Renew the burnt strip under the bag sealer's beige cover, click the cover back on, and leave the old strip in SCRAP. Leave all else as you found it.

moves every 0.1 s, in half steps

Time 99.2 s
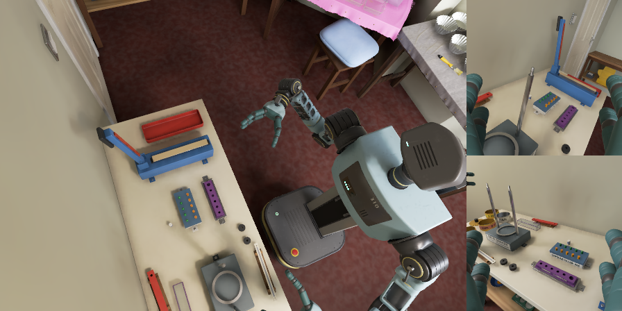C568 R545731369447514416416503554112t519434631i519566631m481566631r481434631e627774392 L554724237417507556553476582112t519566631i519434631m481434631r481566631e658766222

R502500500 L502498500
B500498501
B500493502
B500486504
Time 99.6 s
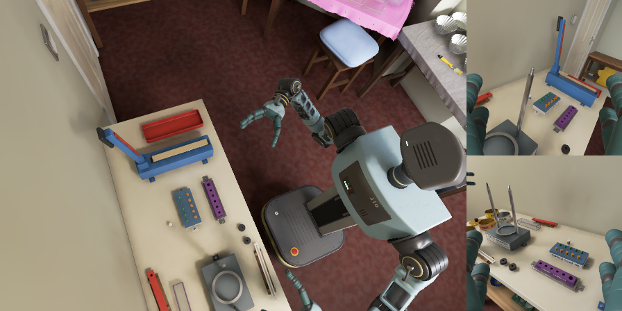C568 R544731369447514416416503553112t519434631i519566631m481566631r481434631e626774393 L553724238417507555552476582112t519566631i519434631m481434631r481566631e658766223

R501500506 L501498506 B501478507
B501471509
B501465511
B501459512
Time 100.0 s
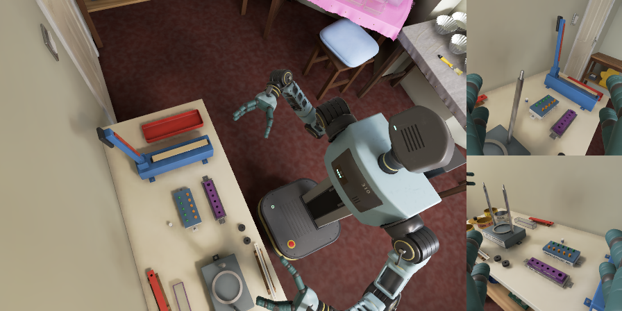C568 R537731379450514415414503551112t519434631i519566631m481566631r481434631e619774404 L550724248415507553550476583112t519566631i519434631m481434631r481566631e655766234

B501453514
B502448516
B502444518
B502440519
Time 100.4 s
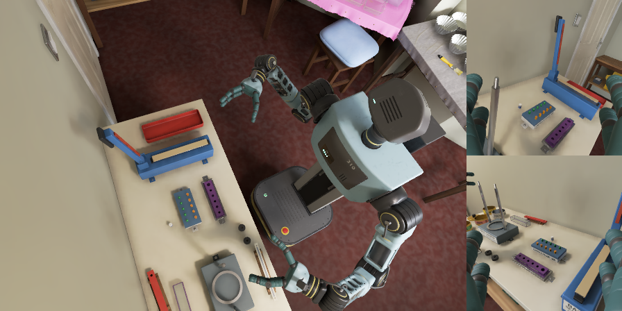C568 R524731394454514412411503546112t519434631i519566631m481566631r481434631e605774422 L544724264413507548546476586112t519566631i519434631m481434631r481566631e650766255

B502437519
B503434520
B503433521
B503432521
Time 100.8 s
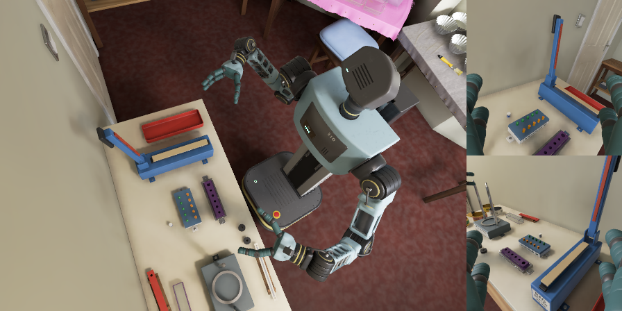C568 R506731412460514409409503541112t519434631i519566631m481566631r481434631e586774445 L534724284410507543540476588112t519566631i519434631m481434631r481566631e641766281

B502431521
B502431521
B502433521
B503436520
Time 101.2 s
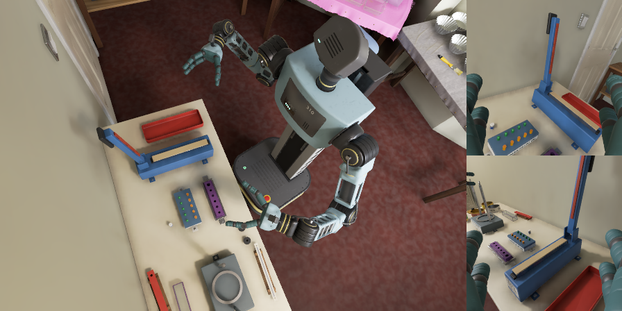C568 R487731430466514407406503535112t519434631i519566631m481566631r481434631e565774468 L524724304407507537534476591112t519566631i519434631m481434631r481566631e630766307

B503438519
B502441518
B501445517
B502450515
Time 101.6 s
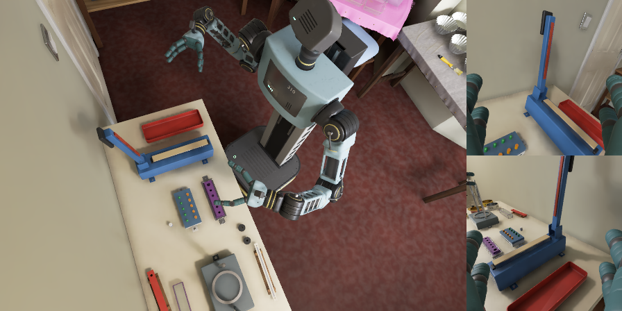C568 R470731444471514405405503530112t519434631i519566631m481566631r481434631e546774486 L514724320405507532529476593112t519566631i519434631m481434631r481566631e620766330

B502456514
B501462512
B501467510
B501474508
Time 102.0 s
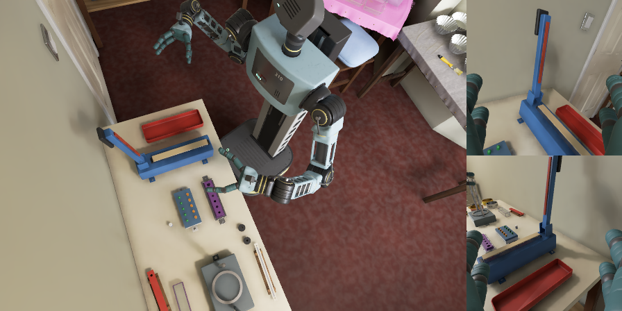C568 R459731452474514404404503526112t519434631i519566631m481566631r481434631e532774498 L507724329404507528526476594112t519566631i519434631m481434631r481566631e612766344

B500481506
B500488504
B500494502
hold
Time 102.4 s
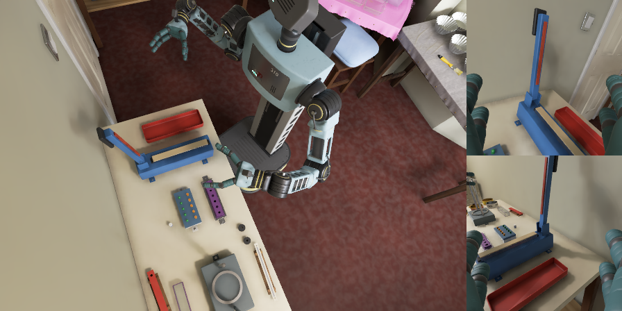C568 R456731454475514404403503525112t519434631i519566631m481566631r481434631e527774502 L505724332404507527525476594112t519566631i519434631m481434631r481566631e609766349

hold
hold
hold
hold
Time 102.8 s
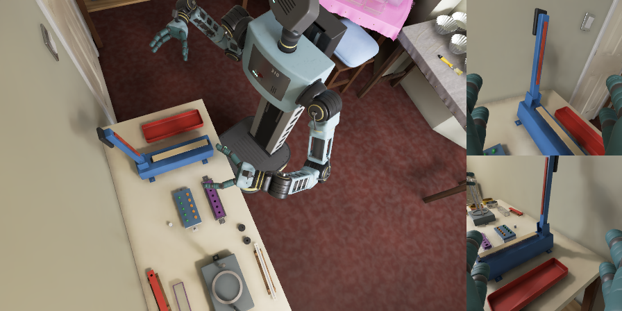C568 R456731454475514404403503525112t519434631i519566631m481566631r481434631e527774502 L505724332404507528525476594112t519566631i519434631m481434631r481566631e609766349

R502504502 L502502502
R502516500e500516500 L502516500e500516500
R502532500e500534500 L502532500e500534500
R502548500e500548500 L502548500e500548500
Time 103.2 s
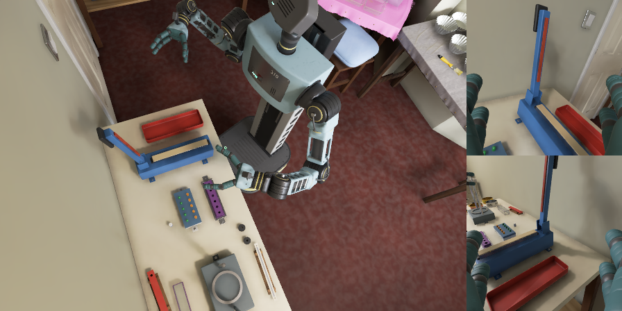C568 R456735454475514404403503525112t519434631i519566631m481566631r481434631e527776501 L505728332404507527525476594112t519566631i519434631m481434631r481566631e609769349

R502554502e502552498 L502554502e502552502
R502550502e500552500 L502550502e500552500
R502538502e495544503 L502538502e498542498
hold
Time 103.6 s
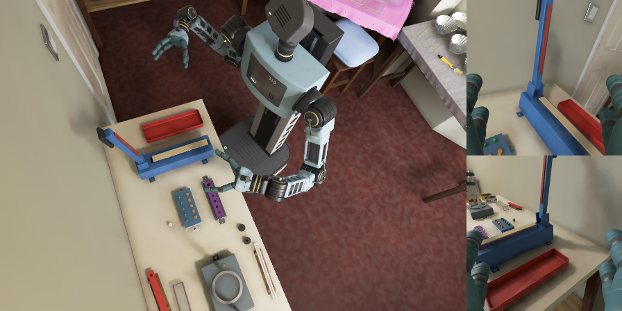C568 R456743454475514404403503525112t519434631i519566631m481566631r481434631e527785501 L505736332404507527525476594112t519566631i519434631m481434631r481566631e609778349

hold
hold
R490498488502502498500t500502500i500498500m500498500r500502500 L496506509498498498500t500498500i500503500m500503500r500497500
R473498473503506497500t500512500i500488500m500488500r500512500 L487514522497494493500t500488500i500512500m500512500r500488500
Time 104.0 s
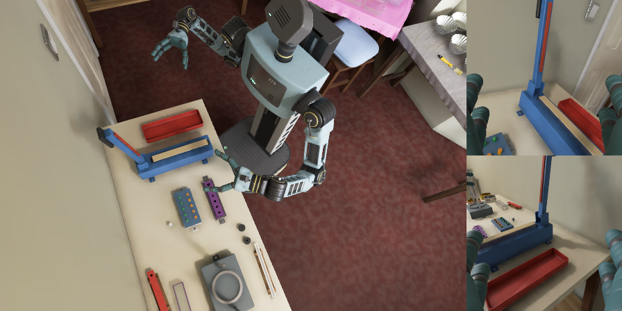C568 R455744453475515404403503526112t519435631i519565631m481565631r481435631e527786502 L505737333404508527524476594112t519565631i519435631m481435631r481565631e609779349

R451496452505510495500 L476524535495490487500t500488500i500512500m500512500r500488500
R434496436507512495500t500511500i500489500m500489500r500511500 L465532547494488482500t500489500i500511500m500511500r500489500
R421494423510514494500t500511499i500490499m500490499r500510499 L461536553492486480500t500489500i500511500m500511500r500489500
R413494415510518492500t500511500i500489500m500489500r500511500 L461534553492486480500t500489500i500511500m500511500r500489500
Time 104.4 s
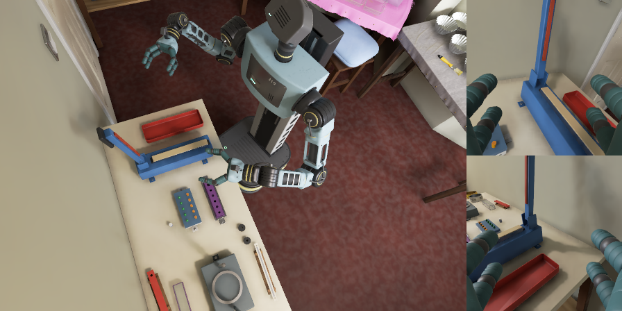C568 R443743441469520407406506532083t519451631i519550631m481550631r481450631e516785504 L498743340404519519514477596084t519549631i519450631m481450631r481550631e609778349

R409492412510518492500t500511500i500489500m500489500r500511500 L469528544493488484500t500489500i500511500m500511500r500489500e478504499
R410492410512520492500t500512500i500488500m500488500r500512500 L478522532494492488500t500489500i500511500m500511500r500489500e479506503
R414492407512520492500t500512500i500489500m500489500r500511500e389468483 L490512518497496493500t500489500i500511500m500511500r500489500
R424494403514522491500t500511500i500489500m500489500r500511500e394466470 Lt500489500i500511500m500511500r500489500
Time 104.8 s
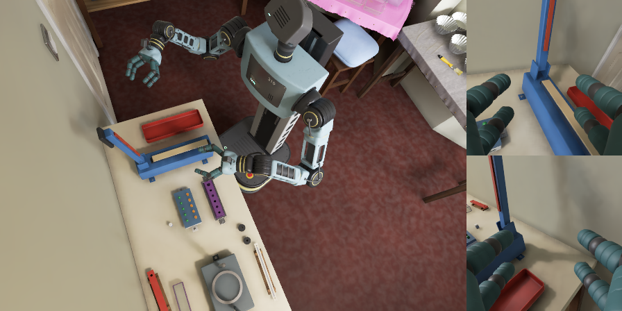C568 R427742424461529412410508543056t519465631i519538631m481538631r481462631e496780504 L494747345404526514508479597057t519536631i519462631m481462631r481538631e606779349

R458500396517528489500t500505500i500490500m500490500r500510500e408468461 L502500502t500488500i500512500m500512500r500488500
R498506393520532486500t500504500i500495500m500495500r500505500e423472452 Lt500489500i500512500m500512500r500488500
R545512400520536486500t500501500i500499500m500499500r500501500e441482444 Lt500494500i500507500m500507500r500493500
R580516409520536486500t500511498i500487497m500487497r500513497e454490430 Lt500496500i500506500m500506500r500494500
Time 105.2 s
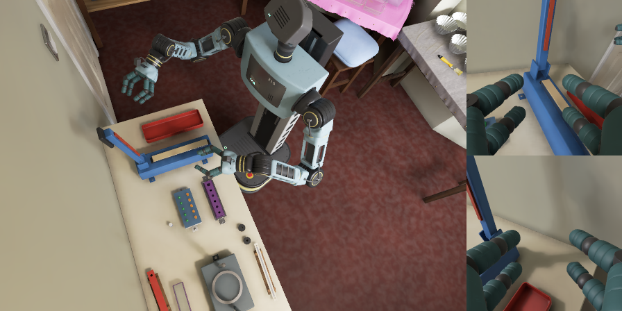C568 R427745406449543425420509560045t519470631i519531631m481531631r481469631e482776496 L494747345405527514508479597035t519524631i519473632m481473632r481527632e606779349

R600516420520534486500t500501499i500498499m500498499r500502499 Lt500495498i500507498m500507498r500493498
R607516424520532484500t500499500i500499500m500499500r500501500e448474412 Lt500488496i500518494m500518494r500482494
R609518426520532484500e436454403 Lt500501500i500501500m500501500r500499500
R609520426520532484500e429432396 Lt500504501i500497501m500497501r500503501
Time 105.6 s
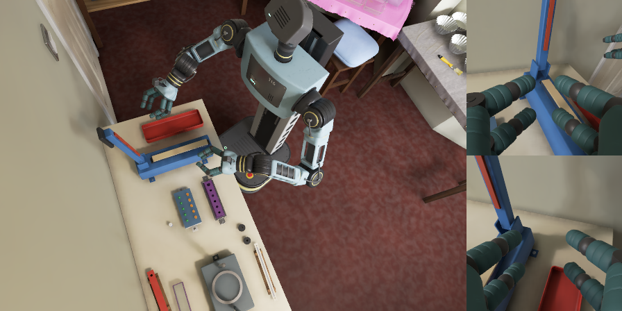C568 R446748393440556443435508576041t519471631i519528631m481528631r481472631e473772481 L494747345405526514508479597020t519519630i519483629m481483629r481517629e606779349

R609522426520532484500e437420379
R607520426520530484500e443398372
R599518432518526484500e439356388
R585516441518524486500e448332404
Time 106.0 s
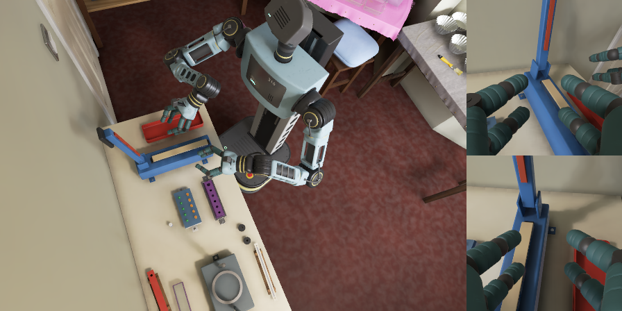C568 R464752380437566460450504587041t519471631i519529631m481529631r481471631e462755460 L494747345405526514508479597030t519523631i519477631m481477631r481523631e606779349

R565514457515522487500e473348418
R550512468513518489500e497390432
R535506479e506438456
R519502488504504493500e505468477
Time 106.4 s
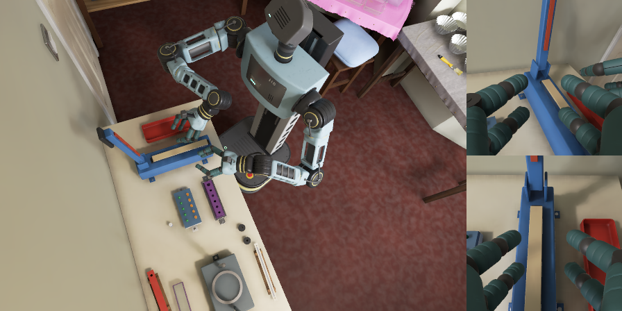C568 R472754374436572472460500591041t519471631i519529631m481529631r481471631e459733447 L494747345405526514508479597030t519523631i519477631m481477631r481523631e606779349

Re501492494
hold
R502500502
hold
hold
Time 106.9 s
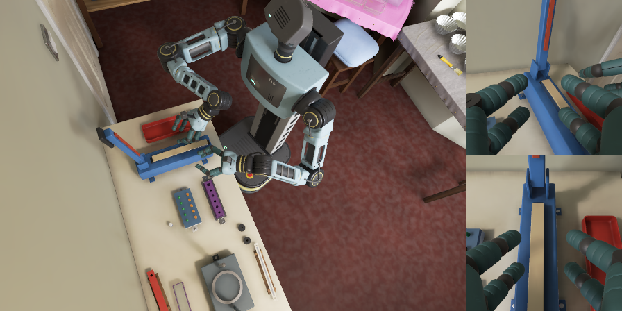C568 R473754374438573472460500591041t519471631i519529631m481529631r481471631e460732446 L494747345405526514508479597030t519523631i519477631m481477631r481523631e606779349

hold
R501498504 L501498504
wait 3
R502500502t500501500i500499500m500499500r500501500 L502498502
R500504500503500495500t500504499i500494499m500494499r500506499e500494498
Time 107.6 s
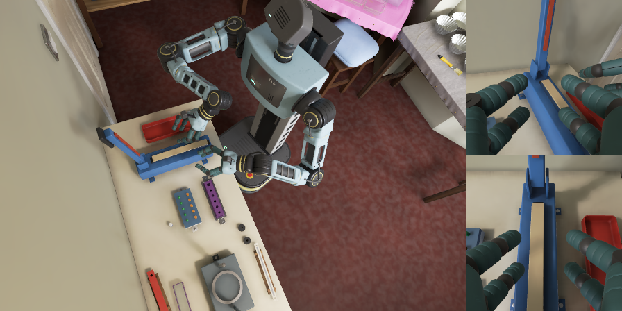C568 R473754374438573472460500591041t519471631i519529631m481529631r481471631e460732446 L494747345405526514508479597030t519523631i519477631m481477631r481523631e606779349

R500512498505500487500t500514496i500478493m500478493r500522493e498488502
R497520495509500477500t500507499i500489498m500489498r500511498e494484507
R495530493513500470500t500498501i500504501m500504501r500496501e494488509
R494536492517500463500e494482509
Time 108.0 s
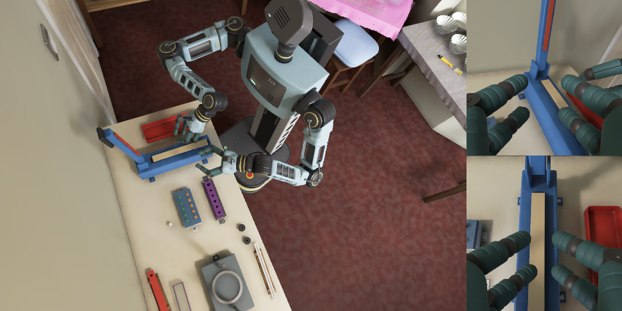C568 R473758373446581476460500591021t519479630i519517629m481517629r481483629e459730447 L494746345405526514508479597030t519523631i519477631m481477631r481523631e606779349

R494538490518500459500e494474507
R494538490518502457500e494470507
R494538488516502456500e500486498
R494540490516502456500e503504495 Le500498500
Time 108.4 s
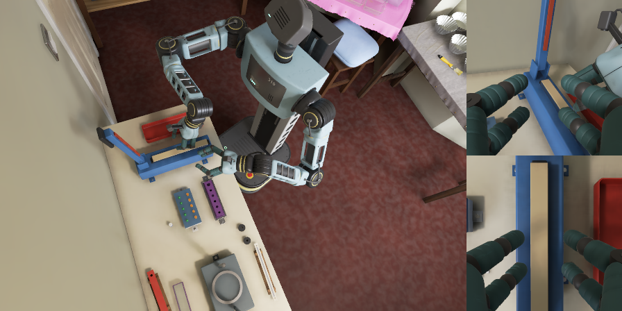C568 R472765371468594487460500592036t519474631i519526631m481526631r481474631e458726447 L494746345405526514508479597030t519523631i519477631m481477631r481523631e606779349

R494542490516500456500
R494552492515500462500
R495558493511500470500
R497558495508500483500
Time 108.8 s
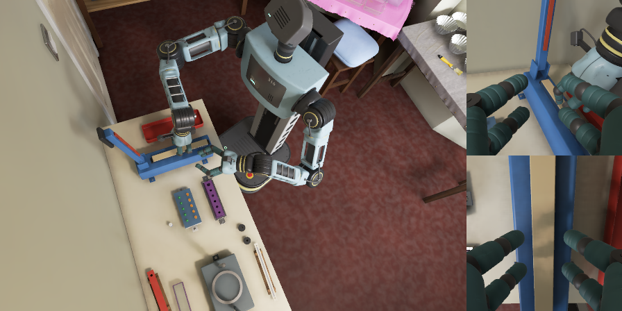C568 R471774369491600496461500592036t519474631i519526631m481526631r481474631e460730446 L494747345405526514508479597030t519523631i519477631m481477631r481523631e606779349

R500550500504500493500
R502530502
hold
hold
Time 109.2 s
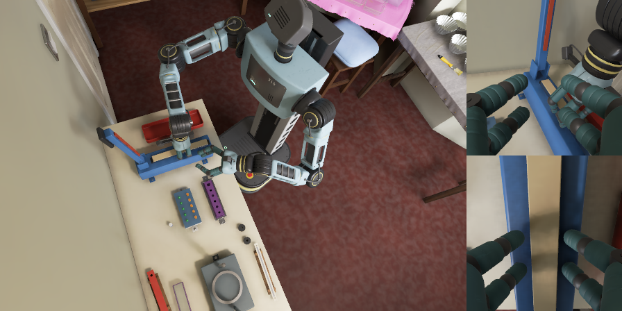C568 R471781369495600498461500592036t519474631i519526631m481526631r481474631e460733445 L494746345405526514508479597030t519523631i519477631m481477631r481523631e606779349

R500500502t500504500i500495500m500495500r500505500
hold
Rt500504500
Rt500504500i500495500m500495500r500505500
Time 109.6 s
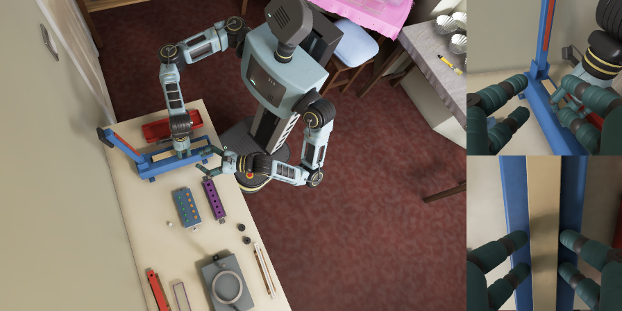C568 R471781369495600498461500592028t519478631i519522631m481522631r481478631e460733445 L494747345405526514508479597030t519523631i519477631m481477631r481523631e606779349

Rt500504500i500495500m500495500r500505500
Rt500504500
Rt500499500i500499500m500499500r500501500
Rt500515494i500476490m500476490r500524490
Rt500529484i500457472m500457472r500543472
Rt500538474i500449453m500449453r500552453
Rt500537475i500450454m500450454
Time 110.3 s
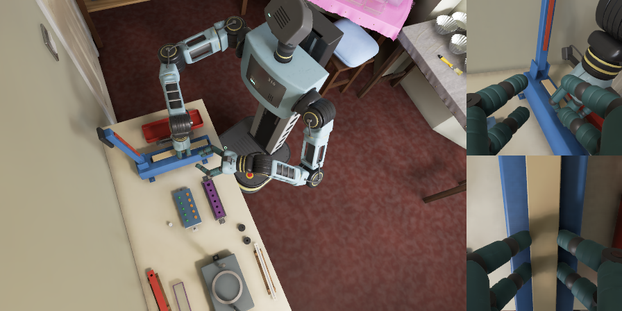C568 R471781369495600498461500592018t519483629i519517631m481517631r481483631e460733445 L494747345405526514508479597030t519523631i519477631m481477631r481523631e606779349

Rt500536476r500550454
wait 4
R502496502
hold
hold
R502482502
R502470502
R502462502
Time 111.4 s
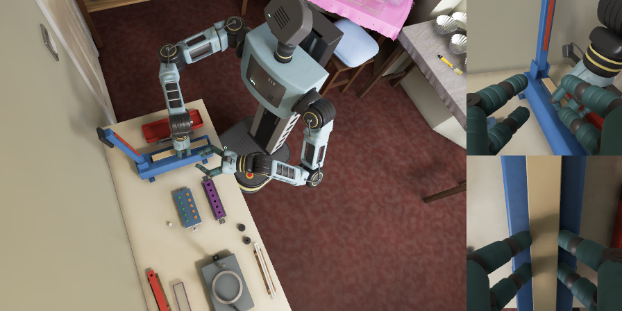C568 R471779369495600498461500592018t519483629i519518631m481517631r481483631e460732445 L494746345405526514508479597030t519523631i519477631m481477631r481523631e606779349

R500460502 L501500504
R495454505498500502500 L495504513497496495500
R489446512497498503500 L486510526496494491500
R476430525494496509500t500535477i500450454 L476516544494490482500
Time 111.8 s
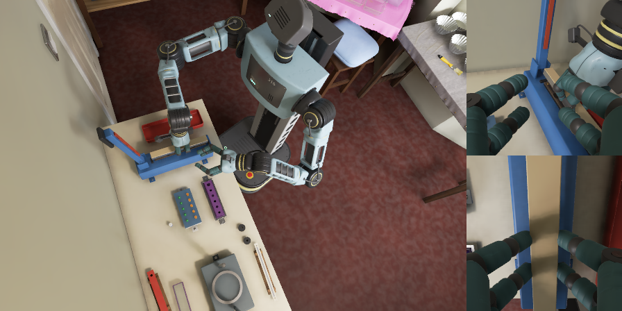C568 R470771370494600497460500592018t519483629i519518631m481517631r481483631e459729446 L493747347405529512506480598030t519523631i519477631m481477631r481523631e605779349

R459416536491494514500 L468520558491486477500
R444410549486492524500 L464522570488482473500
R433416559483490531500 L463520574489478469500e399498510
R428422564480488534500 L463516574487476468500e386492515
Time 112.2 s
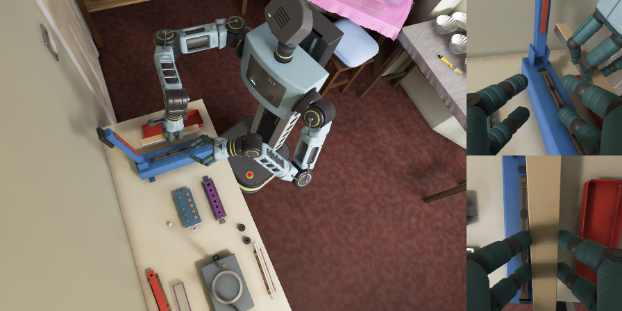C568 R461757377482598489456502590018t519483629i519517631m481517631r481483631e455722456 L487752357410544500494486599030t519523631i519477631m481477631r481523631e592779349

R426426565479486538500 L465514572487478468500e386476507
R426426563479486538500 L469512567489480469500e392460496
R426426563479486538500 L472510559490482473500e404452491
R426426563479486538500 L480508545491486477500e424454493
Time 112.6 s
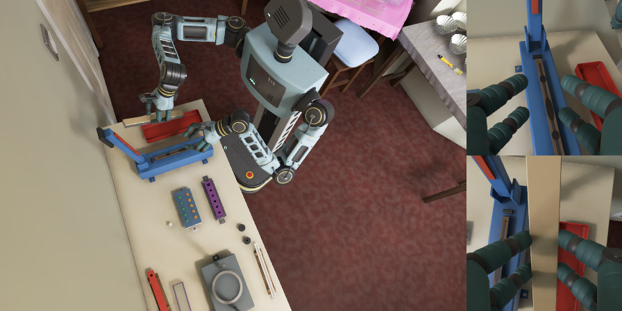C568 R447743387462588473448503585018t519483629i519517631m481517631r481483631e452718473 L481755369421559486479495598030t519523631i519477631m481477631r481523631e574774349

R428428564479488538500 L487504532493490484500e446462494
R431432560481488537500 L494502519496494491500e468476495
R438438556482488533500
R449450544486490527500
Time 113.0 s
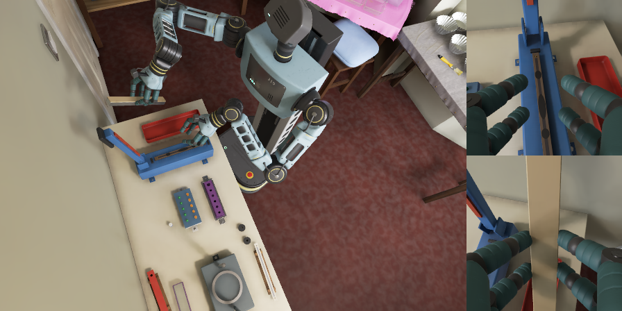C568 R434731398447574459441501580018t519483629i519517631m481517631r481483631e454718491 L479756373426564479474501596030t519523631i519477631m481477631r481523631e566769348

R464462531489494520500
R482478516
hold
R500496502500500502500
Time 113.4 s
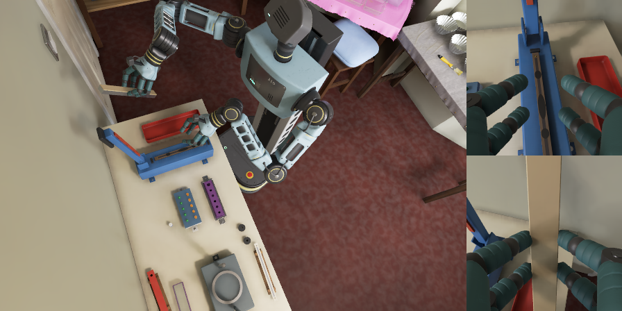C568 R428726402442567454438500579018t519483629i519517631m481517631r481483631e456718497 L479756373426564480474500597030t519523631i519477631m481477631r481523631e566769348

hold
hold
R504498499t500535478i500450453m500450453
hold
L504498499
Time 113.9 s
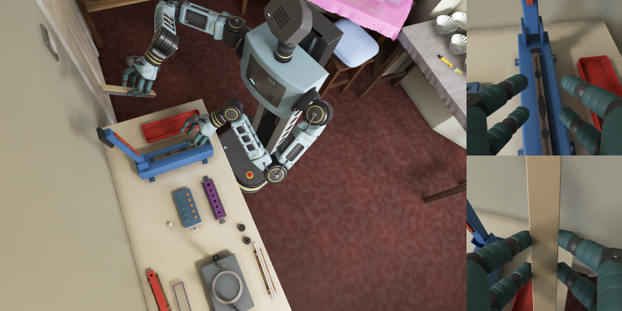C568 R428726402441567454438500579018t519483629i519517631m481517631r481483631e456718498 L479756373426564480474500597030t519523631i519477631m481477631r481523631e566769348

L505498497
hold
hold
hold
L495514497500496502500e507494489
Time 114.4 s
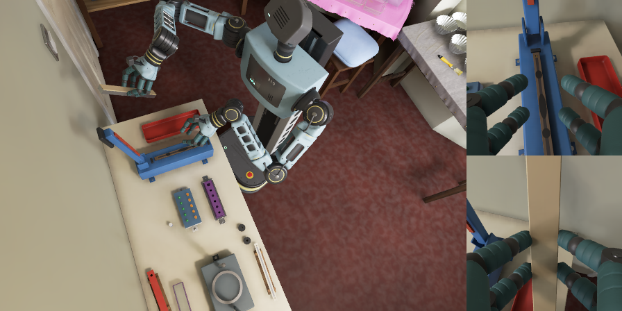C568 R428726402441567454438500579018t519483629i519517631m481517631r481483631e456718498 L479756373426564480474500597030t519523631i519477631m481477631r481523631e567769348

L485530495499492504500t500491498i500514496m500514496r500486496e510482474
L472552489499488506500t500498500i500502500m500502500r500498500e511458449
L462568485498484508500t500487496i500520493m500520493r500480493e504434435
L459580481498484508500t500503502i500495502m500495502r500505502e494416435
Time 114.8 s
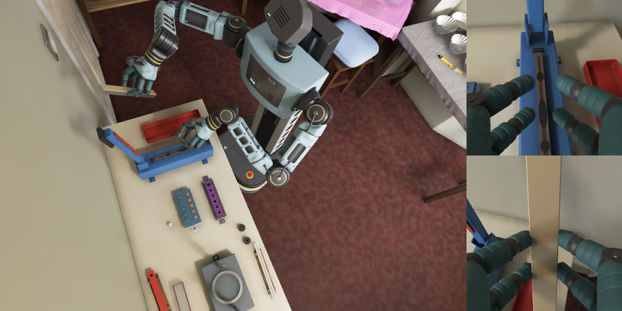C568 R428726402441567454438500579018t519483629i519517631m481517631r481483631e456718498 L474764372426562474468501595017t519518630i519485629m481485629r481515629e568763341

L465582482498486508500t500503502e488412446
L479570485499490506500t500507502e488428462
L492552490e491450477
L499530496i500498500e497472487
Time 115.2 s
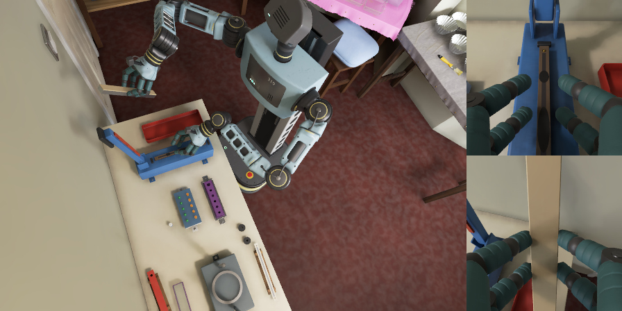C568 R428726402441567454438500579018t519483629i519517631m481517631r481483631e456718498 L469776369425558468461501592025t519521631i519480631m481480631r481520631e566750334

hold
hold
hold
Rt500534479
L502500500t500495500i500505500m500506500r500494500
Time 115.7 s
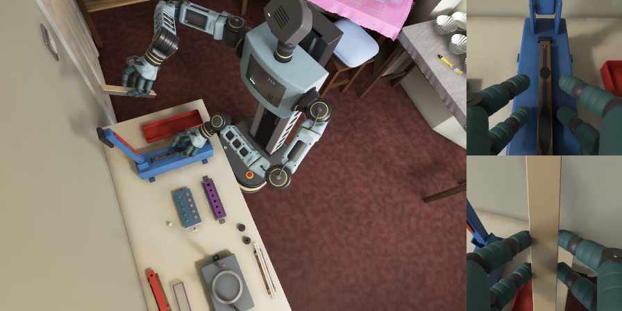C568 R428726402441567454438500579018t519483629i519517631m481517631r481483631e456718498 L469778369426559468461500592026t519521631i519479631m481479631r481521631e565749333

hold
Lt500495500
Lt500495500i500505500m500506500r500494500
Lt500495500i500505500m500506500r500494500
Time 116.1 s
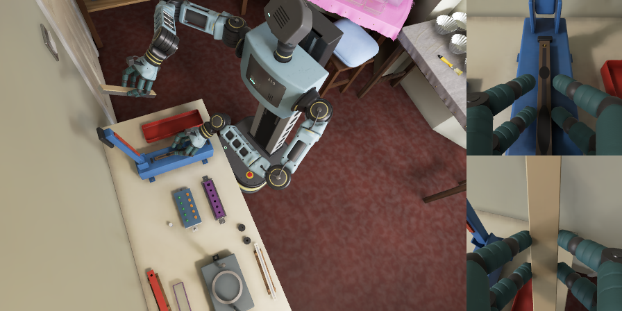C568 R428726402441567454438500579018t519483629i519517631m481517631r481483631e456718498 L469778369426559468461500592014t519515631i519485631m481485632r481515632e565749333

Lt500495500m500506500r500494500
Lt500495500i500505500m500501499r500499499
Lt500495500i500505500
Lt500495500i500505500
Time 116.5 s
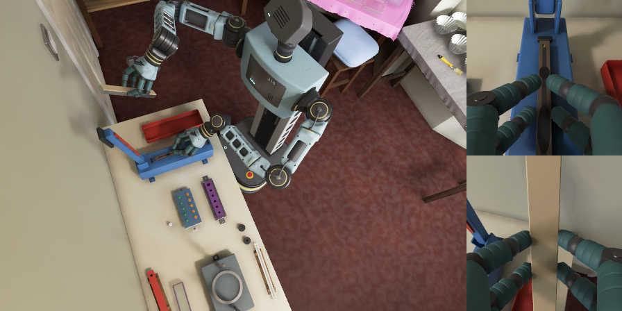C568 R428726402441567454438500579018t519483629i519517631m481517631r481483631e456718498 L469778369426559468461500592002t519509631i519490631m481485632r481515632e565749333

Lt500495500i500505500
Li500505500
Lt500498499i500503498m500506498r500494498
L502496500t500498498i500504497
L502490500m500506498r500494498
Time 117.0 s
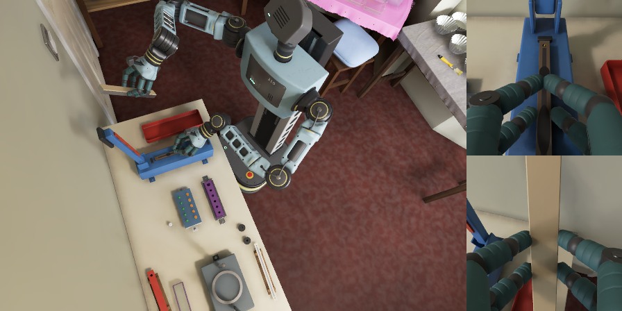C568 R428726402441567454438500579018t519483629i519517631m481517631r481483631e456718498 L469778369426559468461500592000t519506631i519493631m481486631r481514631e565749333

L502480500
L501472506i500503499
L497464514502500500500
L491454533e463464510
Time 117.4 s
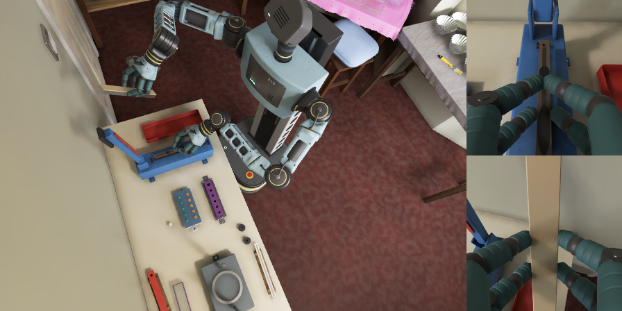C568 R428726402441567454438500579018t519483629i519517631m481517631r481483631e456718498 L469774370425559468461500592000t519506630i519493630m481486631r481514631e564747333

L482448553e444450520
L472458580500500498500e424438538
L465478599501500494500e415442559
L463498611501500494500e413450577
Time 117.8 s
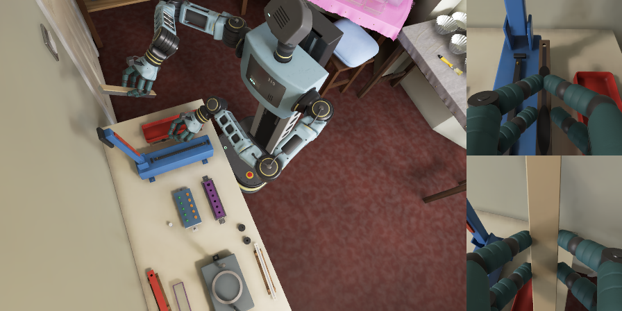C568 R428726402441567454438500579018t519483629i519517631m481517631r481483631e456718498 L464767382426560469461500592000t519506630i519493630m481486631r481514631e552738339

L462512612503500495500e422454583
L467530601e436478584
L472544586503502497500e455500574
L482548562
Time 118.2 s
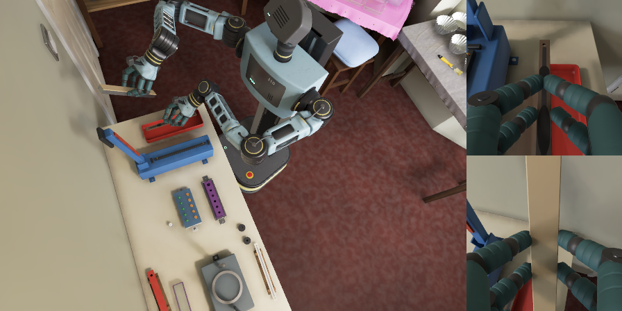C568 R428726402441567454438500579018t519483629i519517631m481517631r481483631e456718497 L457772400428562469460500592000t519506630i519493630m481486631r481514631e540733354

L489540541
L497524522
Rt500534480m500450452r500550453
hold
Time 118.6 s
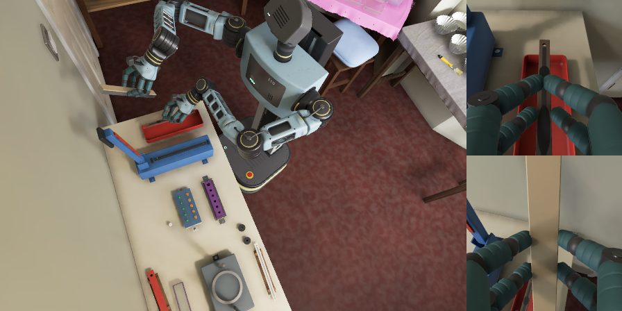C568 R428726402441567454438500579018t519483629i519517631m481517631r481483631e456718497 L455777405428563470461500592000t519506630i519493630m481486631r481514631e537735359

L502500498
hold
L502502498
L502512500500500498500
L504528501501500496500
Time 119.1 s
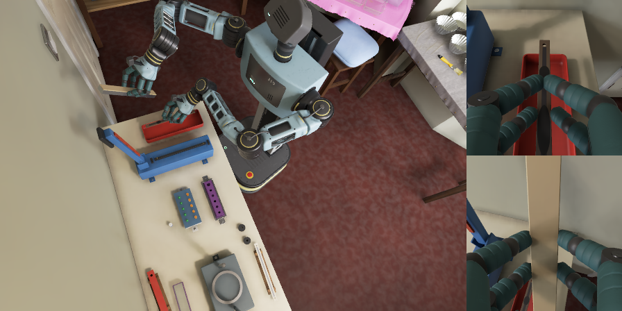C568 R428726402441567454438500579018t519483629i519517631m481517631r481483631e456718497 L455778405429563470461500592000t519506630i519493630m481486631r481514631e538736359

L503548503504500493500
L503560503504500491500
L503560503
L504552501
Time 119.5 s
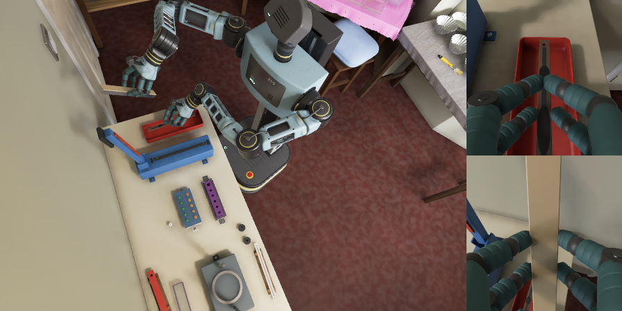C568 R428726402441567454438500579018t519483629i519517631m481517631r481483631e456718497 L455788406432567471461500592000t519506630i519493630m481486631r481514631e538739361

L504542499
L504532499
L504520501t500502500i500500499m500503499r500497499
Lt500509501i500493501m500498500r500502500
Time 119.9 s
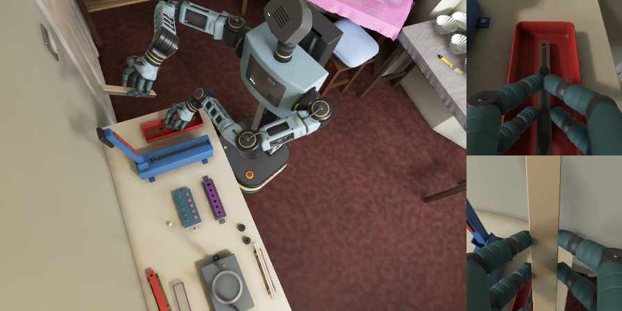C568 R428726402441567454438500579018t519483629i519517631m481517631r481483631e456718497 L455794406432567471461500592000t519506630i519493630m481486631r481514631e538742362

Lt500513501i500488501m500495500r500505500
Lm500494500r500506500
L502498498
Lm500498500r500502500
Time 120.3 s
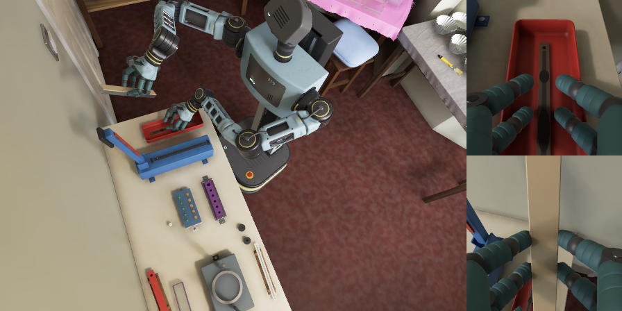C568 R428726402441567454438500579018t519483629i519517631m481517631r481483631e456718497 L455795406432567471461500592021t519519631i519482631m481481631r481519631e538742362

hold
hold
hold
Rt500533481i500450452 L502480500
L505458497t500503500i500497500m500498500r500502500
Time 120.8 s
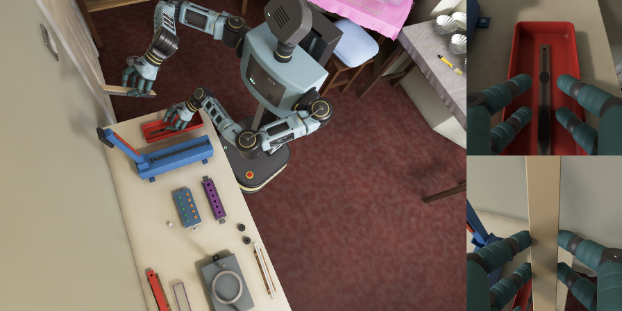C568 R428726402441567454438500579018t519483629i519517630m481517631r481483631e456718497 L455793406432567471461500592023t519519631i519481631m481480631r481520631e538742362

L511430488500494500500
L520410474500490500500m500498500r500502500
L529396461500484500500
L539396447500480500500
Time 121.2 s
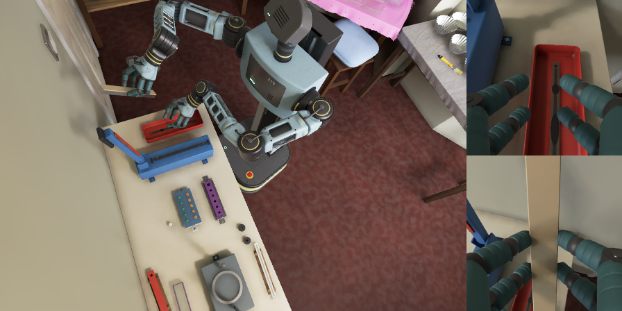C568 R428726402441567454438500579018t519483629i519517630m481517631r481483631e456718497 L459778401434567467456500590028t519522631i519478631m481478631r481522631e538736357

L551412429500474500500e519454451
L563438414498470500500e527456445
L572466401498468500500e537450437
L575488394498466500500e543458438
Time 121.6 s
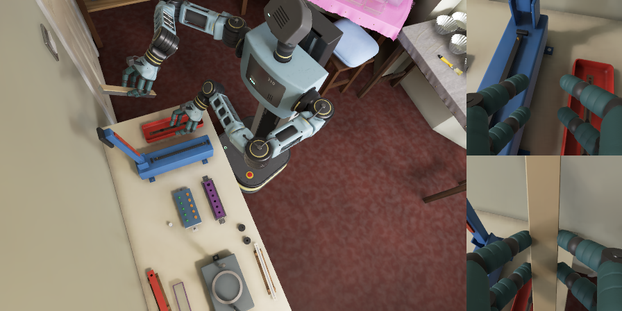C568 R428726402442567454438500579018t519483629i519517630m481517631r481483631e456718497 L470768386440567457441500581028t519522631i519478631m481478631r481522631e543728347

L578498392498466500500e547456439
Re500496498 L578504392498466500500e552460442
L578506392498466500500e558472443
L578506391498466500500
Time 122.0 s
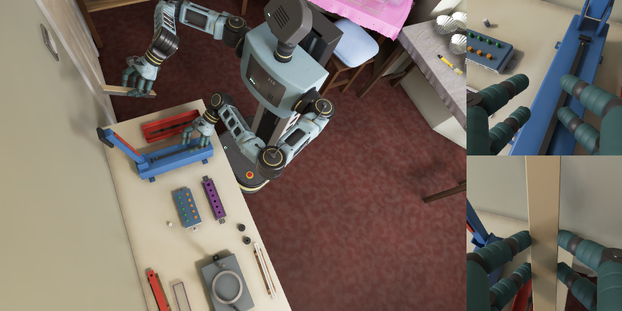C568 R428726402441567454438500579018t519483629i519517630m481517631r481483631e456718498 L483768367449566445427500568028t519522631i519478631m481478631r481522631e553721336

L578506391498466500500e567480449
L578506391498466500500e567472456
L578506391498464498500
L578504391498464498500
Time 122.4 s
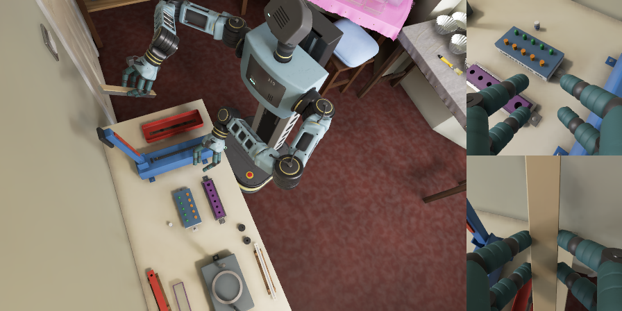C568 R428726402441567454438500579018t519483629i519517630m481517631r481483631e456718498 L496769348461566436415500552028t519522631i519478631m481478631r481522631e565717328

L578506391500466498500
L578506391500466500500
L578506391498466500500
L578506392498466500500
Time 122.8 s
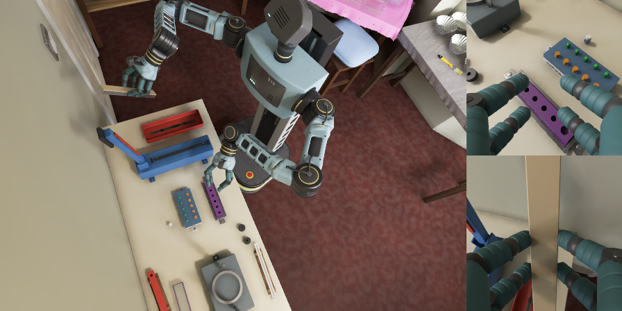C568 R428726402441567454438500579018t519483629i519517630m481517631r481483631e456718498 L510770328475566429406501534028t519522631i519478631m481478631r481522631e580718321

L576506392498466500500
L576506392498466500500
L578506392498468500500
L578504392498468500500e575502496
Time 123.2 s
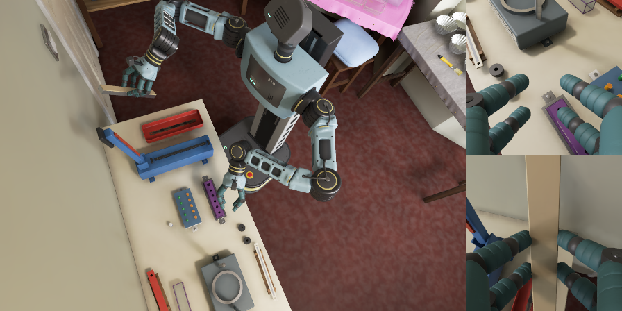C568 R428726402441567454438500579018t519483629i519517630m481517631r481483631e456718498 L523772309489566425401501515028t519522631i519478631m481478631r481522631e595719319

L578504392498468500500e567500501
L575504394498466502500e559502503
L575506394498466502500e556504505
L575504394498468500500
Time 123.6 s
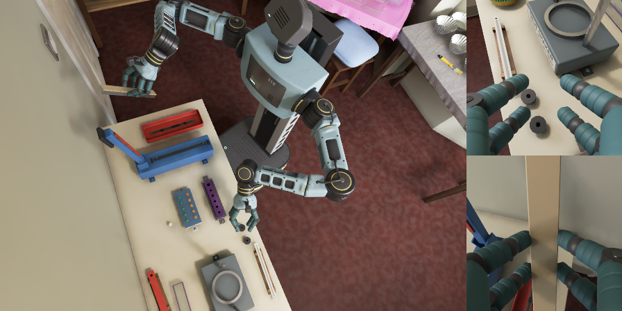C568 R428726402441567454438500579018t519483629i519517630m481517631r481483631e456718498 L537773290504565424400500495028t519522631i519478631m481478631r481522631e607719319

L575504394498468500500
L575504394498468500500
L572504399498470500500
L566504406498472500500
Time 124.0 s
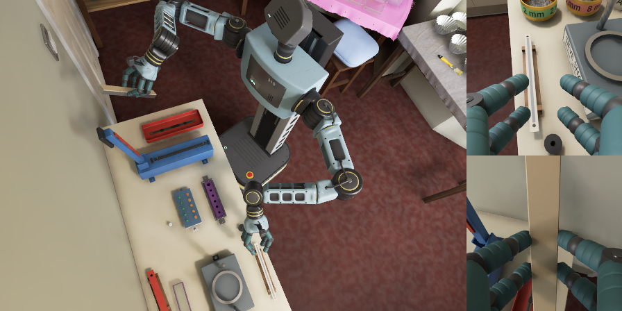C568 R429726402441567454438500579018t519483629i519517630m481517631r481483631e456718498 L550774272519565426403500476028t519522631i519478631m481478631r481522631e614720320

L552502426498478500500
L539500447498484502500
L521500472498490502500
hold
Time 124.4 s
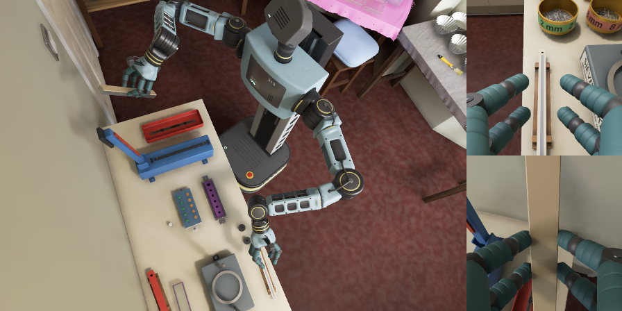C568 R429726401441567454438500579018t519483629i519517630m481517631r481483631e456718498 L557774263525565428406500467028t519522631i519478631m481478631r481522631e616721321

Rt500533482m500450451r500550452
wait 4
L500498502
hold
hold
hold
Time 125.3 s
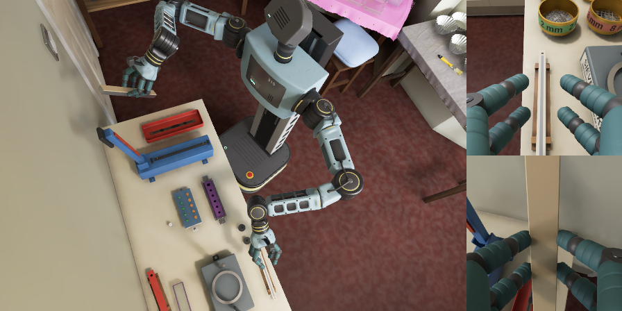C568 R429726402441567454438500579018t519482630i519517630m481517630r481483631e456718498 L557774262526564428406500466028t519522631i519478631m481478631r481522631e615721321

L505512495
L510528484497500497500
L515550469495500497500
L520566457492500498500e482514496
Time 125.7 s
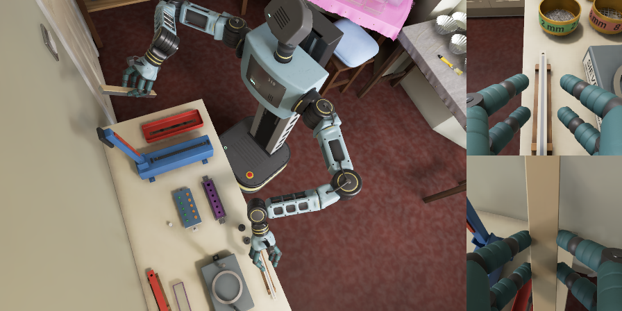C568 R429726402441567454438500579018t519482630i519517630m481517630r481483631e456718498 L558778260527563427406500466028t519522631i519478631m481478631r481522631e614723320

L522578456492500498500
L519580459492502498500
L514570474494502499500
L507554487
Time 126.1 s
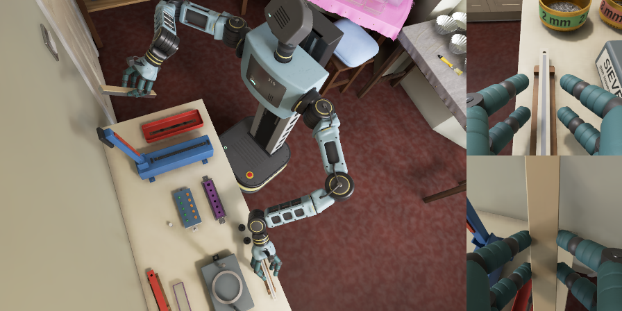C568 R429726401441567454438500579018t519482630i519517630m481517630r481483631e456718498 L561792252527560424406501466028t519522631i519478631m481478631r481522631e610726320

L505530497
hold
L502502502
Lt500494500i500506500m500505500r500495500
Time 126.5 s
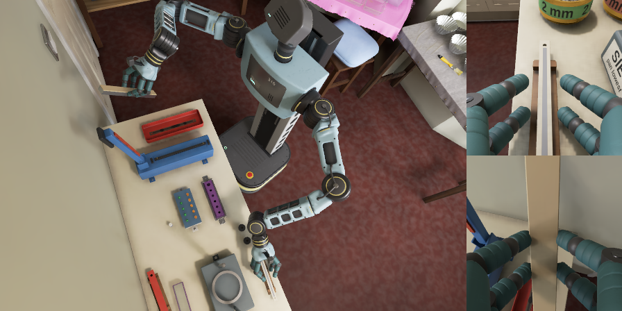C568 R429726402441567454438500579018t519482630i519517630m481517630r481483631e456718498 L561796252527559424406500467028t519522631i519478631m481478631r481522631e609728320

hold
Lt500494500i500506500m500505500r500495500
Lt500494500i500506500m500505500r500494500
Lt500494500i500506500m500505500r500495500
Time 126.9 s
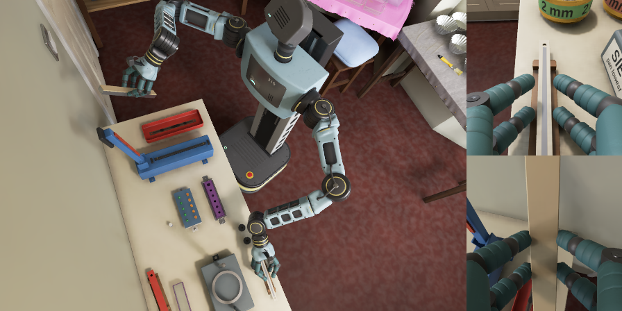C568 R429726401441567454438500579018t519482630i519517630m481517630r481483631e456718498 L561796252527559424406500467015t519515631i519484631m481483631r481516631e609728320

Lt500494500i500506500m500505500r500495500
Lt500494500i500506500m500503500r500497500
Lt500494500i500506500m500500499r500499500
Lt500494499i500506499m500500499
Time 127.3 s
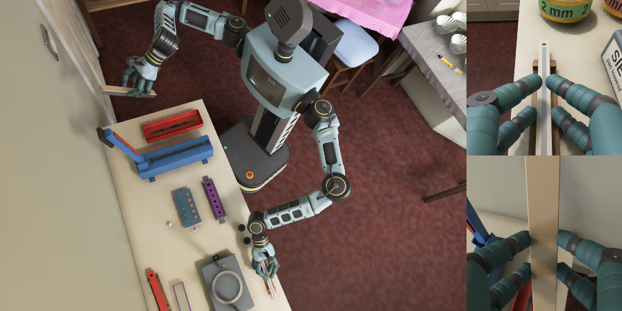C568 R429726402441567454438500579018t519482630i519517630m481517630r481483631e456718498 L561796252527559424406500467001t519508631i519491632m481485632r481514632e609728320

Lt500498499i500504498m500506498r500494498
Lt500496497i500507496m500511496r500489496
Lt500499499i500504498m500508498r500493498
hold
Lt500499499
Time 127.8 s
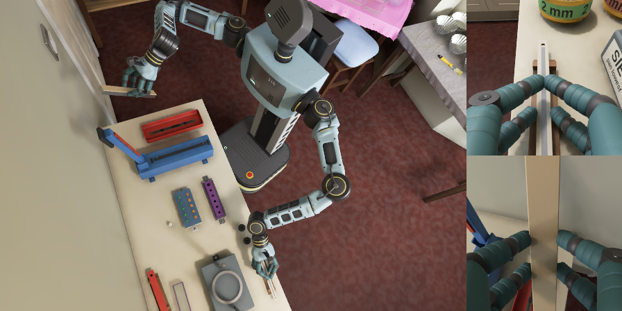C568 R429726402441567454438500579018t519482630i519517630m481517630r481483631e456718498 L561796252527559424406500467000t519507631i519493631m481486631r481514632e609728320

Lr500493497
Lt500498499
L500496502
L500480502
L502460502500502500500
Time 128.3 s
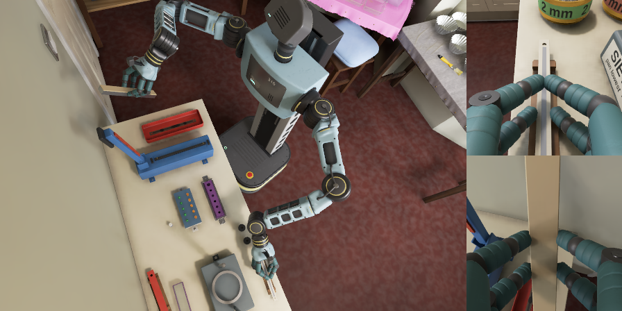C568 R429726401441567454438500579018t519482630i519517630m481517630r481483631e456718498 L561795252527559424406500467000t519507630i519493631m481486631r481513631e610727320

L502430500500504500500
L502406502500508500500
L493390513500514500500
L483390529498520500500
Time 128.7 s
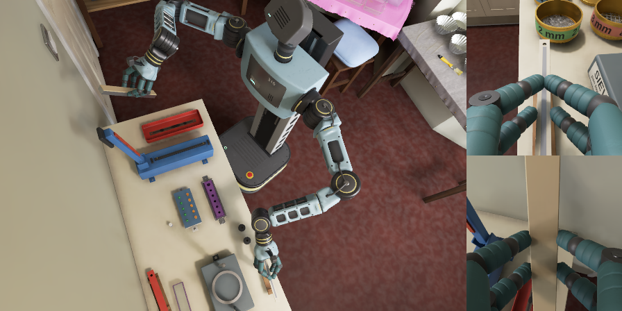C568 R429726401441567454438500579018t519482630i519517630m481517630r481483631e456718498 L561781252523559423404500471000t519507630i519493631m481486631r481513631e616723321

L463412555498526500500
L443440579498532500500
L431468595500534500500e502488502
L426486602500536500500e492488498
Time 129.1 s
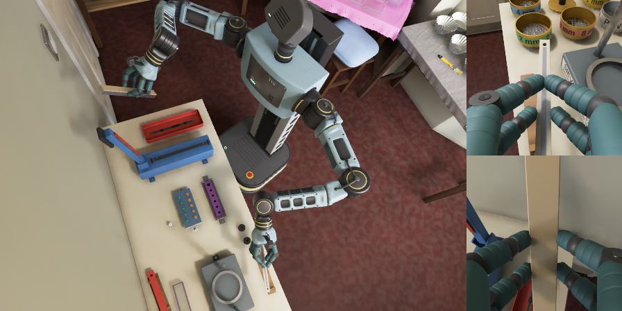C568 R429726402441567454438500579018t519482630i519517630m481517630r481483631e456718498 L552769264509559420401500489000t519507630i519493631m481486631r481513631e621721322

L425494604500536500500
L425496606502536500500
L425496606502536500500
L423496606502538500500
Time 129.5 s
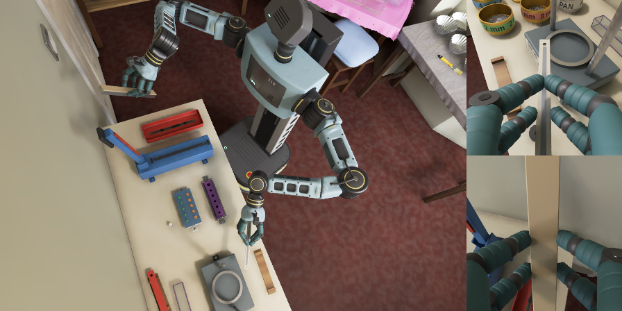C568 R429726402441567454438500579018t519482630i519517630m481517630r481483631e456718498 L538767282492559420401500510000t519507630i519493631m481486631r481513631e618720321

L423498606500538500500
L425498604500538500500
L425498604502536500500e443488491
L425498604502536500500
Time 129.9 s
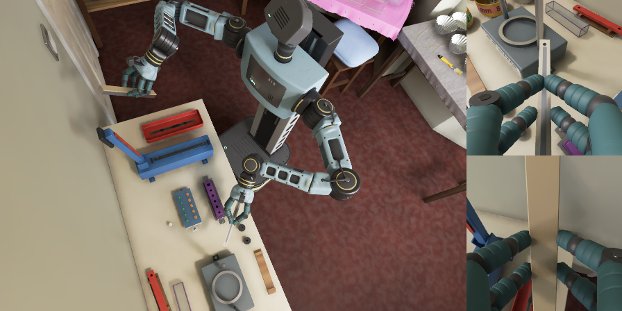C568 R428726402441567454438500579018t519482630i519517630m481517630r481483631e456718498 L524767300474559423405500532000t519507630i519493631m481486631r481513631e610719320

L425496606502538500500
L425496604502538500500
L425496604502538500500
L426496602500536500500e428490502
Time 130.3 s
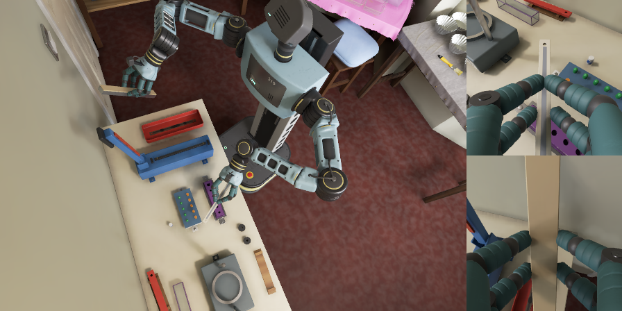C568 R428726402441567454438500579018t519482630i519517630m481517630r481483631e456717498 L510766318458559432415500553000t519507630i519493631m481486631r481513631e598717319

L426496602500538502500e424490508
L426496602500538502500e424490511
Rr500550451 L426496602502538500500
L426496602502536500500
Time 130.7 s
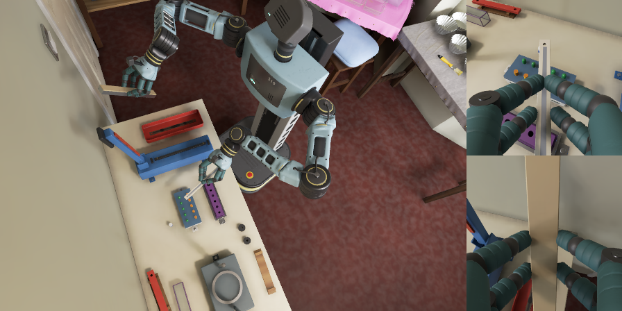C568 R428726402441567454438500579018t519482630i519517630m481517630r481483631e456717498 L496766336444559442429500570000t519507630i519493631m481486631r481513631e585716320

L426494602502538500500
L424494602502538502500
L424498600502538502500
L425504598502536502500e429502535
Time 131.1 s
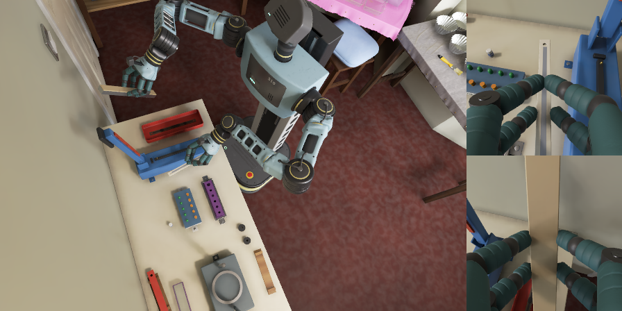C568 R428726402441567454438500579018t519482630i519517630m481517630r481483631e456717498 L482765354432559457446500584000t519507630i519493631m481486632r481513631e571716325

L429522587500532500500
L437540570500528500500
L457548546500520500500
L476544523502512502500
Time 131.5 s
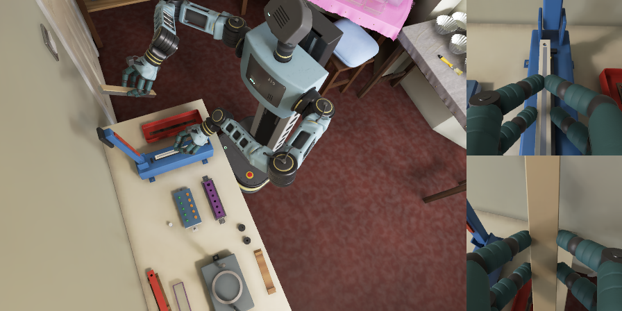C568 R428726402441567454438500579018t519482630i519517630m481517630r481483631e456718498 L470771368426560468461500592000t519507630i519493631m481486632r481513631e561719330

L492530508
hold
hold
hold
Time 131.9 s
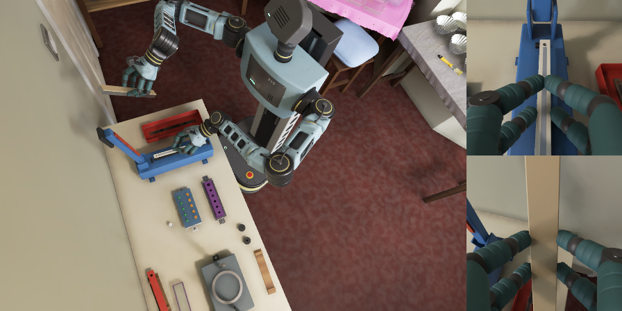C568 R428726402441567454438500579018t519482630i519517630m481517630r481483631e456718498 L469775369425559471463499593000t519507630i519493631m481486632r481513631e560721331

hold
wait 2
L505498497
hold
hold
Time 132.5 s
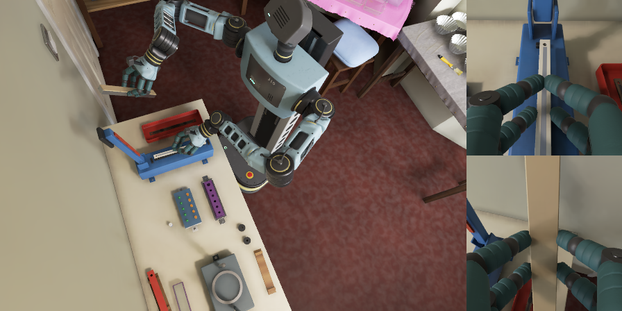C568 R428726402441567454438500579018t519482630i519517630m481517630r481483631e456718498 L469775369425559471463499593000t519507630i519493631m481486632r481513631e560721331

hold
L502502500498498500500
L502508500498494498500
L502510500
L504510501
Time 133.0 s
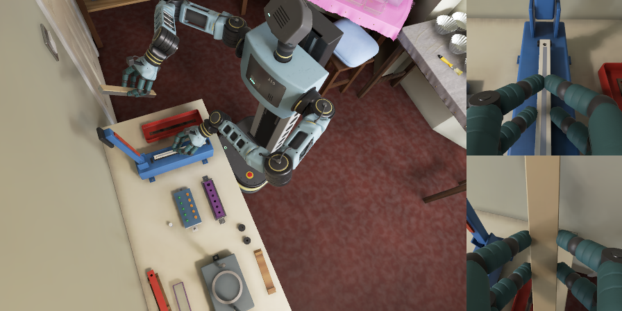C568 R428726402441567454438500579018t519482630i519517630m481517630r481483631e456718498 L469776369426560469461500592000t519507630i519493631m481486632r481513631e559722331

L504508499
L504508499
L502506498
L502506500
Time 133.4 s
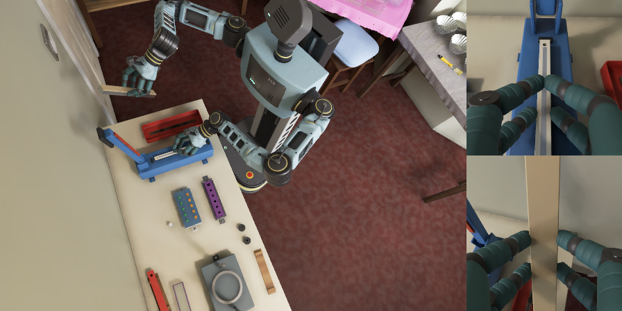C568 R428726402441567454438500579018t519482630i519517630m481517630r481483631e456718498 L469778368427560468460500592000t519507630i519493631m481486632r481513631e559722332

hold
hold
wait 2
L502500498r500494498
Lt500502500i500499499m500504498r500497498
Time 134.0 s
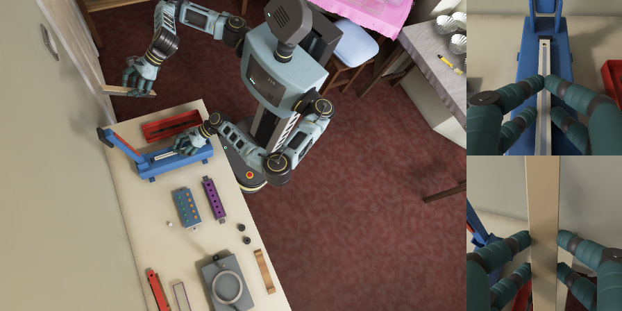C568 R428726402441567454438500579018t519482630i519517630m481517630r481483631e456718498 L469778369427560468460500592000t519507630i519493631m481486632r481513631e558723332

Lt500508500i500492500m500498499r500502499
Lt500513501i500487501m500494500r500506500
Li500488501m500494500r500506500
Lr500505500
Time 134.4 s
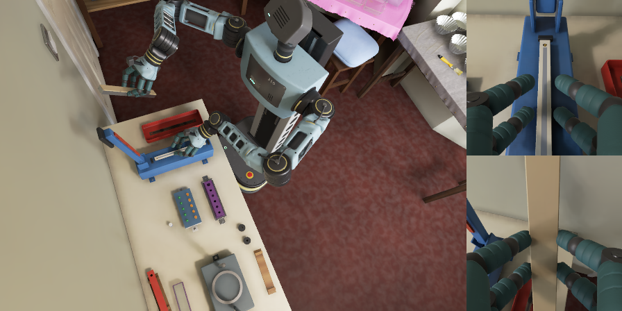C568 R428726402441567454438500579018t519482630i519517630m481517630r481483631e456718498 L469778368427560468460500592020t519519631i519482631m481481631r481519631e558723332

hold
Lr500501500
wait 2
R512506494501500494500 L508482500t500511500i500489500m500489500r500511500
R523514489503502488500 L515460497t500523500i500477500m500477500r500523500
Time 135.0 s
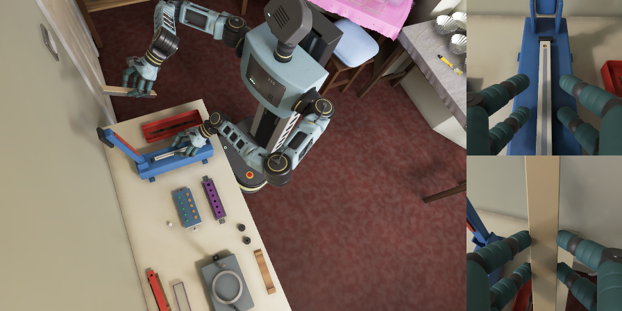C568 R429727401443568455438501579018t519482630i519517630m481517630r481483631e456718497 L469777368427560468460500592033t519525632i519476632m481475631r481524631e559723331

R539528480505504479500 L527432490500506500500t500533500i500467500m500467500r500533500
R551538473507506471500 L537416484500514500500t500529499i500470499m500470499r500530499
R561546465508506465500 L548416478500526498500i500480499m500480499r500520499
R566550462509508461500 L555424474501536496500e606452456
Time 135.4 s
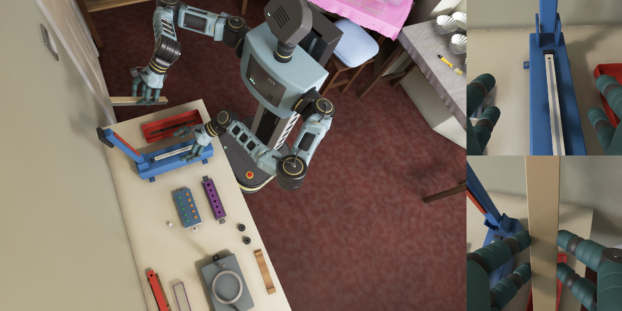C568 R438734396454579459442508581018t519482630i519517630m481517630r481483631e454718491 L476764366424561476470500595097t519557631i519444631m481444631r481556631e568715326

R570554463509508459500 L558434472501544496500t500502500e619456461
R570556463509508459500 L557440474501546496500
R570556463509506459500 L557442474500546498500
R568556462510506457500 L557442474500546498500
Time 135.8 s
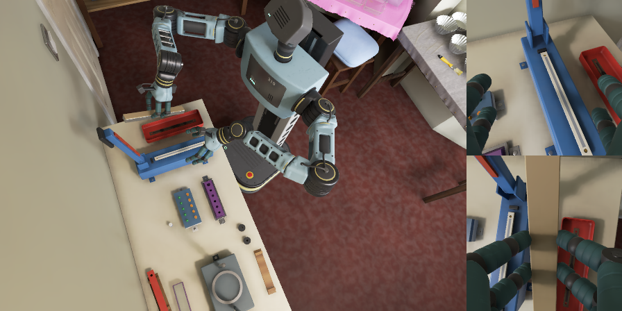C568 R450745390474590466449517584018t519482630i519517630m481517630r481483631e452720481 L485753361422562497497501600100t519558631i519442631m481442631r481558631e589709321

R568556462510508457500 L555442474500546498500
R568556462509508459500 L555444474500546498500
R567562458509508461500 L551446475500544498500
R564566453508506465500 L546448478500542498500
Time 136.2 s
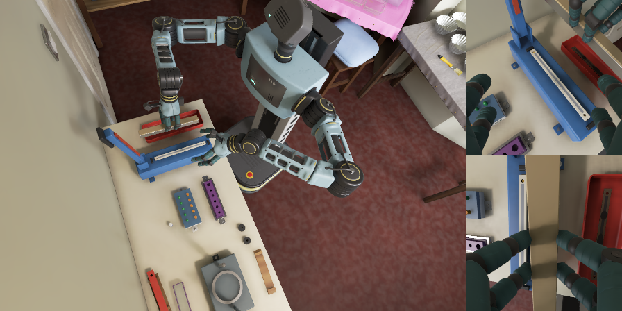C568 R463756383496596473458523588018t519482630i519517630m481517630r481483631e452724471 L495744357425564517523501597100t519558631i519442631m481442631r481558631e607707321

R553572448506504475500 L537458484500534498500
R541574448 L527468490502524498500
R529572455499500494500 L515482495502514498500
R518564467498500498500m500451450r500550450
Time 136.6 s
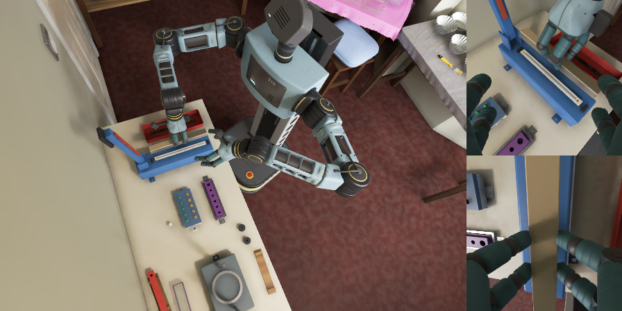C568 R470769374505597475462525589018t519482630i519517630m481517630r481483631e454730462 L499739355429564528537500593100t519558631i519442631m481442631r481558631e613709321

R510554482
R504542493
R502526498
hold
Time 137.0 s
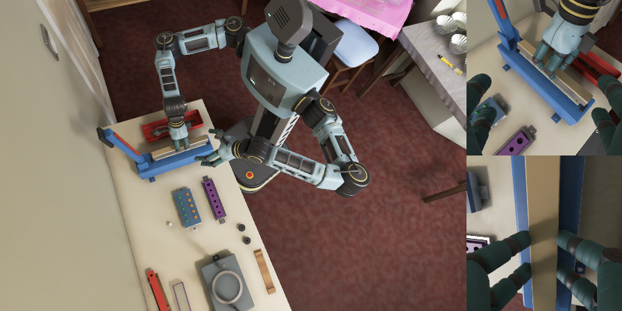C568 R471776372505597475462525589018t519482630i519517630m481517630r481483631e455734460 L499739355429564529537500593100t519558631i519442631m481442631r481558631e613709321

hold
R500500502
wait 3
L501500504
L501500506
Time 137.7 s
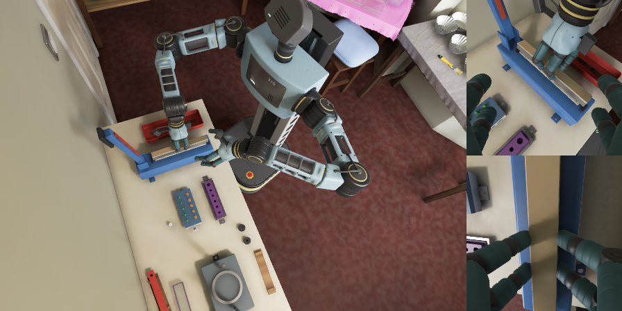C568 R471776372505597475462525589018t519482630i519517630m481517630r481483631e455734460 L499739355429564529537500593100t519558631i519442631m481442631r481558631e613709321

hold
hold
hold
R498506502
R498512500500502500500
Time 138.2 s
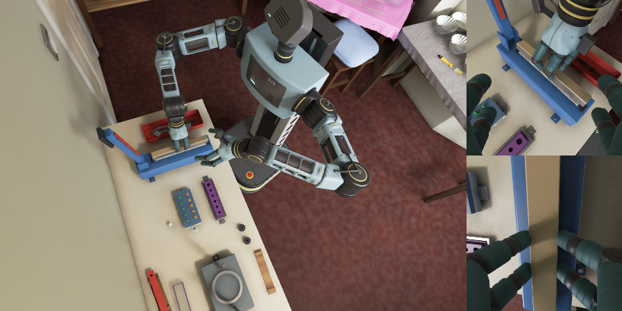C568 R470776372505597475462525589018t519482630i519517630m481517630r481483631e455734460 L499739356429564529537500593100t519558631i519442631m481442631r481558631e613709321

R498512500
R500508498
R503504495
R506502493
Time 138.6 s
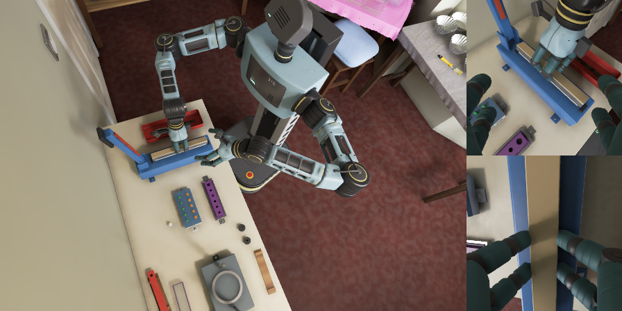C568 R470778371505597475463525589018t519482630i519517630m481517630r481483631e455735460 L499739356429564529537500593100t519558631i519442631m481442631r481558631e613709321

R506502493
R503502497
R500504500502500502500
R500506500505500503500
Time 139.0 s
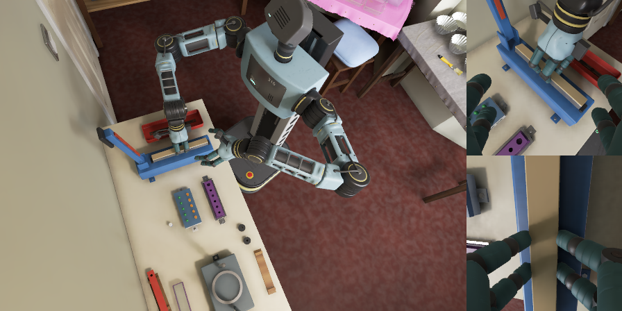C568 R471779370505597475462525589018t519482630i519517630m481517630r481483631e455735459 L499739356429564529537500593100t519558631i519442631m481442631r481558631e613709321

R502506498517500508500
R503506497526500510500
R503506495532500513500
R503506497532500513500
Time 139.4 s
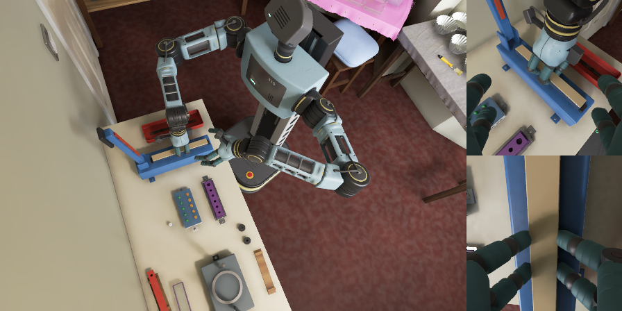C568 R471780369499599488461511592018t519482630i519517630m481517630r481483631e458733451 L499739356429564529537500593100t519558631i519442631m481442631r481558631e612709321

R502508498524500512500
R502512500
R500516502
R500522502
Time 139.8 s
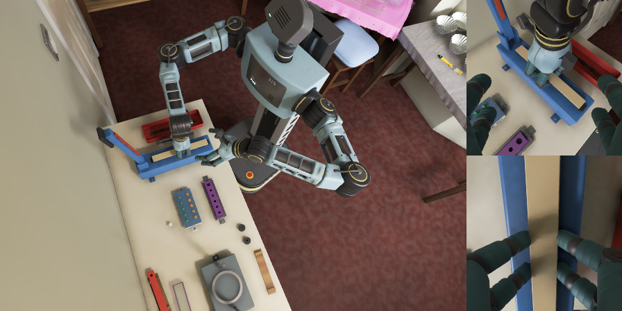C568 R471781369494600498461499592018t519482630i519517630m481517630r481483630e460731445 L500739356429564529537500593100t519558631i519442631m481442631r481558631e612709321

R500526502
R500528502t500536475i500451455m500451455r500550454
hold
R500526502
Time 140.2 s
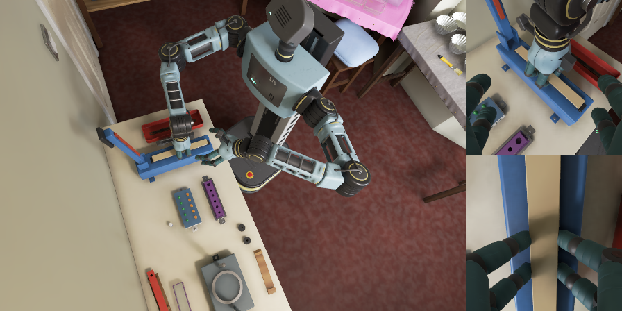C568 R471782369494600498461499592018t519483629i519517630m481517630r481483630e460732445 L500739356429564529537500593100t519558631i519442631m481442631r481558631e612709321

R500516502 L496500499
R500506502
R500500502
R500496502
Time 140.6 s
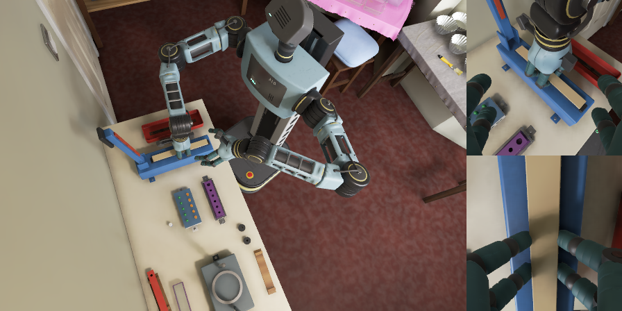C568 R471782369494600499461499592018t518483629i519517630m481517630r481483630e460731445 L499739356429564529537500593100t519558631i519442631m481442631r481558631e612709321

hold
R500496502
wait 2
Rt500520491i500469483m500469483r500531483
Rt500501500i500500499m500500499r500500499
Rt500498500i500502500m500502500r500498500
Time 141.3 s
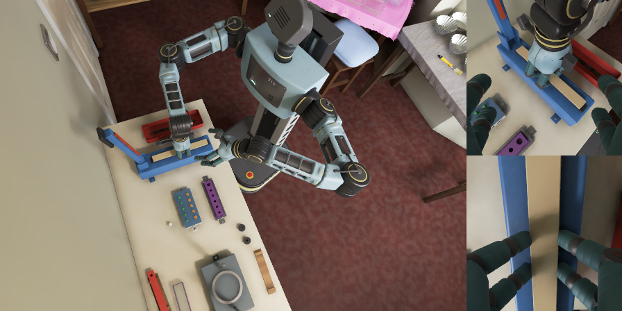C568 R471781369495600499461499592020t518482629i519518630m481518630r481482630e460731445 L499739356429564529537500593100t519558631i519442631m481442631r481558631e612709321

Rt500496500i500503500m500503500r500496500
Rr500498500
hold
Rt500501500i500502500m500502500r500498500
Rt500499501i500503500m500503500r500497500
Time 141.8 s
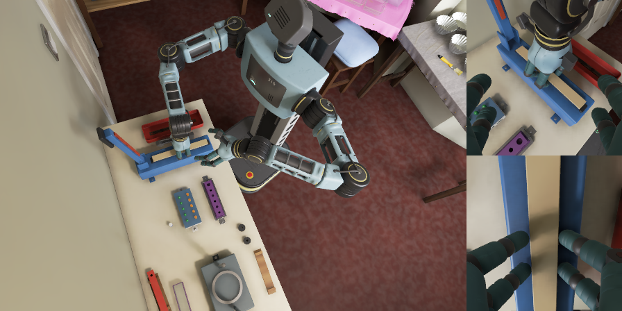C568 R471781369494600499461499592027t518479629i519522631m481522631r481478630e460731445 L499739356429564529537500593100t519558631i519442631m481442631r481558631e612709321

R502488502t500487501i500514500m500514500r500486500
R501470504497498503500t500479502i500520501m500520501r500480501
R500444510494494509500
R498418520490490516500t500489500r500488500
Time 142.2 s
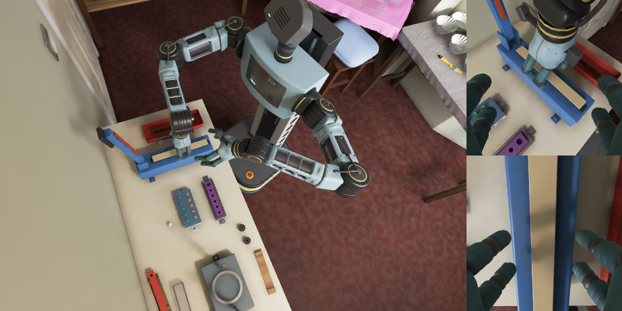C568 R471775370491600496459500591063t518460631i519539632m481539632r481461631e459729446 L499739356429564529537500593100t519558631i519442631m481442631r481558631e612709321

R495404540486486524500
R489400565483484529500
R485404587481482531500r500499500
R482408598480480532500
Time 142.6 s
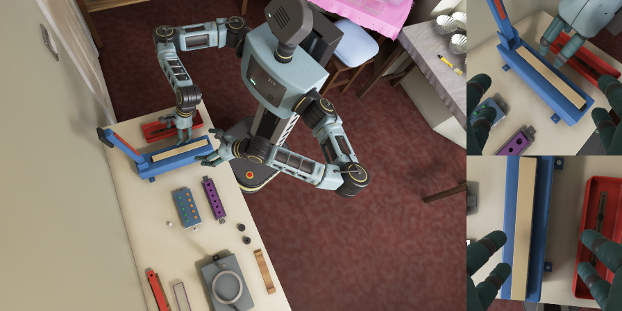C568 R468758381475595483450502587069t518457631i519542632m481542632r481457631e455722457 L499739356429564529537499593100t519558631i519442631m481442631r481558631e612709321

R482412598482480533500
R483418593485480531500
R486430581488484528500
R490446563489488520500
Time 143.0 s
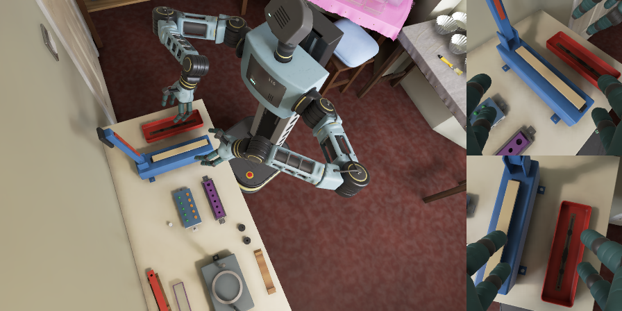C568 R465744396461587470440501580069t518457631i519542632m481542632r481457631e452717475 L499739356429564529537500593100t519558631i519442631m481442631r481558631e612709321

R495466542493492513500
R497482522
hold
hold
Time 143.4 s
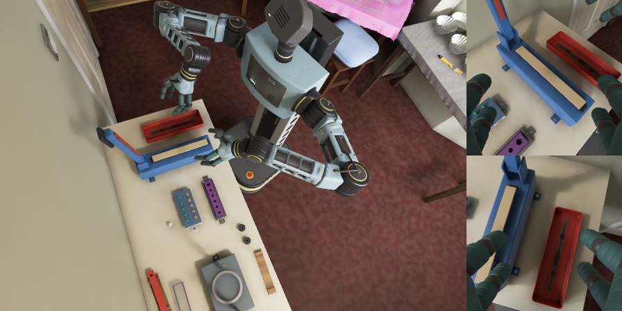C568 R464740399458585467438500579069t518457631i519542632m481542632r481457631e453716482 L499739356429564529537500593100t519558631i519442631m481442631r481558631e612709321

hold
hold
hold
hold
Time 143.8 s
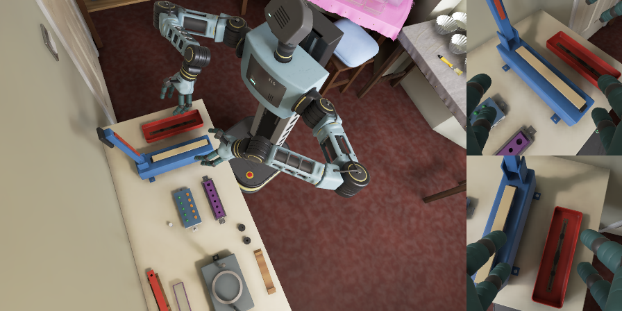C568 R464740399458585467438500579069t518457631i519542632m481542632r481457631e453716482 L499739356429564529537500593100t519558631i519442631m481442631r481558631e612709321

hold
hold
hold
hold
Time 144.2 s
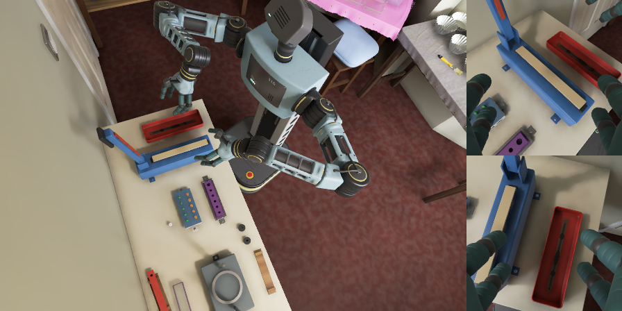C568 R464740399458585467438500579069t518457631i519542632m481542632r481457631e453716482 L499739356429564529537500593100t519558631i519442631m481442631r481558631e612709321

done
